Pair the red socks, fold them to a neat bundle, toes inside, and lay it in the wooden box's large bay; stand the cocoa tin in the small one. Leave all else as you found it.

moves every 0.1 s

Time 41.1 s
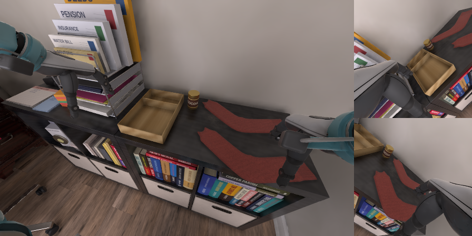C543 R557561288500600500538500592096t515488623i521606624m504606625e617523243 L445551322500600500462500408096t515512623i521394624m504394625e379545284

hold
R500498500 L500498500
R500492499e498501501 L500492499e499491497
R499485499e497499500 L499485499e497482494
R499479498501500500500e496494497 L499479498501500500500e495473491
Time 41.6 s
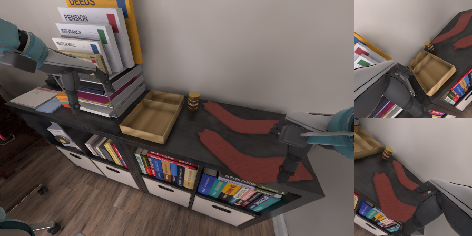C543 R557560289500600500538500592096t515488623i521606624m504606625e617526245 L445550324500600500462500408096t515512623i521394624m504394625e379545284

R500476499e496490496 L500476499e494465488
R500473500e495487496 L500473500e493457486
R500475500e495486496 L500475500e493460486
R500480500e496487495 L500479499e495466487
R500481500e496487495 L501480500e495466487
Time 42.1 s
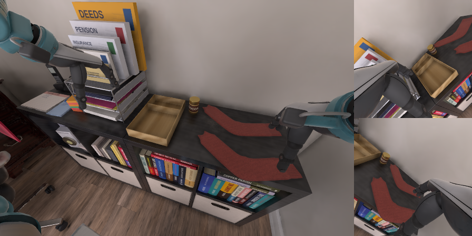C543 R560559295500600500538500592096t515488623i521606624m504606625e617531248 L447549329500600501462501408096t515512623i521394624m504394625e378536283

R500482500e496487495 L501482500e496467488
R500482500e496487495 L501482500e496464487
R500482500e496486495 L500481501e496463486
R500482500e496487495 L500482501e497465487
R500482500e496488495 L500482500e498466489
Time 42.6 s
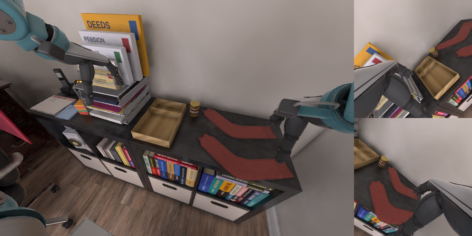C543 R562559299500600501538499592096t515488623i521606624m504606625e617534250 L449549334500600501462501408096t515512623i521394624m504394625e378526281

R500481501e496486495 L500480500e499463489
R500480500e496486495 L500480500e499463489
R500480500e495487496 L500481501e500464491
R500481501e495488496 L501481502e501465492
R501484501e495491497 L501483501e501468494
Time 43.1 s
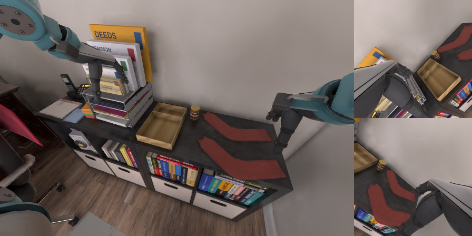C543 R564560304500600500538500592096t515488623i521606624m504606625e617539252 L452550339500600501462500408096t515512623i521394624m504394625e380518280

R501489501499500500500e495496498 L501489501e501475496
Re496503500 L500495501499500500500
R500500501 L500499501
hold
hold
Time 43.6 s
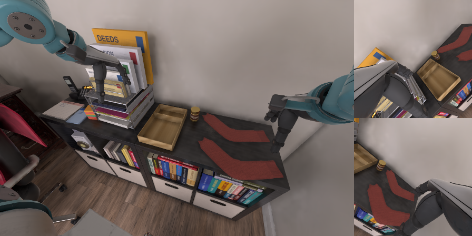C543 R564563306500600500538500592096t515488623i521606624m504606625e616543253 L452553341500600499462499408096t515512623i521394624m504394625e381515281

hold
hold
R500501500500499500500
R498503501500497501500e499506500
R497506502499494501500e498513501
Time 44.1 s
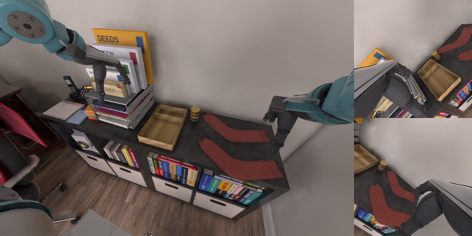C543 R564563306499600499535501594096t515488623i521606624m504606625e616544253 L452552341500600500462500408096t515512623i521394624m504394625e381515281

R495509503498491502500e497519501 L500500500
R494512504498488502500e497524499
R494515504498486503500e496530497
R495519504499485504500e494536495
R497522505499484504500e493541492
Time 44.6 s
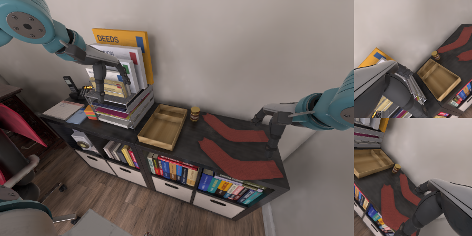C543 R561571308495600495512505599096t515488623i521606624m504606625e614558252 L452552341500600500462500408096t515512623i521394624m504394625e381515281

R500525505500483503500e491544488
R503527504502483503500e489545484
R507531503503484503500e488546479
R511534501503486502500e486545476
R515536499503488500500e484542473
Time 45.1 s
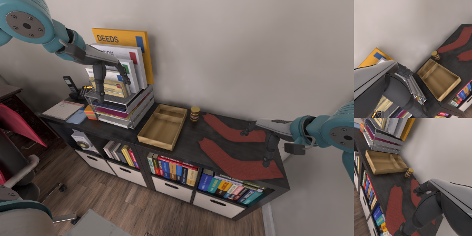C543 R563585310491600496485502599096t515488623i521606624m504606625e608581243 L452552341500600500462500408096t515512623i521394624m504394625e381515281

R518538497503490499500e483539470
R520539494503491498500e483535469
R521540491503493497500e483530468
R521538489502495496500e484525469
R520535488501496496500e485520472
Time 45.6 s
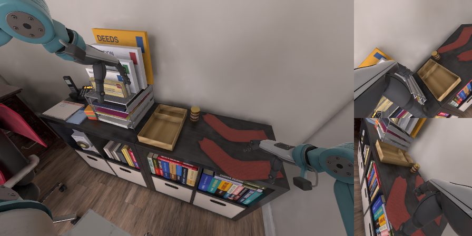C543 R575608306495600500470498595096t515488623i521606624m504606625e599599227 L452552341500600500462500408096t515512623i521394624m504394625e381515281

R518531487500496496500e487516476
R515525488500497496500e490512480
R511518491e493508485
R506511494500500498500e495504491
R503505497e498502496
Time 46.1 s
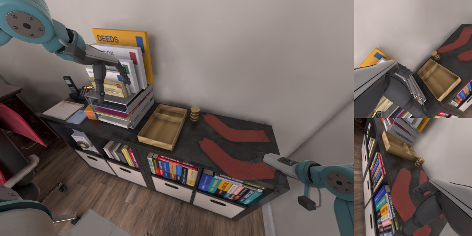C543 R581618301500600500467500594096t515488623i521606624m504606625e594604217 L452552341500600500462500408096t515512623i521394624m504394625e381515281

hold
hold
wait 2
L500501500
L499503502
L497507504
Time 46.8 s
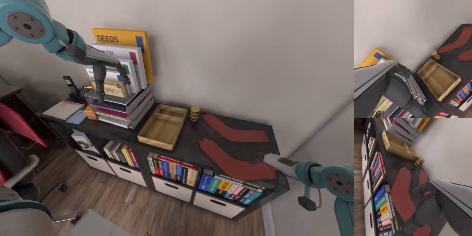C543 R581618301500600500467500594096t515488623i521606624m504606625e594604217 L452552341500600500462500408096t515512623i521394624m504394625e381515281

L495511506e496518505
L494516508500500499500
L493521510
L494525511e497534508
L495530511
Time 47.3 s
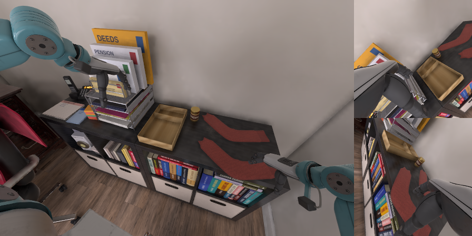C543 R581618301500600500467500594096t515488623i521606624m504606625e594604217 L449562345501600500462500408096t515512623i521394624m504394625e379528284

L498535510
L501539509e505549509
L506542508499500500500e510554510
L511545506499501501500e515556509
L517545504499502501500e521556508
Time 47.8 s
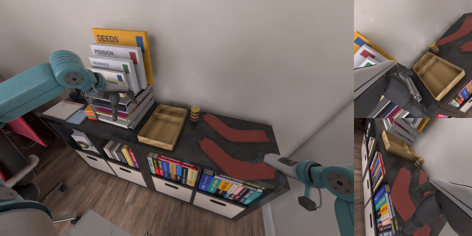C543 R581617301500600500467500594096t515488623i521606624m504606625e594604217 L450580350501600498462499408096t515512623i521394624m504394625e383555289

L523546500499503501500e526556506
L530544498499503501500e531555505
L535541495499503501500e536553503
L540537491500504501500e540549500
L544532488500504500500e543545498
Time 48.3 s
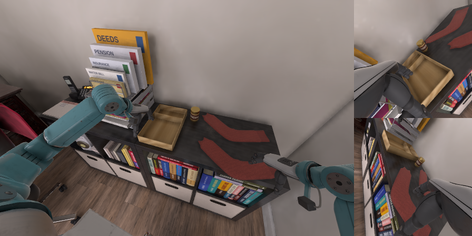C543 R581618301500600500467500594096t515488623i521606624m504606625e594604217 L467605348499600496456496410096t515512623i521394624m504394625e400583291

L547526486500504500500e546540496
L547521484501504500500e547535495
L547515483501505500500e546529493
L546510482501505500500e545524493
L543505482501504500500e543519492
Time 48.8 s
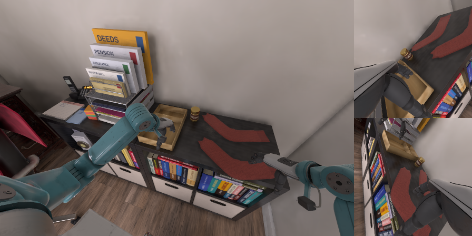C543 R581618301500600500467500594096t515488623i521606624m504606625e594604217 L492615340499600497449497414096t515512623i521394624m504394625e425601289

L538502482502503500500e539516491
L534498484502503499500e534512492
L529497486e530508493
L523497488501502499500e524505494
L518497491e518504495
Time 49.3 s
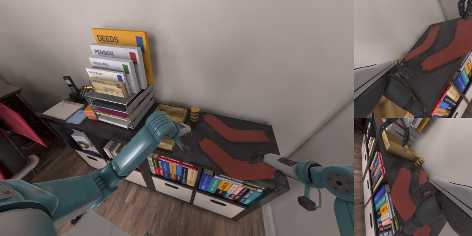C543 R581618301500600500467500594096t515488623i521606624m504606625e594604217 L509615332500600500445500417096t515512623i521394624m504394625e442607285

L511497494e512502496
L505498497500501500500e506501498
L502500499
hold
L500500500
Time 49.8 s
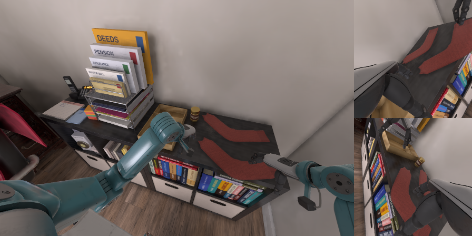C543 R581618301500600500467500594096t515488623i521606624m504606625e594604217 L512614331500600500444500417096t515512623i521394624m504394625e445607284

hold
B503498500
B512492498
B525484496
B536476495
B543471494
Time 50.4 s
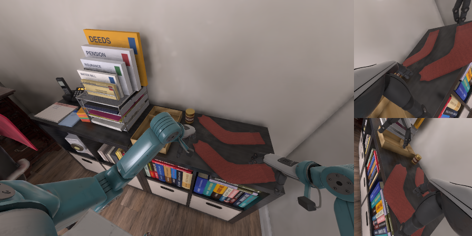C543 R582618301500600500467500594096t515488623i521606624m504606625e594604217 L512614331500600500444500417096t515512623i521394624m504394625e445607284

B544470494
B541473494
B532479495
B520487497
hold
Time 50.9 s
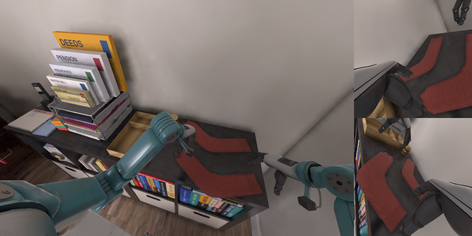C543 R581618301500600500467500594096t515488623i521606624m504606625e593604216 L512614331500600500444500417096t515512623i521394624m504394625e445607283

hold
R498503500t500501500i500499500m500499500 L498505499t500499500i500501500m500501500 B500500500
R498510501500499500500t500506501i500494501m500493500 L499513501t500494501i500506501m500507500
R498518502500498500500t500511501i500488501m500488500 L500522502t500489501i500511501m500512500
R495522502500498500500t500515501i500486501m500488500 L499526501t500486501i500514501m500512500
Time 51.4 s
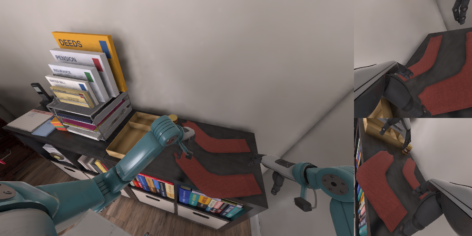C543 R581622301500600500466500594091t515493624i521599625m504600625e593605215 L511619331500600500444500417091t515506624i521401625m504400625e443608281

R493523502501498500500t500513500i500488500m500488500 L497529500501501500500t500487500i500512500m500512500
R495524502501498500500t500512500i500489500m500488500 L498530502t500488500i500511500m500512500
R497523501t500513500i500489500m500488500 L499529501t500488500i500511500m500512500
R497522501500499500500t500514500i500488500m500488500 L499526500500500499500t500486500i500512500m500512500
R498522501t500512500i500488500m500488500 L499523501t500488500i500512500m500512500
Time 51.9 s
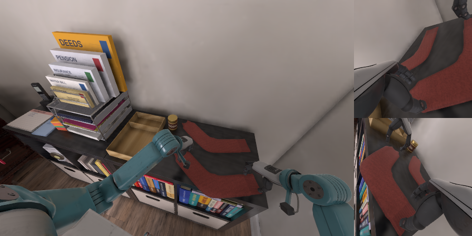C543 R579633302500600501463499593056t515512624i521582626m504583625e590607212 L511633331500600501443500418057t515489624i521418626m504417625e439610276

R499520501t500509500i500493500m500489500 L499520501t500490500i500510500m500511500
R500516500t500505499i500495499m500497499 L500517500t500498500i500505500m500505500
R500513499t500499500i500498500m500499500 L500513499t500498500i500503500m500504500
R500507500t500499500i500499500m500499500 L500507500t500500499i500502500m500501500
R500503500t501510498i500493499m500495499 Lt500493499i500506499m500503499
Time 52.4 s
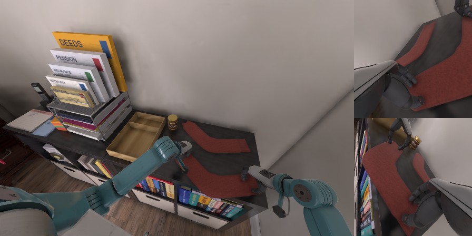C543 R578642302500600501463499593037t515521624i521572625m504573625e588608211 L511642332501600501443501418035t515479624i521429626m504429625e437611273

Rt502520495i500487497m500492498 L500501500t501486497i500510497m500505498
Rt502522494i500486496m500492498 Lt501486497i500510497m500506498
Rt501512497i500491498m500494499 Lt500491499i500506499m500504500
Rt499500501i500499500m500497500 Lt500500501i500501501
Rt498482505i500512503m500506502 Lt499505502i500498502
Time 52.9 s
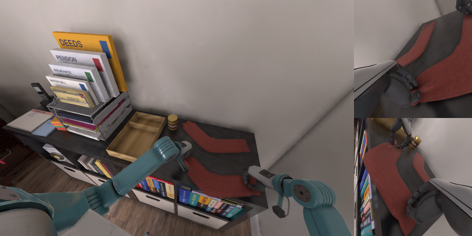C543 R578642302500600501463499593005t517541620i521558622m504564623e588608211 L511642332501600501443501418014t516466622i521439624m504434624e437611273

R500501500 L500502500i500499501m500501500
R500503500 L500503500m500501501
Ri500504501 Lt500503501
Rt500495501 Li500499501
R500500500t500494501m500502501 L500500500500500500500m500501500
Rt500493501i500503501
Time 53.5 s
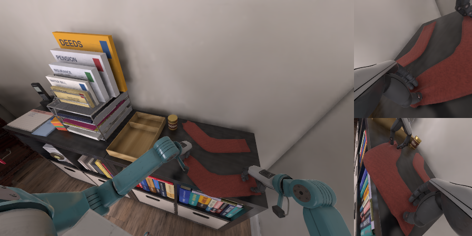C543 R578642302500600501463499593029t515526624i521569625m504570625e588608211 L511642332501600501443501418018t515470624i521438625m504436625e437611273

Rt500494501m500502501 L500501500t500501500i500501500m500501500
Lm500501500
hold
R500502500
R500503500 L500503500t500503500i500496500m500498500
R500504500 L500504500t500506500i500491500m500493500
R500505500t500499501i500501500 L500504500t500508501i500489501m500491501
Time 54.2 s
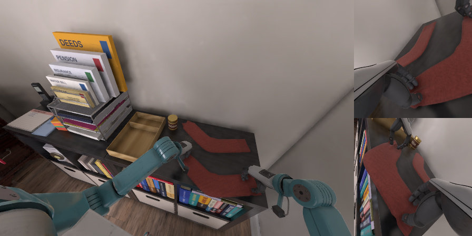C543 R578642303500600501463499593034t515522624i521571626m504570626e589608211 L511642332501600501443502418020t515471623i521437625m504435625e437611273

Rm500501500 Lt500508501i500490501m500491501
Lt500508502i500492501m500494501
Rt500499500 Lt500508501i500493500m500495500
Lt500508501i500494500
hold
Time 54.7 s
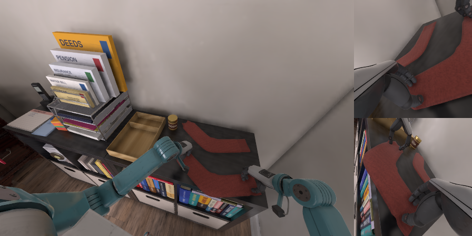C543 R578642303500600501463499593033t515522625i521571625m504570625e589608211 L511642332501600501443502418036t515476624i521426625m504426625e438611273

Rt499500500i501500500 Lt500508501
Lt500505501i501496500m499498500
R500504502t500501500 L499504501t500498500i500502500m500501500
R499504506 L496504504t500493499i500505500m500502500
R496504513500499501500i500501500 L493504508499500501500t501488498i500509499m500504499
R491504521500497501500i499501500 L488504515500498501500t500491498i500506499
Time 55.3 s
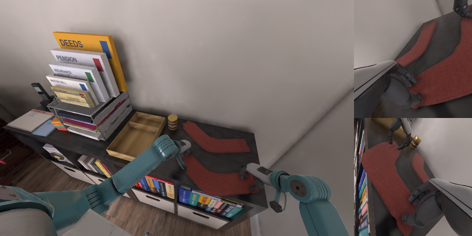C543 R578642305500600501462499593033t515522625i522570625m504570625e588608214 L510642334501600500443501418029t516472623i521429625m504427625e437611275

R488504528500496500500m499501500 L484503520500496501500t500496499m500502500
R486504531501496500500t500502499 L481503522500495500500t499501501i500499501
R485504531501495500500 L481503522500495500500t499504501
R485504530500495500500i500502500 L481503521500496500500t499504501i500497501
R487503527500496500500t500502500 L483503519500496501500i500498501m500500501
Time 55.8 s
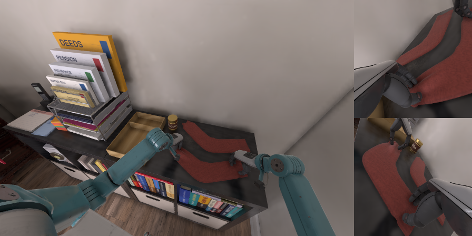C543 R570642322500600500455500589032t515523624i521570625m503570625e585606230 L501642345501600501450501414024t516470623i521432625m504430624e433609278

R491502519 L488502514500497501500
R495500511501498500500i500502501m501502501e501495510 L493500509
R497494505 L496495504t500502501
R499485503 L499485502
R501472502500501501500t500499501i500499500m500499500 L501471502t500502501i500499500
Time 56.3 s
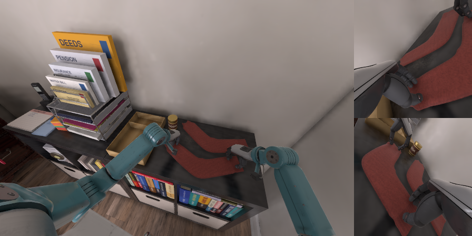C543 R568638326500600501453499588032t515525624i521572626m504572626e585603235 L498638347500600501451501413028t515473624i521430626m504430625e432608280

R504466504500505501500 L504464505500499500500t500503500
R508473510500511500500t500499500 L511470512t500504500
R512484515499516500500 L517480518
R515492518499518500500e502493511 L519489521
R515497518500518500500e506492510 L519493521
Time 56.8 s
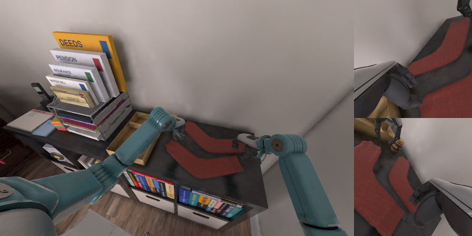C543 R573627331499600500472500596032t515523624i521571626m504571626e586600240 L504626354500600500452500412032t515476624i521430626m504430625e440604289

R515499517500518500500e507491509 L519494520500499500500
R514499517500518500500e504491510 L519494520
R514498518500519500500e500492512 L518494521500499500500
R514498518500519500500e500491513 L519495521
R514498518500518499500e502489514 L519495521e515483519
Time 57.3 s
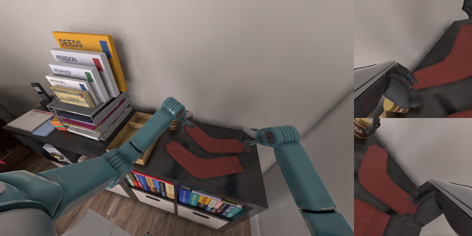C543 R581626341499600500509500600032t515523624i521571626m504571626e587595247 L515623366500600500453500412032t515477624i521430626m504430625e451598298

R515498518500518499500e502487514 L519494520e511480521
R515499518501519500500e500487515 L517494521500499500500e510478521
R514499517501518500500 L517495520e512479518
R513498515500516500500 L516495518e514482513
R510498512500513500500 L513496514
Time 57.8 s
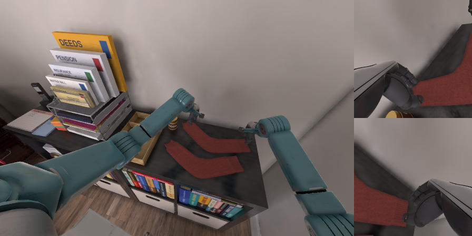C543 R588626350499600500540500592032t515523624i521571626m504571626e586588255 L524620377499600499454499411032t515477624i521430626m504430625e458587308

R507499508500509499500 L509497510
R504500505500505499500 L505498506
L502499503
hold
hold
hold
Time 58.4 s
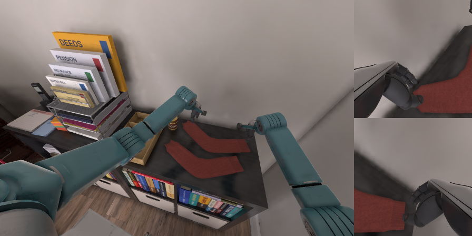C543 R590625352500600500545500589032t515523624i521571626m504571626e584586258 L526619379500600500454499411032t515477624i521430626m504430625e462585310

R501503501 L500504502500499500500
R502506503 L500510506
R503510507 L501519512
R504515509 L500527516501500499500
R503521509501500500500 L499533516
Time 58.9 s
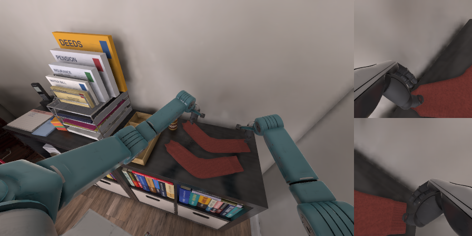C543 R591631355500600500545500589032t515523624i521571626m504571626e583585260 L526629384500600500455500411032t515477624i521430626m504430625e464583310

R503524508 L500535514
R502524505 L500530509
R501522502 L500525504
R500517500 L499518501
R500513500 L500513500
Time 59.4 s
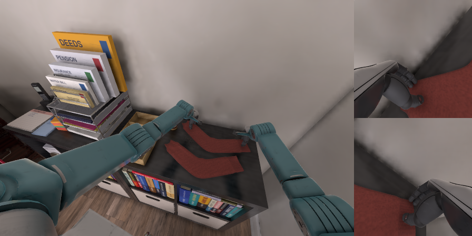C543 R592642357500600501545499589032t515523624i521571626m504571626e579584262 L526642387500600500455500411032t515477624i521430626m504430625e470580310

R500507500 L500507500
hold
hold
Rt501502500i500496500m500497500 Lt500497500i500503500m500502500
Rt500504500i500494500m500495500 Lt500495500i500505500m500505500
Ri500494500 Li500505500
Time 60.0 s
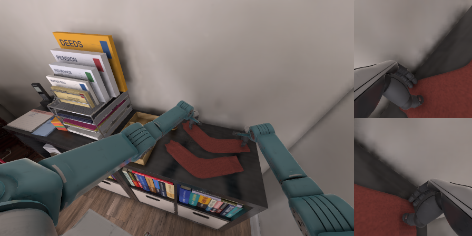C543 R592642357500600501545499589029t515524624i521568626m504568625e579583263 L526642388501600501455501411030t515476624i521432626m504432625e471580310

Rt500504500i500494499m500495500 Li500506500m500505500
Rt500504500i500494499m500495500 Lt500496500i500506500m500505500
Rt501504500i500494500 Lt500496500i500506500m500505500
Rt501504500m500496500 Lt501495500i500506500m500505500
Rt500505500i500496500m500496500 Lt501495500i500506500m500505500
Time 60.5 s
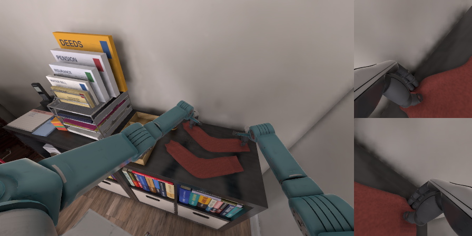C543 R592642357500600501545499589017t515528624i521559626m504561625e579583263 L526642388501600501455501411018t515472624i521440626m504439625e471580310

Rt500505500i500494500m500496500 Lt501495500i500506500m500505500
Rt500505500m500496500 Lt500495500i500506500m500505500
Rt500505500i500495500m500496500 Lt500494500i500507500m500505500
Rt500506500i500494499m500496500 Lt500494500i500507499m500505500
Rt500506500i500494499m500496500 Lt500493500i500506499m500505500
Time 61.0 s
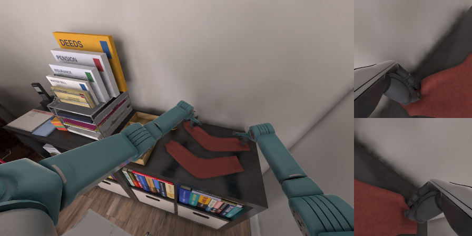C543 R592642357500600501545499589007t515533625i521553626m504555625e579583263 L526642388501600501455501411006t515468625i521448626m504445626e471580310

Rt500506500i500495499m500496500 Lt500493500i500504499m500505500
Rt501507499i500496499m500496500 Lt500496499m500506499
Rt501502499m500495500 Lt501492498i499503499m500502499
Rm500495500 Lt502482494i498510496m500506497
Rt501509498m500499499 Lt503473490i498515493m501508496
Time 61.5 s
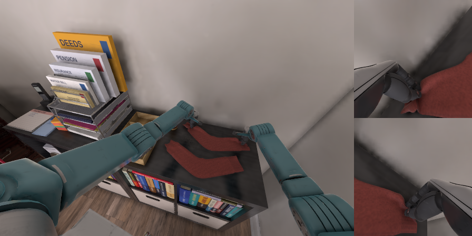C543 R592642358500600501545499589000t515534625i521550625m504550626e579583263 L526642388501600501455501411000t515464625i521452625m504450625e471580310

Rt502518495i499491497m500497498 Lt503472488i498516492m501509495
R500505499t503527490i498486493m501495496 Lt503472489
Rt503528489i498484493m501493496 Li499517492
hold
Li498516492
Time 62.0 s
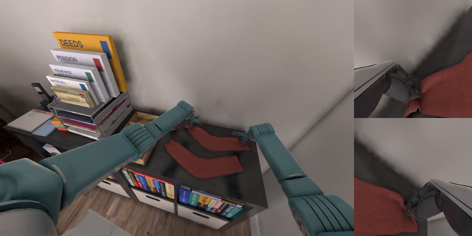C543 R592642358500600501545499589000t514537625i520550625m504550625e579583263 L526642388501600501455501411000t514463625i521453625m505451625e471580310

hold
Ri499484492
R501504499 Lm500508496
R500499499 L499500499
R499493499i497484493 L499494499
R498479499i496485493 L499480497
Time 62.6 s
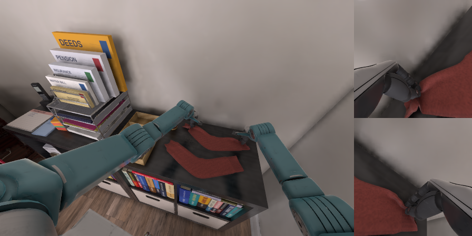C543 R592641357500600501545499589000t515538625i523549625m504550625e579584262 L526641387500600500455500411000t514463625i521453624m504451625e470581310

R496466497 L499466496
R494456496i497484492m500493496 L499456494
R493452495t503526489 L498452492
R489452492500499500500 L494452486500499500500i498512494
R485457486499498500500i496484493m501493497e509499496 L488457478500498500500
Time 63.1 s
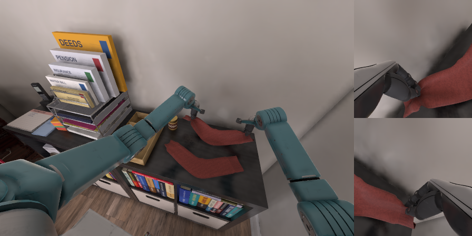C543 R588618354500600502545499589000t514539625i523549625m503549624e583584260 L524619383501600501455501411000t514461625i521456623m504450626e462583310

R480470478499496500500e512504491 L480470468499496501500e474513496
R476482473500494500500e516506486 L474482461499494501500
R474491470499493500500e517507483 L471491457499493500500
R475495470499493500500t504527489e512509484 L471495457499494500500
R477498473499494500500e505511486 L473498461499494501500
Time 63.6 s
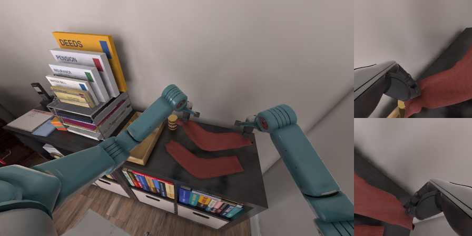C543 R577609342501600502537498593000t514538625i522548625m504549625e590588253 L513609366501600502463502407000t514461625i521456624m504450626e447593304

R481499477499495501500e502509488 L477499467499495501500
R487499484i497484493 L484499477499496500500
R492500490499498500500 L490500486
Rm501493496 L495501493
R499501499i498483492 L498500498499500501500
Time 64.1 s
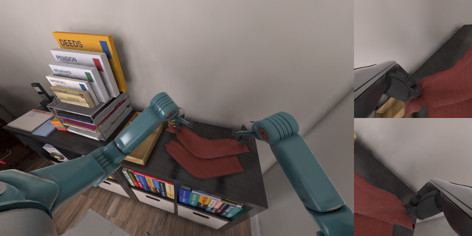C543 R570608333501600501531499595000t513538625i520549625m504549625e591591249 L504608352501600501469502405000t514461625i521456624m504450626e441597299

L500500500
R500500500
hold
hold
hold
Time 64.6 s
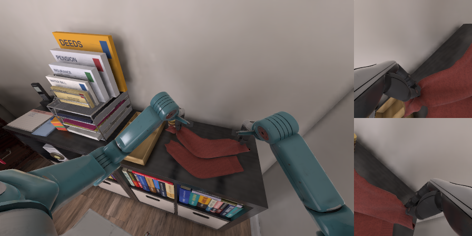C543 R570608333500600501531499595000t514538625i522549625m504549625e591591249 L504608352500600501469501405000t514461625i521456624m504450626e441597299

hold
hold
R498501495 L498501495
R496502488 L496502489
R493503478 L493503478
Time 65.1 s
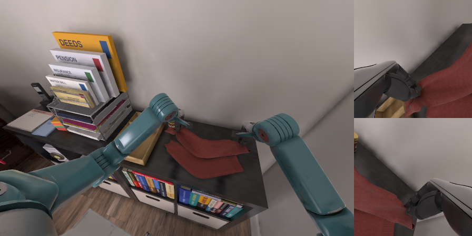C543 R569609331500600501531499595000t514538625i522549625m504549625e591592248 L503608350500600501469501405000t514461625i521456624m504450626e440598298

R490504469 L490504468
R487506459 L487506458
R485508453 L485508453
R485513453 L486512453
R487519460 L488518460
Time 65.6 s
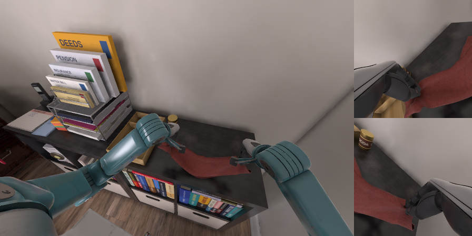C543 R563611312500600501531498595000t514538625i522549625m504549625e593600234 L497611331500600501469501405000t514461625i521456624m504450626e431604286

R494528482e502509477 L495528482
R501534506e501504488 L503535506
R508533524e499501501 L508533524
R512527532 L509527533
R514522535 L509522536
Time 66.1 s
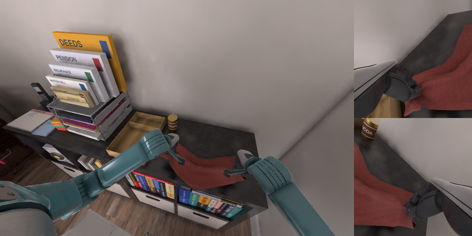C543 R564627313501600500531500595000t514538625i522549625m504549625e592602229 L498627332500600500469500405000t514461625i521456624m504450626e428606281

R515519535 L509520536
R514519531 L507520533
R511519526 L506519528
R508515519 L504515520
R505510512t504526489i497484492 L503510512
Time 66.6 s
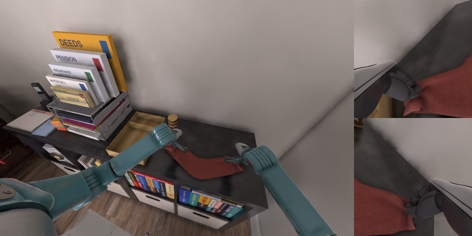C543 R570637327500600500531500595000t514538625i522549625m504549625e590600236 L501637347500600500469500405000t514461625i521456624m504450626e433605286

Rt503515494i499493497m500501499 L501504506t503486494i499502499m500500498
R501501502t502495499i499512501m500516501 Lt501507500i501482504m500484501
R500499500t501480500i499521501m500521501 L500498500t501519500i502472503m500472502
R500498500t501477500i499526499m500524500 L500498500t502523500i501474501m501476500
R500498500i499520499m500515500 L500497500i499484500
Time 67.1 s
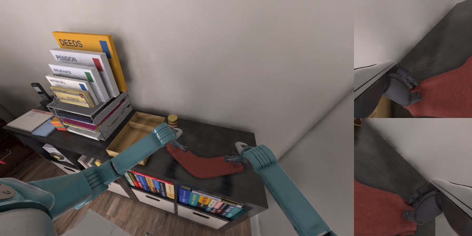C543 R570638329500600501531499595019t515530624i522562626m504565626e589600237 L501638349500600501469500405021t515470625i522437627m504431627e433605286

R500497500t500492500i499510499 L500497500t500508500i499491499m500496499e498497503
R500493500t500498500i500503500 L500496500500502500500m500500499
R500486500 L500494500500504500500
R501475500 L500489500500508499500
R505465501t500499500i500501500m500502500 L500485500500511499500
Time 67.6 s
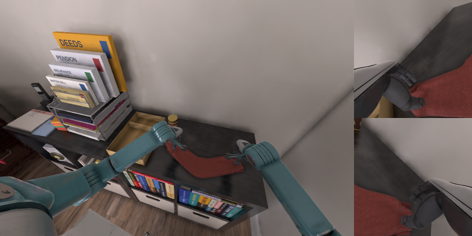C543 R570632329500600501531499595044t515517624i521577625m504576625e590599238 L502635349500600501464501407044t515483625i521424626m504424625e431603288

R517461503t500493500i500507500m500508500 L499487501500515499500
R531465505t500487500i500512500m500513500e521483507 L498492501500517499500
R544475507500499500500t500483500i500517500m500517500 L497496502500518499500
R551486508t500483500i500515500m500517500 L497499502500519499500
R554491509i500511500 L497501502500519499500
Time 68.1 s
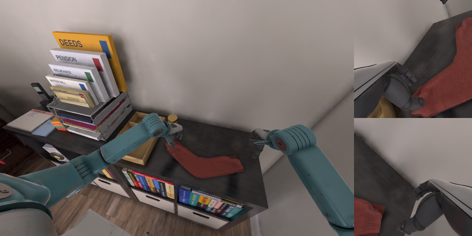C543 R588617331501600501530499595078t515500625i521594625m504594626e600591241 L501631349502600501437502422044t515483625i521424626m504424625e424598293

R555492509500499501500 L497502501500518498500
R555493509 L497501501500518498500
R554493509500499500500 L496501501500519499500
R548493508 L496501502500519499500
R541494506 L497501502500518499500
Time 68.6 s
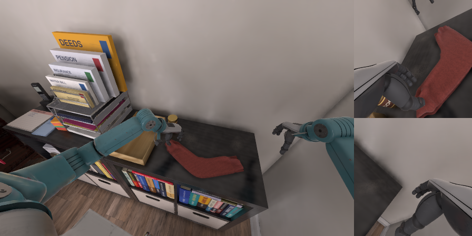C543 R616613336499600500528500596090t515494625i521599625m504600625e608582243 L499632350504600500415504448044t515483625i521424626m504424625e418593296

R530496504 L497501501500518499500
R518497503 L497501501500518499500
R508499502 L497500502500518498500
L497500502500519498500
R500500500 L497501502500519499500
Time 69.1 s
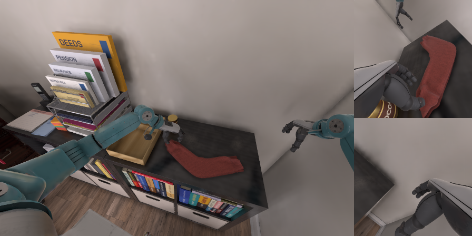C543 R625612338500600500528500596090t515494625i521599625m504600625e609578244 L497632351507600499402506479044t515483625i521424626m504424625e418589301

L497501501500518499500
L497501501500518499500
L497501502501519499500
L497501502501519499500
L497500501500518499500
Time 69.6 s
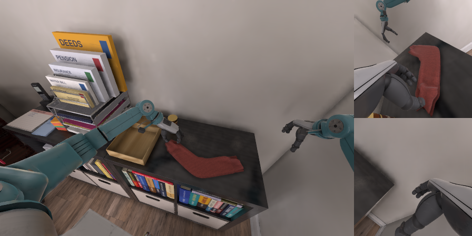C543 R625612338500600501528500596090t515494625i521599625m504600625e609578244 L496632351508600497401508513044t515483625i521424626m504424625e423586305

L497500501500518499500
L497501501500519499500
L498501502500519499500
L498501502500518500500
L498500501501516500500
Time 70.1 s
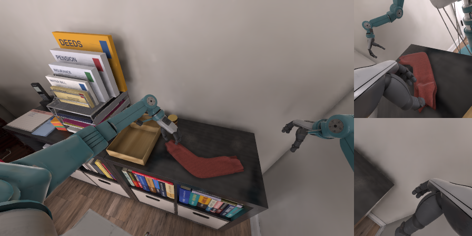C543 R625612338500600500528500596090t515494625i521599625m504600625e609578244 L494633352508599494411510545044t515483625i521424626m504424625e432583311

L498500501501513499500
L498500501500509499500
L499501501500506500500
hold
hold
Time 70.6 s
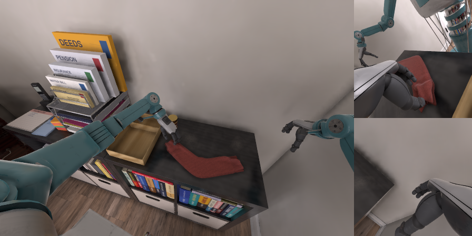C543 R625612338500600501528500596090t515494625i521599625m504600625e609578244 L494633352509599494420511559044t515483625i521424626m504424625e436581313

hold
L497504501
L494509501
L493516502
L494520502
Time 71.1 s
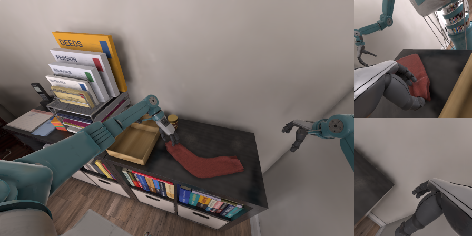C543 R625612338500600501528500596090t515494625i521599625m504600625e609578244 L491638353509599494419511558044t515483625i521424626m504424625e436581313

L497518501
L499513500t500497500i500503500m500502501
L501507499t500494499i500504499m500501500
L502505498t500488498i500507499m500502500
L504505497t501480496i499512498m500505499
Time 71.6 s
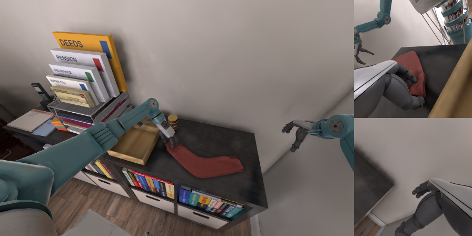C543 R625612338500600501528499596090t515494625i521599625m504600625e609578244 L491642353508600494419510558035t515478624i521429625m504426625e438582313

L505505496t502475494i499514497m500507498
L504504496t502480495i499513497m500508499
L503503497t501487496i500510497m500506499
L503502497i500508498m500505500
L503502497t501493498i500508498m500505500
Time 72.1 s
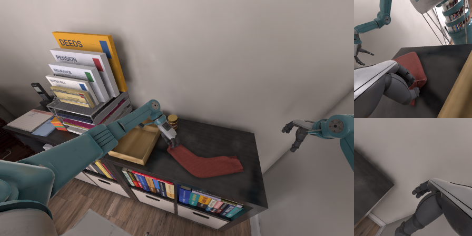C543 R625612338500600501528500596090t515494625i521599625m504600625e609578244 L494642351509599494420511558004t516457620i521441623m504436622e439583312

L503502497m500504500
L503503497t501492497i500508498m500504500
Lt501490497i500509498m500503500
Lm500503500
L501503499t501489496i499510497m500503500
Lt501488496i499511496m500504500
hold
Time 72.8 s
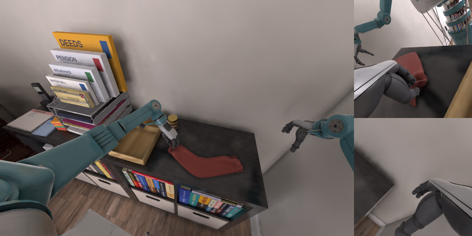C543 R625612338500600501528499596090t515494625i521599625m504600625e609578244 L495642351509599494420511558001t517457621i521442624m504441623e439584312

Lt501487495
Li499512496m500504499
Lt501487495
hold
Li500513495
L500501499500500501500t501486494m500504499
L501497498501500502500
L504488496502498505500
L508477494504497507500
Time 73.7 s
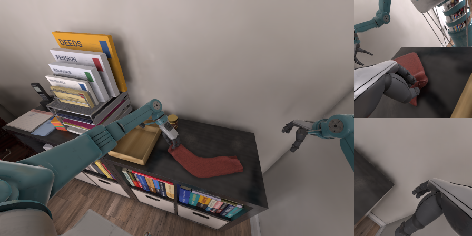C543 R625612338500600500528500596090t515494625i521599625m504600625e609578244 L495640350505600495419507558000t516457621i521442625m504443623e437584311

L514469491506496509500i499514495e488493503
L523467485507495510500t501485494m500504499e495491505
L530469480507495511500e506493505
L535475476507495511500
L539483474506495511500t501484493m501505498
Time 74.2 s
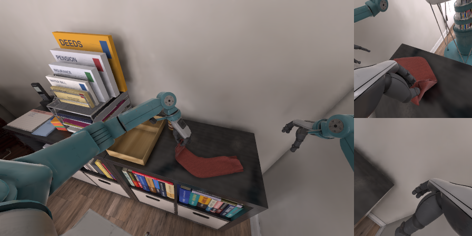C543 R625612338500600501528500596090t515494625i521599625m504600625e609578244 L507624342486599508415484550000t516458622i521442625m504443624e438581314

L541490473506495511500i499514494
L541498472506495511500
L541506472506495511500
L539514474506495512500
L536523476506495513500
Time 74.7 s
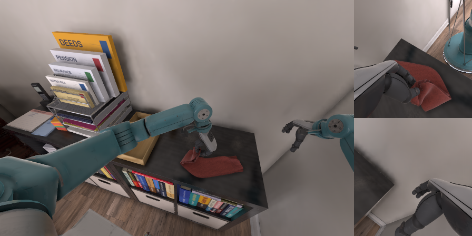C543 R625612338500600500528500596090t515494625i521599625m504600625e609578244 L528625328465592516417461540000t516458622i520442625m505444624e459580313

L529527481506495513500
L520528487505495511500
L512523493504496508500
L506517496503498505500
L503509498502499503500t502487495i500512496m500503499
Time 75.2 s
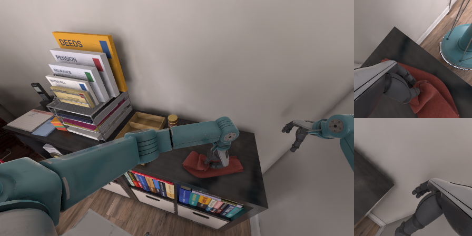C543 R625612338500600500528500596090t515494625i521599625m504600625e609578244 L537637322447582520423443529000t516458622i520443625m505444624e476580307

Lt500499499i501502499m500496500
L500501500t500514502i501491500m500489501
Lt499519502i501487500m500487501
Lt499520502i501486501m500489501
Lt500510501i500493501
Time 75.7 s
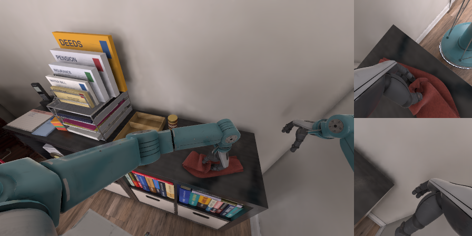C543 R625612338500600501528500596090t515494625i521599625m504600625e609578244 L537638322446582520423442529027t515474624i521431625m504431625e477581306

Lm500498500
Li500501500
L500497500t500499500
L501493499
L501485499499501499500t500503500i500496500m500496500
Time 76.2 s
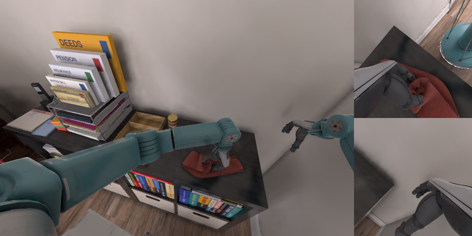C543 R625612338500600501528500596090t515494625i521599625m504600625e609578244 L537636322446582520423443529032t515477624i521430625m504429625e477580307

L500475500499501498500t500504500
L496475503497502494500
L488484506494503490500
L482495508492504487500
L480500509492505486500
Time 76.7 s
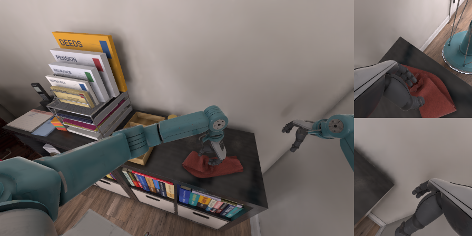C543 R625612338500600501528500596090t515494625i521599625m504600625e609578244 L533628324462591515417459538040t515481624i521426625m504426625e467581311

L480502508492505485500
L480502509492505485500
L479502509492505486500
L479502509492505486500
L480502509492505486500
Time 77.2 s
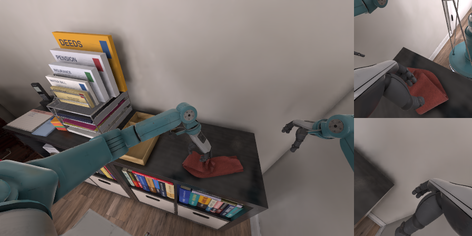C543 R625612338500600501528500596090t515494625i521599625m504600625e609578244 L523629328489599504414488550040t515481624i521426625m504425625e448586310

L480503510492505485500
L481503509493505486500
L484502508494504488500
L488501506495503492500
L492502503497502495500
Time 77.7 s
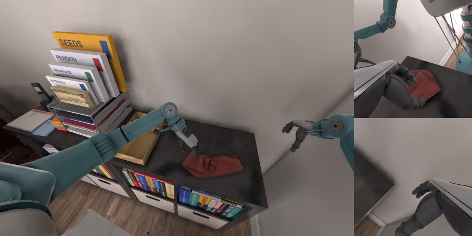C543 R625612338500600501528500596090t515494625i521599625m504600625e609578244 L516630332510599493418512556040t515481624i521426625m504425625e438588308

L496501502498501497500
hold
L500500500
hold
hold
L500504499
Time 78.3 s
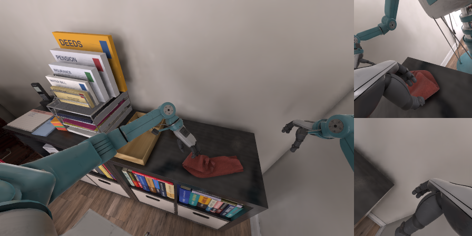C543 R625612338500600501528500596090t515494625i521599625m504600625e609578244 L515630332511599492418514556040t515481624i521426625m504425625e438589308

L501508498500501500500
L502514497
L502518496500501500500
L503520496500501500500
L503519496
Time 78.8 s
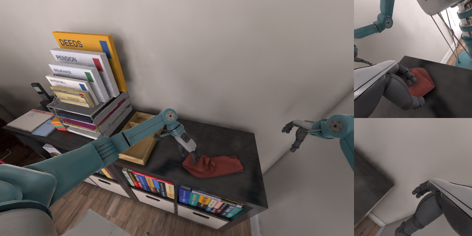C543 R625612338500600501528500596090t515494625i521599625m504600625e609578244 L516638330511599491420514558040t515481624i521426625m504425625e440591306

L502516497500501500500
L501511498t500497500i500503500m500502500
L502506498t500496500i500502500m500501500
L504505496t500490499i500505499m500502500
L505506495t501482497i500509498m500504499
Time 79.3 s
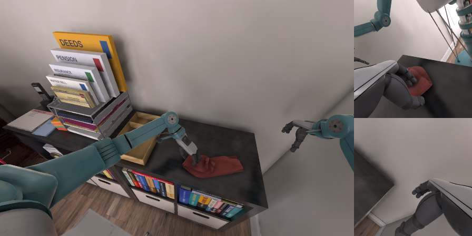C543 R625612338500600501528499596090t515494625i521599625m504600625e609578244 L517641329511599492420514558034t515478624i521429625m504428625e441592305

L505505495t501481496i500510498m500504499
L504504496t501480495i499512498m500506499
L504503496t501485495i499511497m500505499
L503503497i500509498m500505500
L503503497t501492497i500508498m500504500
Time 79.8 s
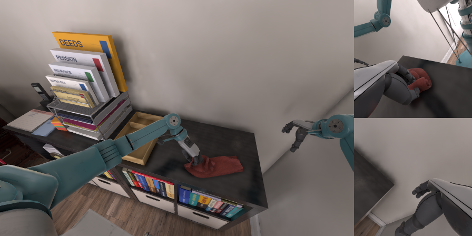C543 R625612338500600501528500596090t515494625i521599625m504600625e609578244 L520642327512599491420515558005t516459620i521440623m504437623e442593304

L502503498t501491497i500508498m500503500
Lt501490497i499509498m500504500
Lt501489496
Lt501488496i500510497m500504500
hold
Lt501487495i500511496m500504499
Lt501486495m500504499
hold
Lm500504499
Lm500505499
L500501500501499501500i499512496
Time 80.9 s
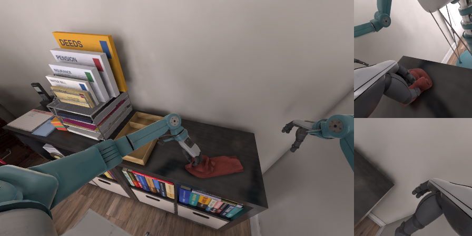C543 R625612338500600501528500596090t515494625i521599625m504600625e609578244 L520641327512599491420515558004t517459622i521441624m504440624e443593304

L501496499501498502500
L504487499501495503500t501485494e495495504
L509474500502491504500i500513496m500505498
L517465499503488505500
L527462498504486506500
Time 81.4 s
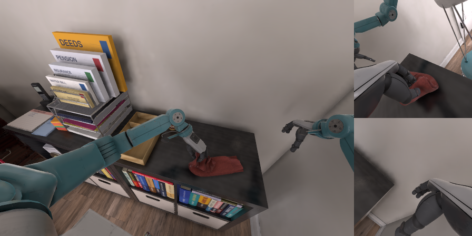C543 R625612338500600501528500596090t515494625i521599625m504600625e609578244 L525630327506600496412507546003t517460622i522441625m504441624e441590307

L537465498503485506500t501484493i499513495m500505498
L544472498503485506500t501483493
L548480498502486507500
L550489497502486507500m501505498
L551498497502485507500i499513495
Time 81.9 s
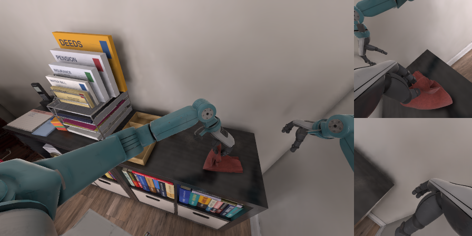C543 R625612338500600500528500596090t515494625i521599625m504600625e609578244 L549619326493600501403493521003t516460622i522442625m504441624e461584310

L551506498502485507500
L548515498501485507500e550482489
L543525498501484507500m500506498e546478489
L533530499501485507500i498513495e540477488
L522531500501487506500e534481486
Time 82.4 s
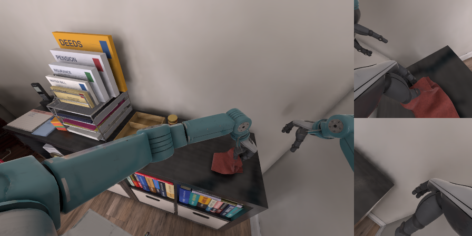C543 R625612338500600500528500596090t515494625i521599625m504600625e609578244 L569628325480598498402480497003t516460623i522442624m504442624e487573305

L513526501501489504500t502482493e526487486
L507518501500492502500i499513495e517493489
L503510501500496501500t502485494i500511496m500504498
Lt502497498i500501499m500497500
Lt501512501i500490501m500489501
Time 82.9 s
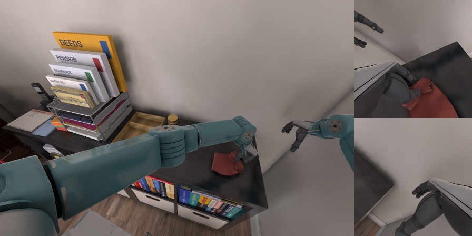C543 R625612338500600501528500596090t515494625i521599625m504600625e609578244 L573636325476597496404475485005t515461623i521442624m504440624e496569300

Lt500517502i500486501m500487501
Lt500519502i500485501m500489501
Lt500511501i500492500m500495500
Lt500504500i500498500
hold
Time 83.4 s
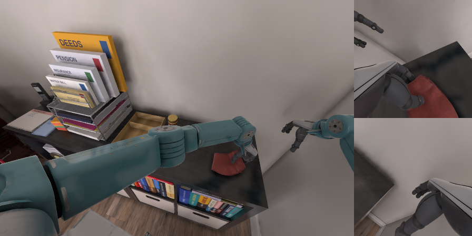C543 R625612338500600501528500596090t515494625i521599625m504600625e609578244 L573636325476597496404476485036t515479624i521427625m504428625e495569300

L500498500500499500500t500499500
L501493501501497500500
L502484501501495499500e494492511
L503474500501492499500e491485517
L501471500502488499500t500506500i500495500m500494500e489482519
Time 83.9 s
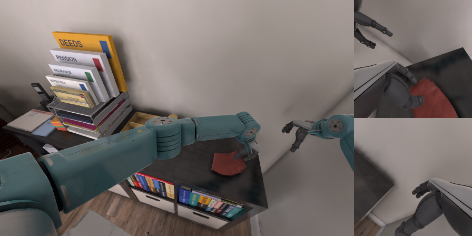C543 R625612338500600500528500596090t515494625i521599625m504600625e609578244 L574628325477597496406477476035t515478624i521428625m504428625e493566304

L499475499502485498500t500511500i500489500m500489500e489483517
L497483499502483498500t500516500i500484500m500484500e489487513
L496492498502482498500t500518500i500482500m500483500e491494509
L495497498502482498500t500519500i500484500m500482500e492499507
L494499498502482498500t500517499i500486500m500482500e493501505
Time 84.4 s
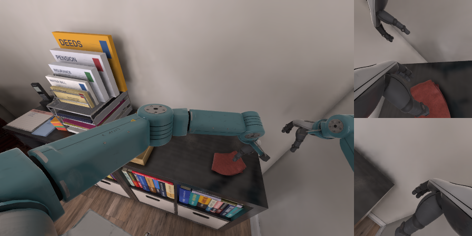C543 R625612338500600500528500596090t515494625i521599625m504600625e609578244 L572622324482598494416482450077t515499625i521407626m504407625e488561311

L494498497502482498500t500513498i500490499m500487500e495501503
L495498497503482498500i500492498e496501501
L495499497503482498500m500497500e498501500
L494499498502483498500
L494499498502483498500
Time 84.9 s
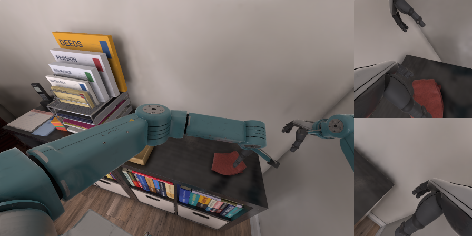C543 R625612338500600501528500596090t515494625i521599625m504600625e609578244 L569621323489599493438488422096t515512623i521399626m504394625e486562312

L494499497503482498500
L495499497503482498500
L495498497503482498500
L494498497502483498500
L494498497502483498500
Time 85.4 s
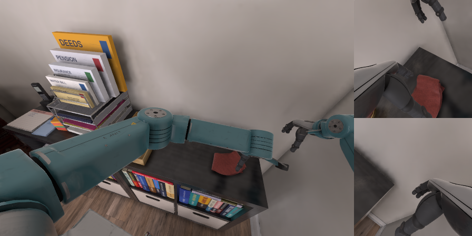C543 R625612338500600501528500596090t515494625i521599625m504600625e609578244 L566620322495600495463494407096t515512623i521399626m504394625e487564310

L494499497503482498500
L495499497503482498500e508500494
L496498497502484499500
L496498498502486499500
L496499498502489499500
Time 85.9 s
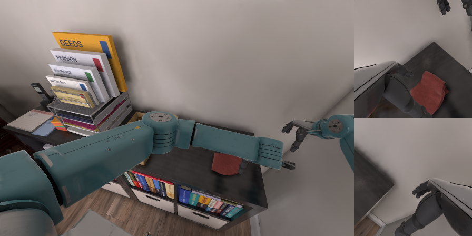C543 R625612338500600501528500596090t515494625i521599625m504600625e609578244 L564620320499600499495499400096t515512623i521398626m504394625e490565307

L497500499501493499500
L499500500500496500500
hold
hold
hold
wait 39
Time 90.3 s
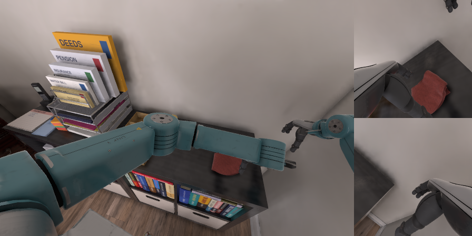C543 R625612338500600501528500596090t515494625i521599625m504600625e609578244 L563620320500600499500499400096t515512623i521398625m504394625e491565306

Lt500503499i500493497m500499499
Lt500510496i500485494m500492496
Lt500518490i500479489m500485491
Lt501520486i500479486m500484489
Lt500515487i500483486m500484487
Li500494493
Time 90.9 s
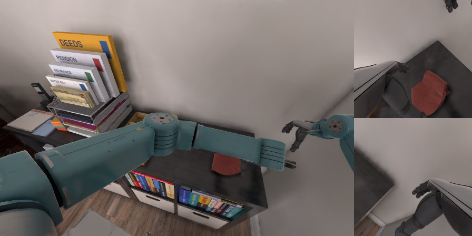C543 R625612338500600501528500596090t515494625i521599625m504600625e609578244 L563620320500600499500499400096t516533610i521376613m504377614e491565306

Lt499503496i500495494m500493494
hold
Lt500499502i500503503m500502502
L501504502501499500500t500493507i500510508m500508507
L502509504501498500500t500489510i500512510m500512510
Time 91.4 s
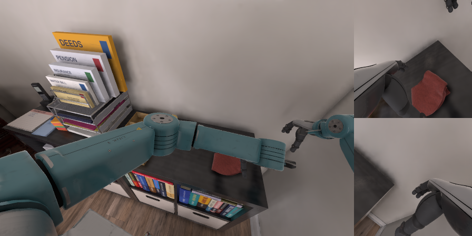C543 R625612338500600501528500596090t515494625i521599625m504600625e609578244 L563620321500600500500500400096t515534609i521375611m504373611e491565306

L504518508500495500500t500488509i500507505m500511509
L506526512500493500500i500505503m500505504
L506532512500494500500t500499501m500500499
L504535508500496499500t500500499i500507503m500501499
L502534504t500504497i500501501m500501501
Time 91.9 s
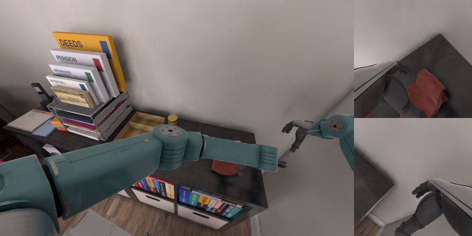C543 R625612338500600500528500596090t515494625i521599625m504600625e609578244 L566634325499600499510499400096t515524617i521385618m504382618e496570298

L501530502t500499500m500502502
L500523501t500496502i500501501m500501501
L500515500t500499501i500501501m500501501
Lt500495503i500507504m500507504
L501500499t500491505i500510505m500512506
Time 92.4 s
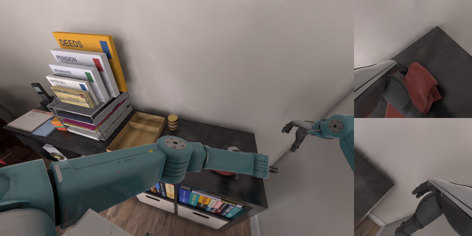C543 R625612338500600501528499596090t515494625i521599625m504600625e609578244 L566644326500600500510500400096t515522618i521387620m504384620e499574293

L500499499t500489506i500512506
L500499498499500500500i500511503m500514504
L500500498t500490503i500509502m500514503
Lt500488502i500510501m500512502
L500501499i500512500m500510501
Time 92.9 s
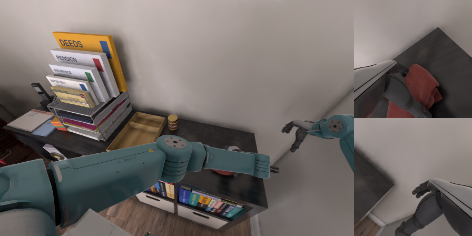C543 R625612338500600501528500596090t515494625i521599625m504600625e609578244 L566643326500600501510501400093t515507624i521403626m504396625e499574294

Lt500495500i500511499m500513500
Lt500494500i500510500m500513501
Lt500489500i500512500m500513500
L500501499t500488500i500513500m500513500
Lt500488500i500512500m500512500
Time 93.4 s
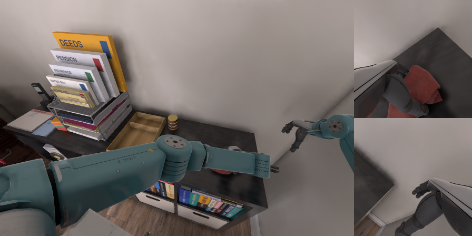C543 R625612338500600501528500596090t515494625i521599625m504600625e609578244 L566642326500600501510501400065t515495624i521419625m504413625e499574294

Lt500488500i500512500m500512500
Lt500489500i500512500m500512500
Lt500489500i500513500m500512500
L499502499t500497500i500507500m500505500
Lt501497500i500507499m500505500
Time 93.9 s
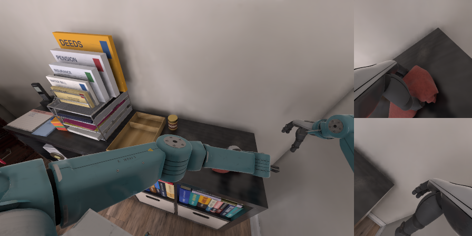C543 R625612338500600501528500596090t515494625i521599625m504600625e609578244 L566642326500600501510501400036t515482624i521433626m504429625e498574294

Lt501496500i500508499m500505500
hold
Lt500494500m500505500
Lt500494500i500505500m500505500
Lt500494500i500505500m500505500
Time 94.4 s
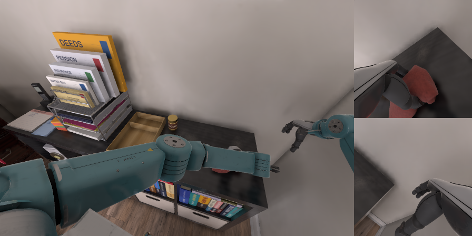C543 R625612338500600501528499596090t515494625i521599625m504600625e609578244 L566642326500600500510500400027t515480625i521440625m504435625e498574294

Lt500493500i500505500m500505500
Lt500492500i500506500m500505500
Lt500491500i500506500m500505500
Lt501490499i500507499m500505500
Lt501489499i500508498m500506500
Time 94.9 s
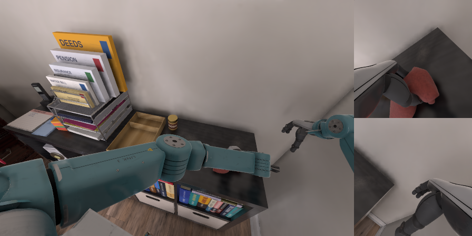C543 R625612338500600501528499596090t515494625i521599625m504600625e609578244 L566642326500600500510500400016t514476626i521446626m504442626e498574294

Lt501488499i500507498m500506500
Lt501494499m500506500
Li500502499m500507499
Lm500508498
Lt501485497i499505498m501503498
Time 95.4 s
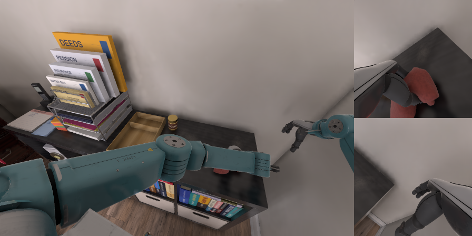C543 R625612338500600501528500596090t515494625i521599625m504600625e609578244 L566642326500600500510500400012t515476626i522449626m503448626e498574294

Lt502476494i498510496m501505497
Lt503468490i498516493m501507495
Lt503468489i498517492m501509495
hold
hold
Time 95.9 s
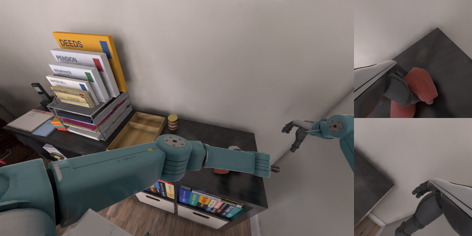C543 R625612338500600501528499596090t515494625i521599625m504600625e609578244 L566642326500600500510500400007t515471625i521450625m505448626e498574294

Li498516493
L499501500
L499497501
L499490501e498494508
L499478500e496489513
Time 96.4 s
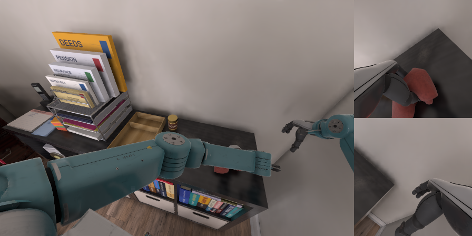C543 R625612338500600500528500596090t515494625i521599625m504600625e609578244 L566639326500600500510500400007t514471625i520450625m505448626e498573295

L497468501e493486517
L492461502e488485522
L487459503
L483462505
L481467505
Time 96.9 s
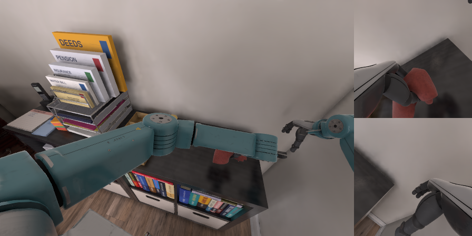C543 R625612338500600501528500596090t515494625i521599625m504600625e609578244 L560620327500600500510500400007t514471625i520450626m505448626e490565307

L484477504
L490486502
L496494501
hold
hold
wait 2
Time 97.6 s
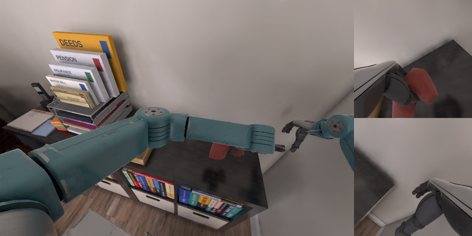C543 R625612338500600501528500596090t515494625i521599625m504600625e609578244 L556614328500600500510500400007t514471625i520450626m505448626e486563311

hold
L495500501
L488500503500501500500
L477500506500502500500e476500514
L467500508500503500500e466500518
L457501510500504500500e455501520
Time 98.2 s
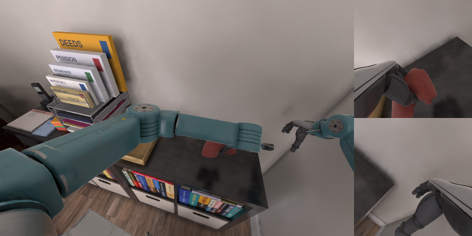C543 R625612338500600501528500596090t515494625i521599625m504600625e609578244 L550614330500600500508500400007t514471625i520450626m505448626e477564316

L451501512499505500500e448501519
L448501513499505501500e444499515
L447500513499505501500e443497511
L448500512500506500500e442495507
L448501512500506500500e442493503
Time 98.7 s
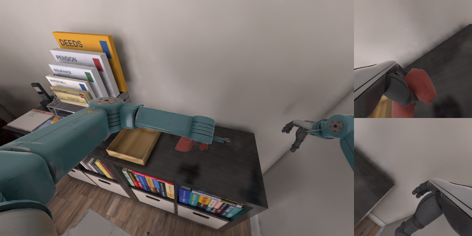C543 R625612338500600501528500596090t515494625i521599625m504600625e609578244 L521614336500600500497500400007t515471625i519449626m505448626e447563323

L448501513500505501500e442491498
L447501513499505501500e442490493
L448500512499505500500e442489488
L448500512499505500500e443488483
L448500512500505501500e445487479
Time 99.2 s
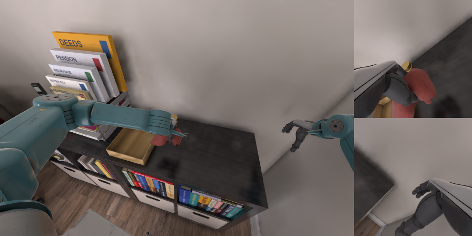C543 R625612338500600501528500596090t515494625i521599625m504600625e609578244 L493615343500600500488500401007t515471625i519449626m505448626e416557318

L448501513500505501500e448485475
L448501513500505500500e451484471
L448501512500506500500
L448502512500506500500
L450505512500505500500
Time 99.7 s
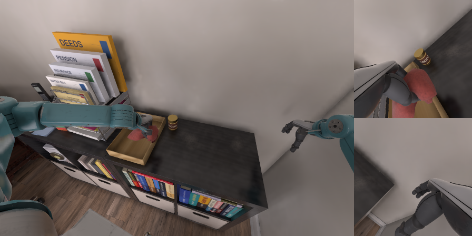C543 R625612338500600501528500596090t515494625i521599625m504600625e609578244 L465616349500600500477500403007t516471625i519449626m505448626e392550302

L457515510499504500500
L466525508500503500500
L479532505500502500500
L490535502
L497536501
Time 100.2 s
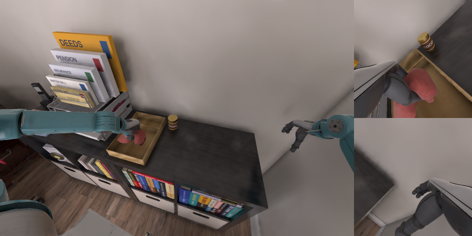C543 R625612338500600501528500596090t515494625i521599625m504600625e609578244 L450629353500600500473499404007t516471625i519449626m505448626e386549295

L499533500
L500525500
L501516500t501472490m500508496
L501508500t500485496i501502499m499495500
Lt499513501i502474503m499477502
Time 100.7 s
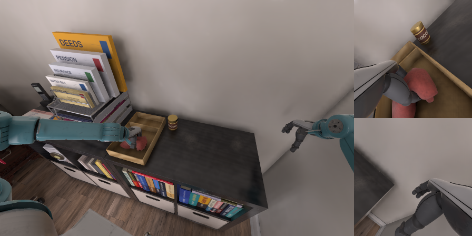C543 R625612338500600501528500596090t515494625i521599625m504600625e609578244 L450640353500600499473499404008t516471625i520448626m505447626e389554298

Lt499532500i502458501m499459501
Lt499537499i500461499m500463499
Li500473496m500478498
Lt500510498i500487497m500488498
Li500495499m500495499
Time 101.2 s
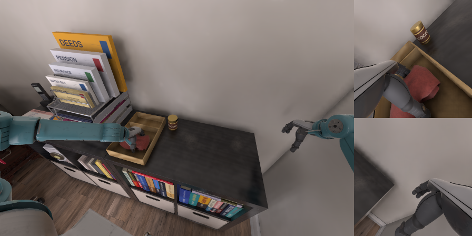C543 R625612338500600501528500596090t515494625i521599625m504600625e609578244 L450640353500600500473500404085t515505625i521405626m504406626e389554298

hold
hold
L500495500
L500488500
L500476500
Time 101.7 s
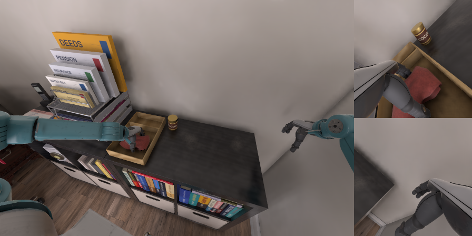C543 R625612338500600501528500596090t515494625i521599625m504600625e609578244 L450639353500600500473500404088t515505624i521402625m504402625e388553297

L501466500
L502457502
L507453505t500497500i500503500m500503500
L519461513i500502500m500501500e507492511
L532473522t500489501i500507501m500504500
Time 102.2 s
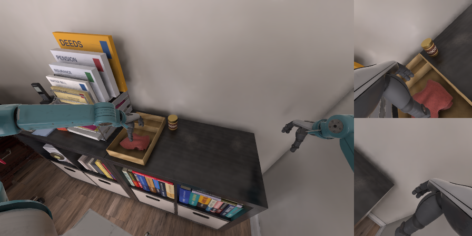C543 R625612338500600501528499596090t515494625i521599625m504600625e609578244 L454617355500600500473500404084t515503624i521404625m504403625e386547297

L541486528t500498500i500501500m500501500
L543494530t500491501i500506501m500504500
L544498530t500503499i500499499m500501500
L543498530
L539498527
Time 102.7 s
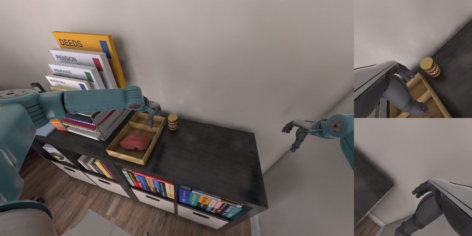C543 R625611338500600500528500596090t515494625i521599625m504600625e609578244 L476613371500600499473499404077t515498624i521407625m504406625e405551313

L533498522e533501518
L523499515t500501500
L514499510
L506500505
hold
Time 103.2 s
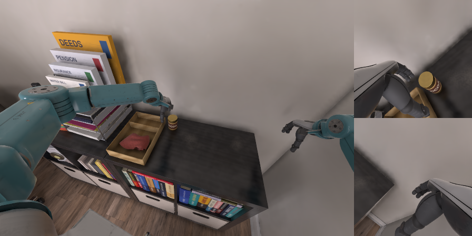C543 R625612338500600500528500596090t515494625i521599625m504600625e609578244 L487612378500600499473499404080t515501624i521406625m504406625e417552319

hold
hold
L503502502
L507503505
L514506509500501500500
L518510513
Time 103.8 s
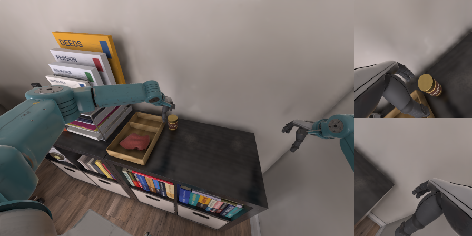C543 R625612338500600501528500596090t515494625i521599625m504600625e609578244 L490614381500600499472499404080t515501624i521406625m504406625e420553321

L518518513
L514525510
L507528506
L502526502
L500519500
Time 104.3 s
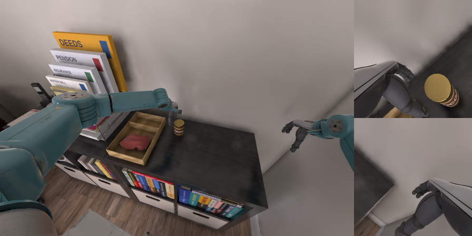C543 R625612338500600500528500596090t515494625i521599625m504600625e609578244 L495626385500600499472499404080t515501624i521406625m504406625e430559322

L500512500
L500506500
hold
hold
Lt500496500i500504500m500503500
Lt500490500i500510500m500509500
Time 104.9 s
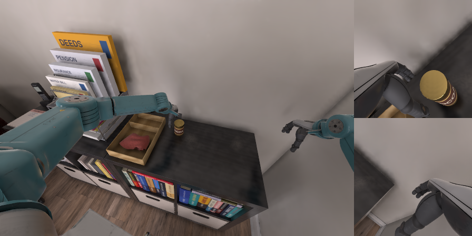C543 R625612338500600501528500596090t515494625i521599625m504600625e609578244 L496629385500600500472500404080t515501624i521406625m504406625e430561322

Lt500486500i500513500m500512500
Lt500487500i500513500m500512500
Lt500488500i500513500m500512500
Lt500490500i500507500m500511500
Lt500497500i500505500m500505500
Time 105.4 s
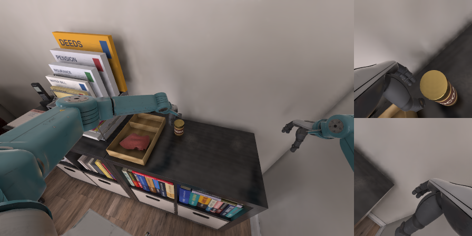C543 R625612338500600501528500596090t515494625i521599625m504600625e609578244 L495629385500600500472500404043t515482624i521425625m504424625e430561322

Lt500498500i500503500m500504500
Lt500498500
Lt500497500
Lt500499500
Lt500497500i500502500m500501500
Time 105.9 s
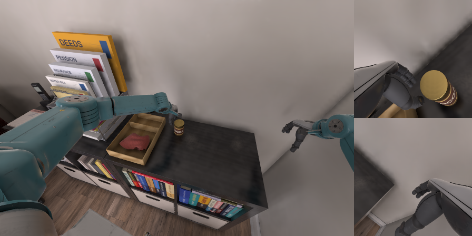C543 R625612338500600501528500596090t515494625i521599625m504600625e609578244 L495629385500600500472500404036t515479624i521428625m504428625e430561322

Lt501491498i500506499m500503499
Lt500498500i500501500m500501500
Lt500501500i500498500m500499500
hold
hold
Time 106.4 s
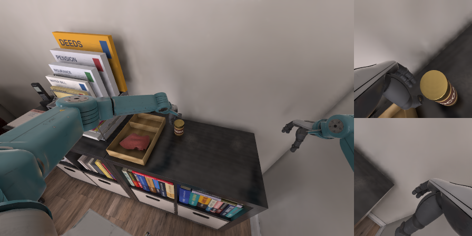C543 R625612338500600501528500596090t515494625i521599625m504600625e609578244 L495629385500600500472500404034t515477624i521428625m504428625e430561322

L500495500t500504500i500497500m500497500
L500489500t500509500i500492500m500492500
L499479501t500514500i500486500m500486500e495487502
L501473498t500518500i500483500m500483500e495484503
L510474488t500516500i500485500m500485500
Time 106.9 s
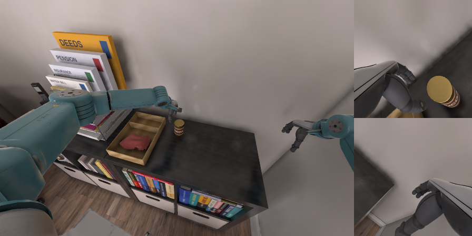C543 R625612338500600501528500596090t515494625i521599625m504600625e609578244 L496620384500600500472500404065t515493624i521412625m504413625e428557322

L520482478
L523498476
L520514479
L511525487i500499500
L504527496
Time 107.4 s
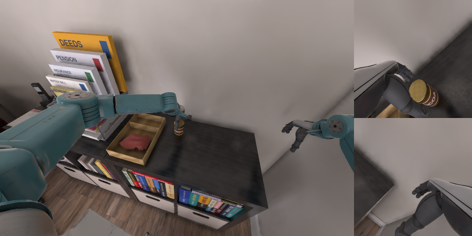C543 R625612338500600500528500596090t515494625i521599625m504600625e609578244 L505624375500600500472500404079t515501624i521406625m504406625e432559323

L500522500
L500514500
L500506500
L500502500
hold
Lt500495500i500504500m500503500
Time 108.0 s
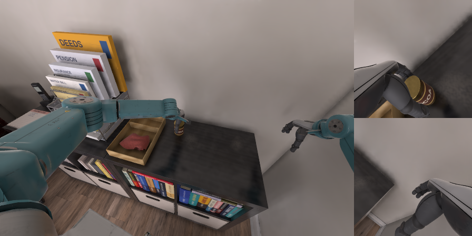C543 R625612338500600501528500596090t515494625i521599625m504600625e609578244 L505629375500600500472500404080t515501624i521406625m504406625e433562322

Lt500490500i500509500m500509500
Lt500486500i500513500m500512500
Lt500487500i500513500m500512500
Lt500488500i500512500m500512500
Lt500494500i500507500m500508500
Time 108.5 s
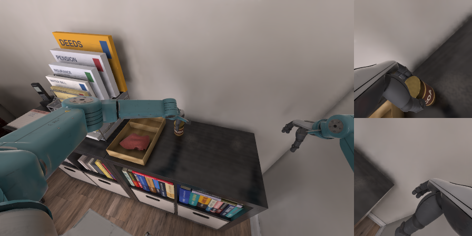C543 R625612338500600501528500596090t515494625i521599625m504600625e609578244 L505629375500600500472500404049t515486624i521421625m504422625e433562322

Lt500498500i500501500m500499500
Lt501489499i500505499m500499499
Lt501481497i500510498m500502498
Lt501483498
Lt501481497i499515498m500508499
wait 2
Lm501507499
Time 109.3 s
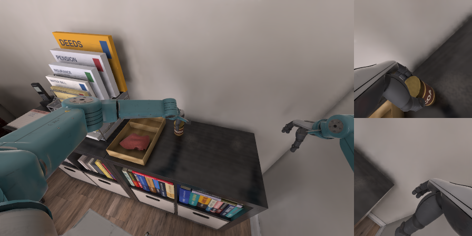C543 R625612338500600501528500596090t515494625i521599625m504600625e609578244 L505629375500600500472500404047t515484624i521422625m503422625e433562322

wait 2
L500495500
L500489500e498492502
L500477500e496486504
L499467501e493484503
L491462503e488482502
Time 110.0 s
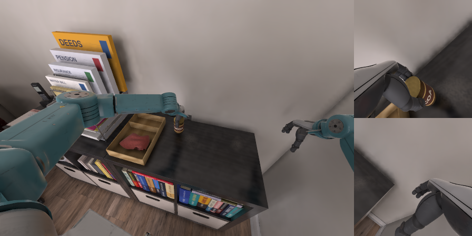C543 R625612338500600500528500596090t515494625i521599625m504600625e609578244 L504620375500600500472500404047t515484624i521422625m504422625e431557323

L481463506e481481499
L466477510t502480496e473486495
L455491514e467492491
L450499515e466495489
L450500516e469495488
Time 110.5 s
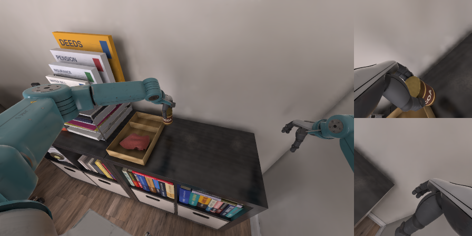C543 R625612338500600500528500596090t515494625i521599625m504600625e609578244 L486610380500600500472500404047t515484624i521422625m504422625e417551319

L450500515
L450499515
L456499513
L463500511
L475500508
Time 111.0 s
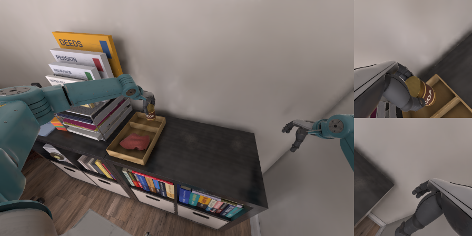C543 R625612338500600501528500596090t515494625i521599625m504600625e609578244 L462610387500600500472500404047t515484624i521422625m504422625e404549313

L484500505
L493499502
hold
hold
hold
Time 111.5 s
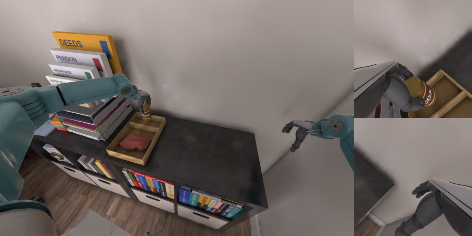C543 R625612338500600501528500596090t515494625i521599625m504600625e609578244 L458610389500600500472500404047t515484624i521422625m504422625e403549312

L501506500
L501513501
L502524501
L502531500
L502529500e507508503
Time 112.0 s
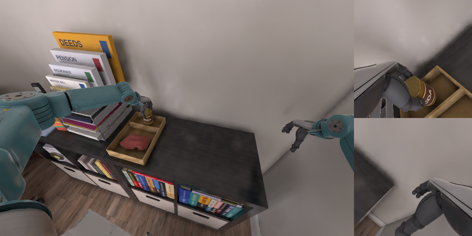C543 R625612338500600500528500596090t515494625i521599625m504600625e609578244 L459621389500600499472499404047t515484624i521422625m504422625e405553313

L500522500
L501516500
L500513500t501485497i500511498m500505499
L500507500t500495500i500504500m500502500
Lt500501500i500499500m500499500
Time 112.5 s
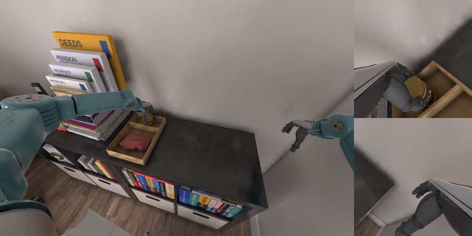C543 R625612338500600501528500596090t515494625i521599625m504600625e609578244 L459628389500600500472500404048t515485624i521422625m504422625e407555314

Lt500501500i500498500m500498500
Lt500501500i500498500m500498500
Lt500502500i500498500m500497500
Lt500506500i500494500m500495500
Lt500511500i500490500m500490500
Lt500512500i500488500m500489500
Li500492500
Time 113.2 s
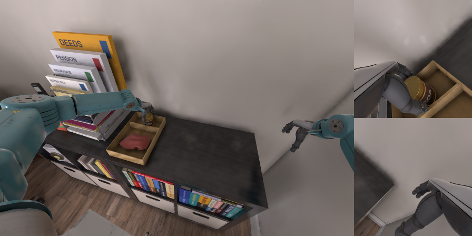C543 R625612338500600501528500596090t515494625i521599625m504600625e609578244 L459628389500600500472500404066t515493625i522412626m504413625e407555314

hold
hold
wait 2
L500495500
L500488500
L500477500
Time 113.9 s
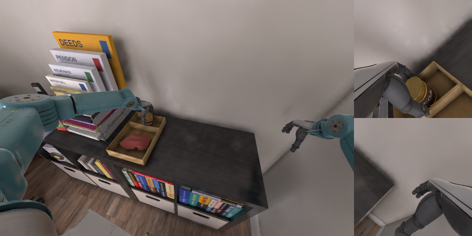C543 R625612338500600501528500596090t515494625i521599625m504600625e609578244 L459626389500600500472499404078t515500624i522407626m504407625e406555313

L499468499t500503500i500497500m500496500
L496461493t500508500i500491500m500491500
L492459484t500510499i500490499m500489500
L486466471
L480478461
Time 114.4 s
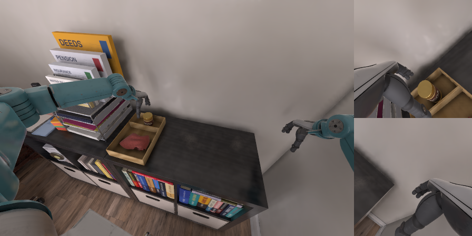C543 R625612338500600501528500596090t515494625i521599625m504600625e609578244 L456607382500600500472500404096t515509624i522399626m504397625e397547308

L478484456
L478487456
L480488460
L483490466
L488494476
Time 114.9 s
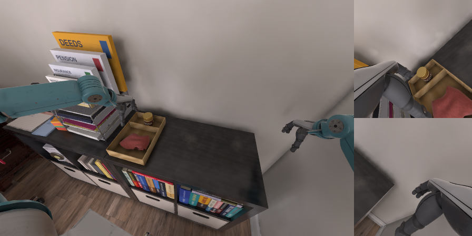C543 R625612338500600501528500596090t515494625i521599625m504600625e609578244 L445600361500600501472500404096t515510624i521400626m504396625e382542291

L493497485
hold
L499500498
L500500500
hold
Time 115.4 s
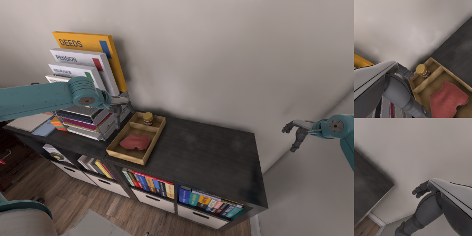C543 R625612338500600501528500596090t515494625i521599625m504600625e609578244 L443599357500600500472500404096t515510623i521400626m504396625e380541287

hold
hold
hold
hold
hold
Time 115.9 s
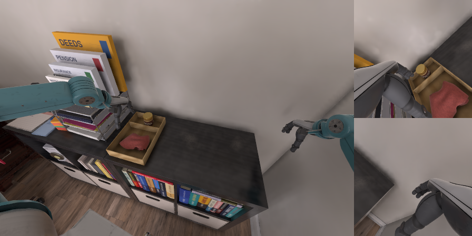C543 R625612338500600501528500596090t515494625i521599625m504600625e609578244 L443599357500600500472500404096t515510623i521400626m504396625e380541288

done
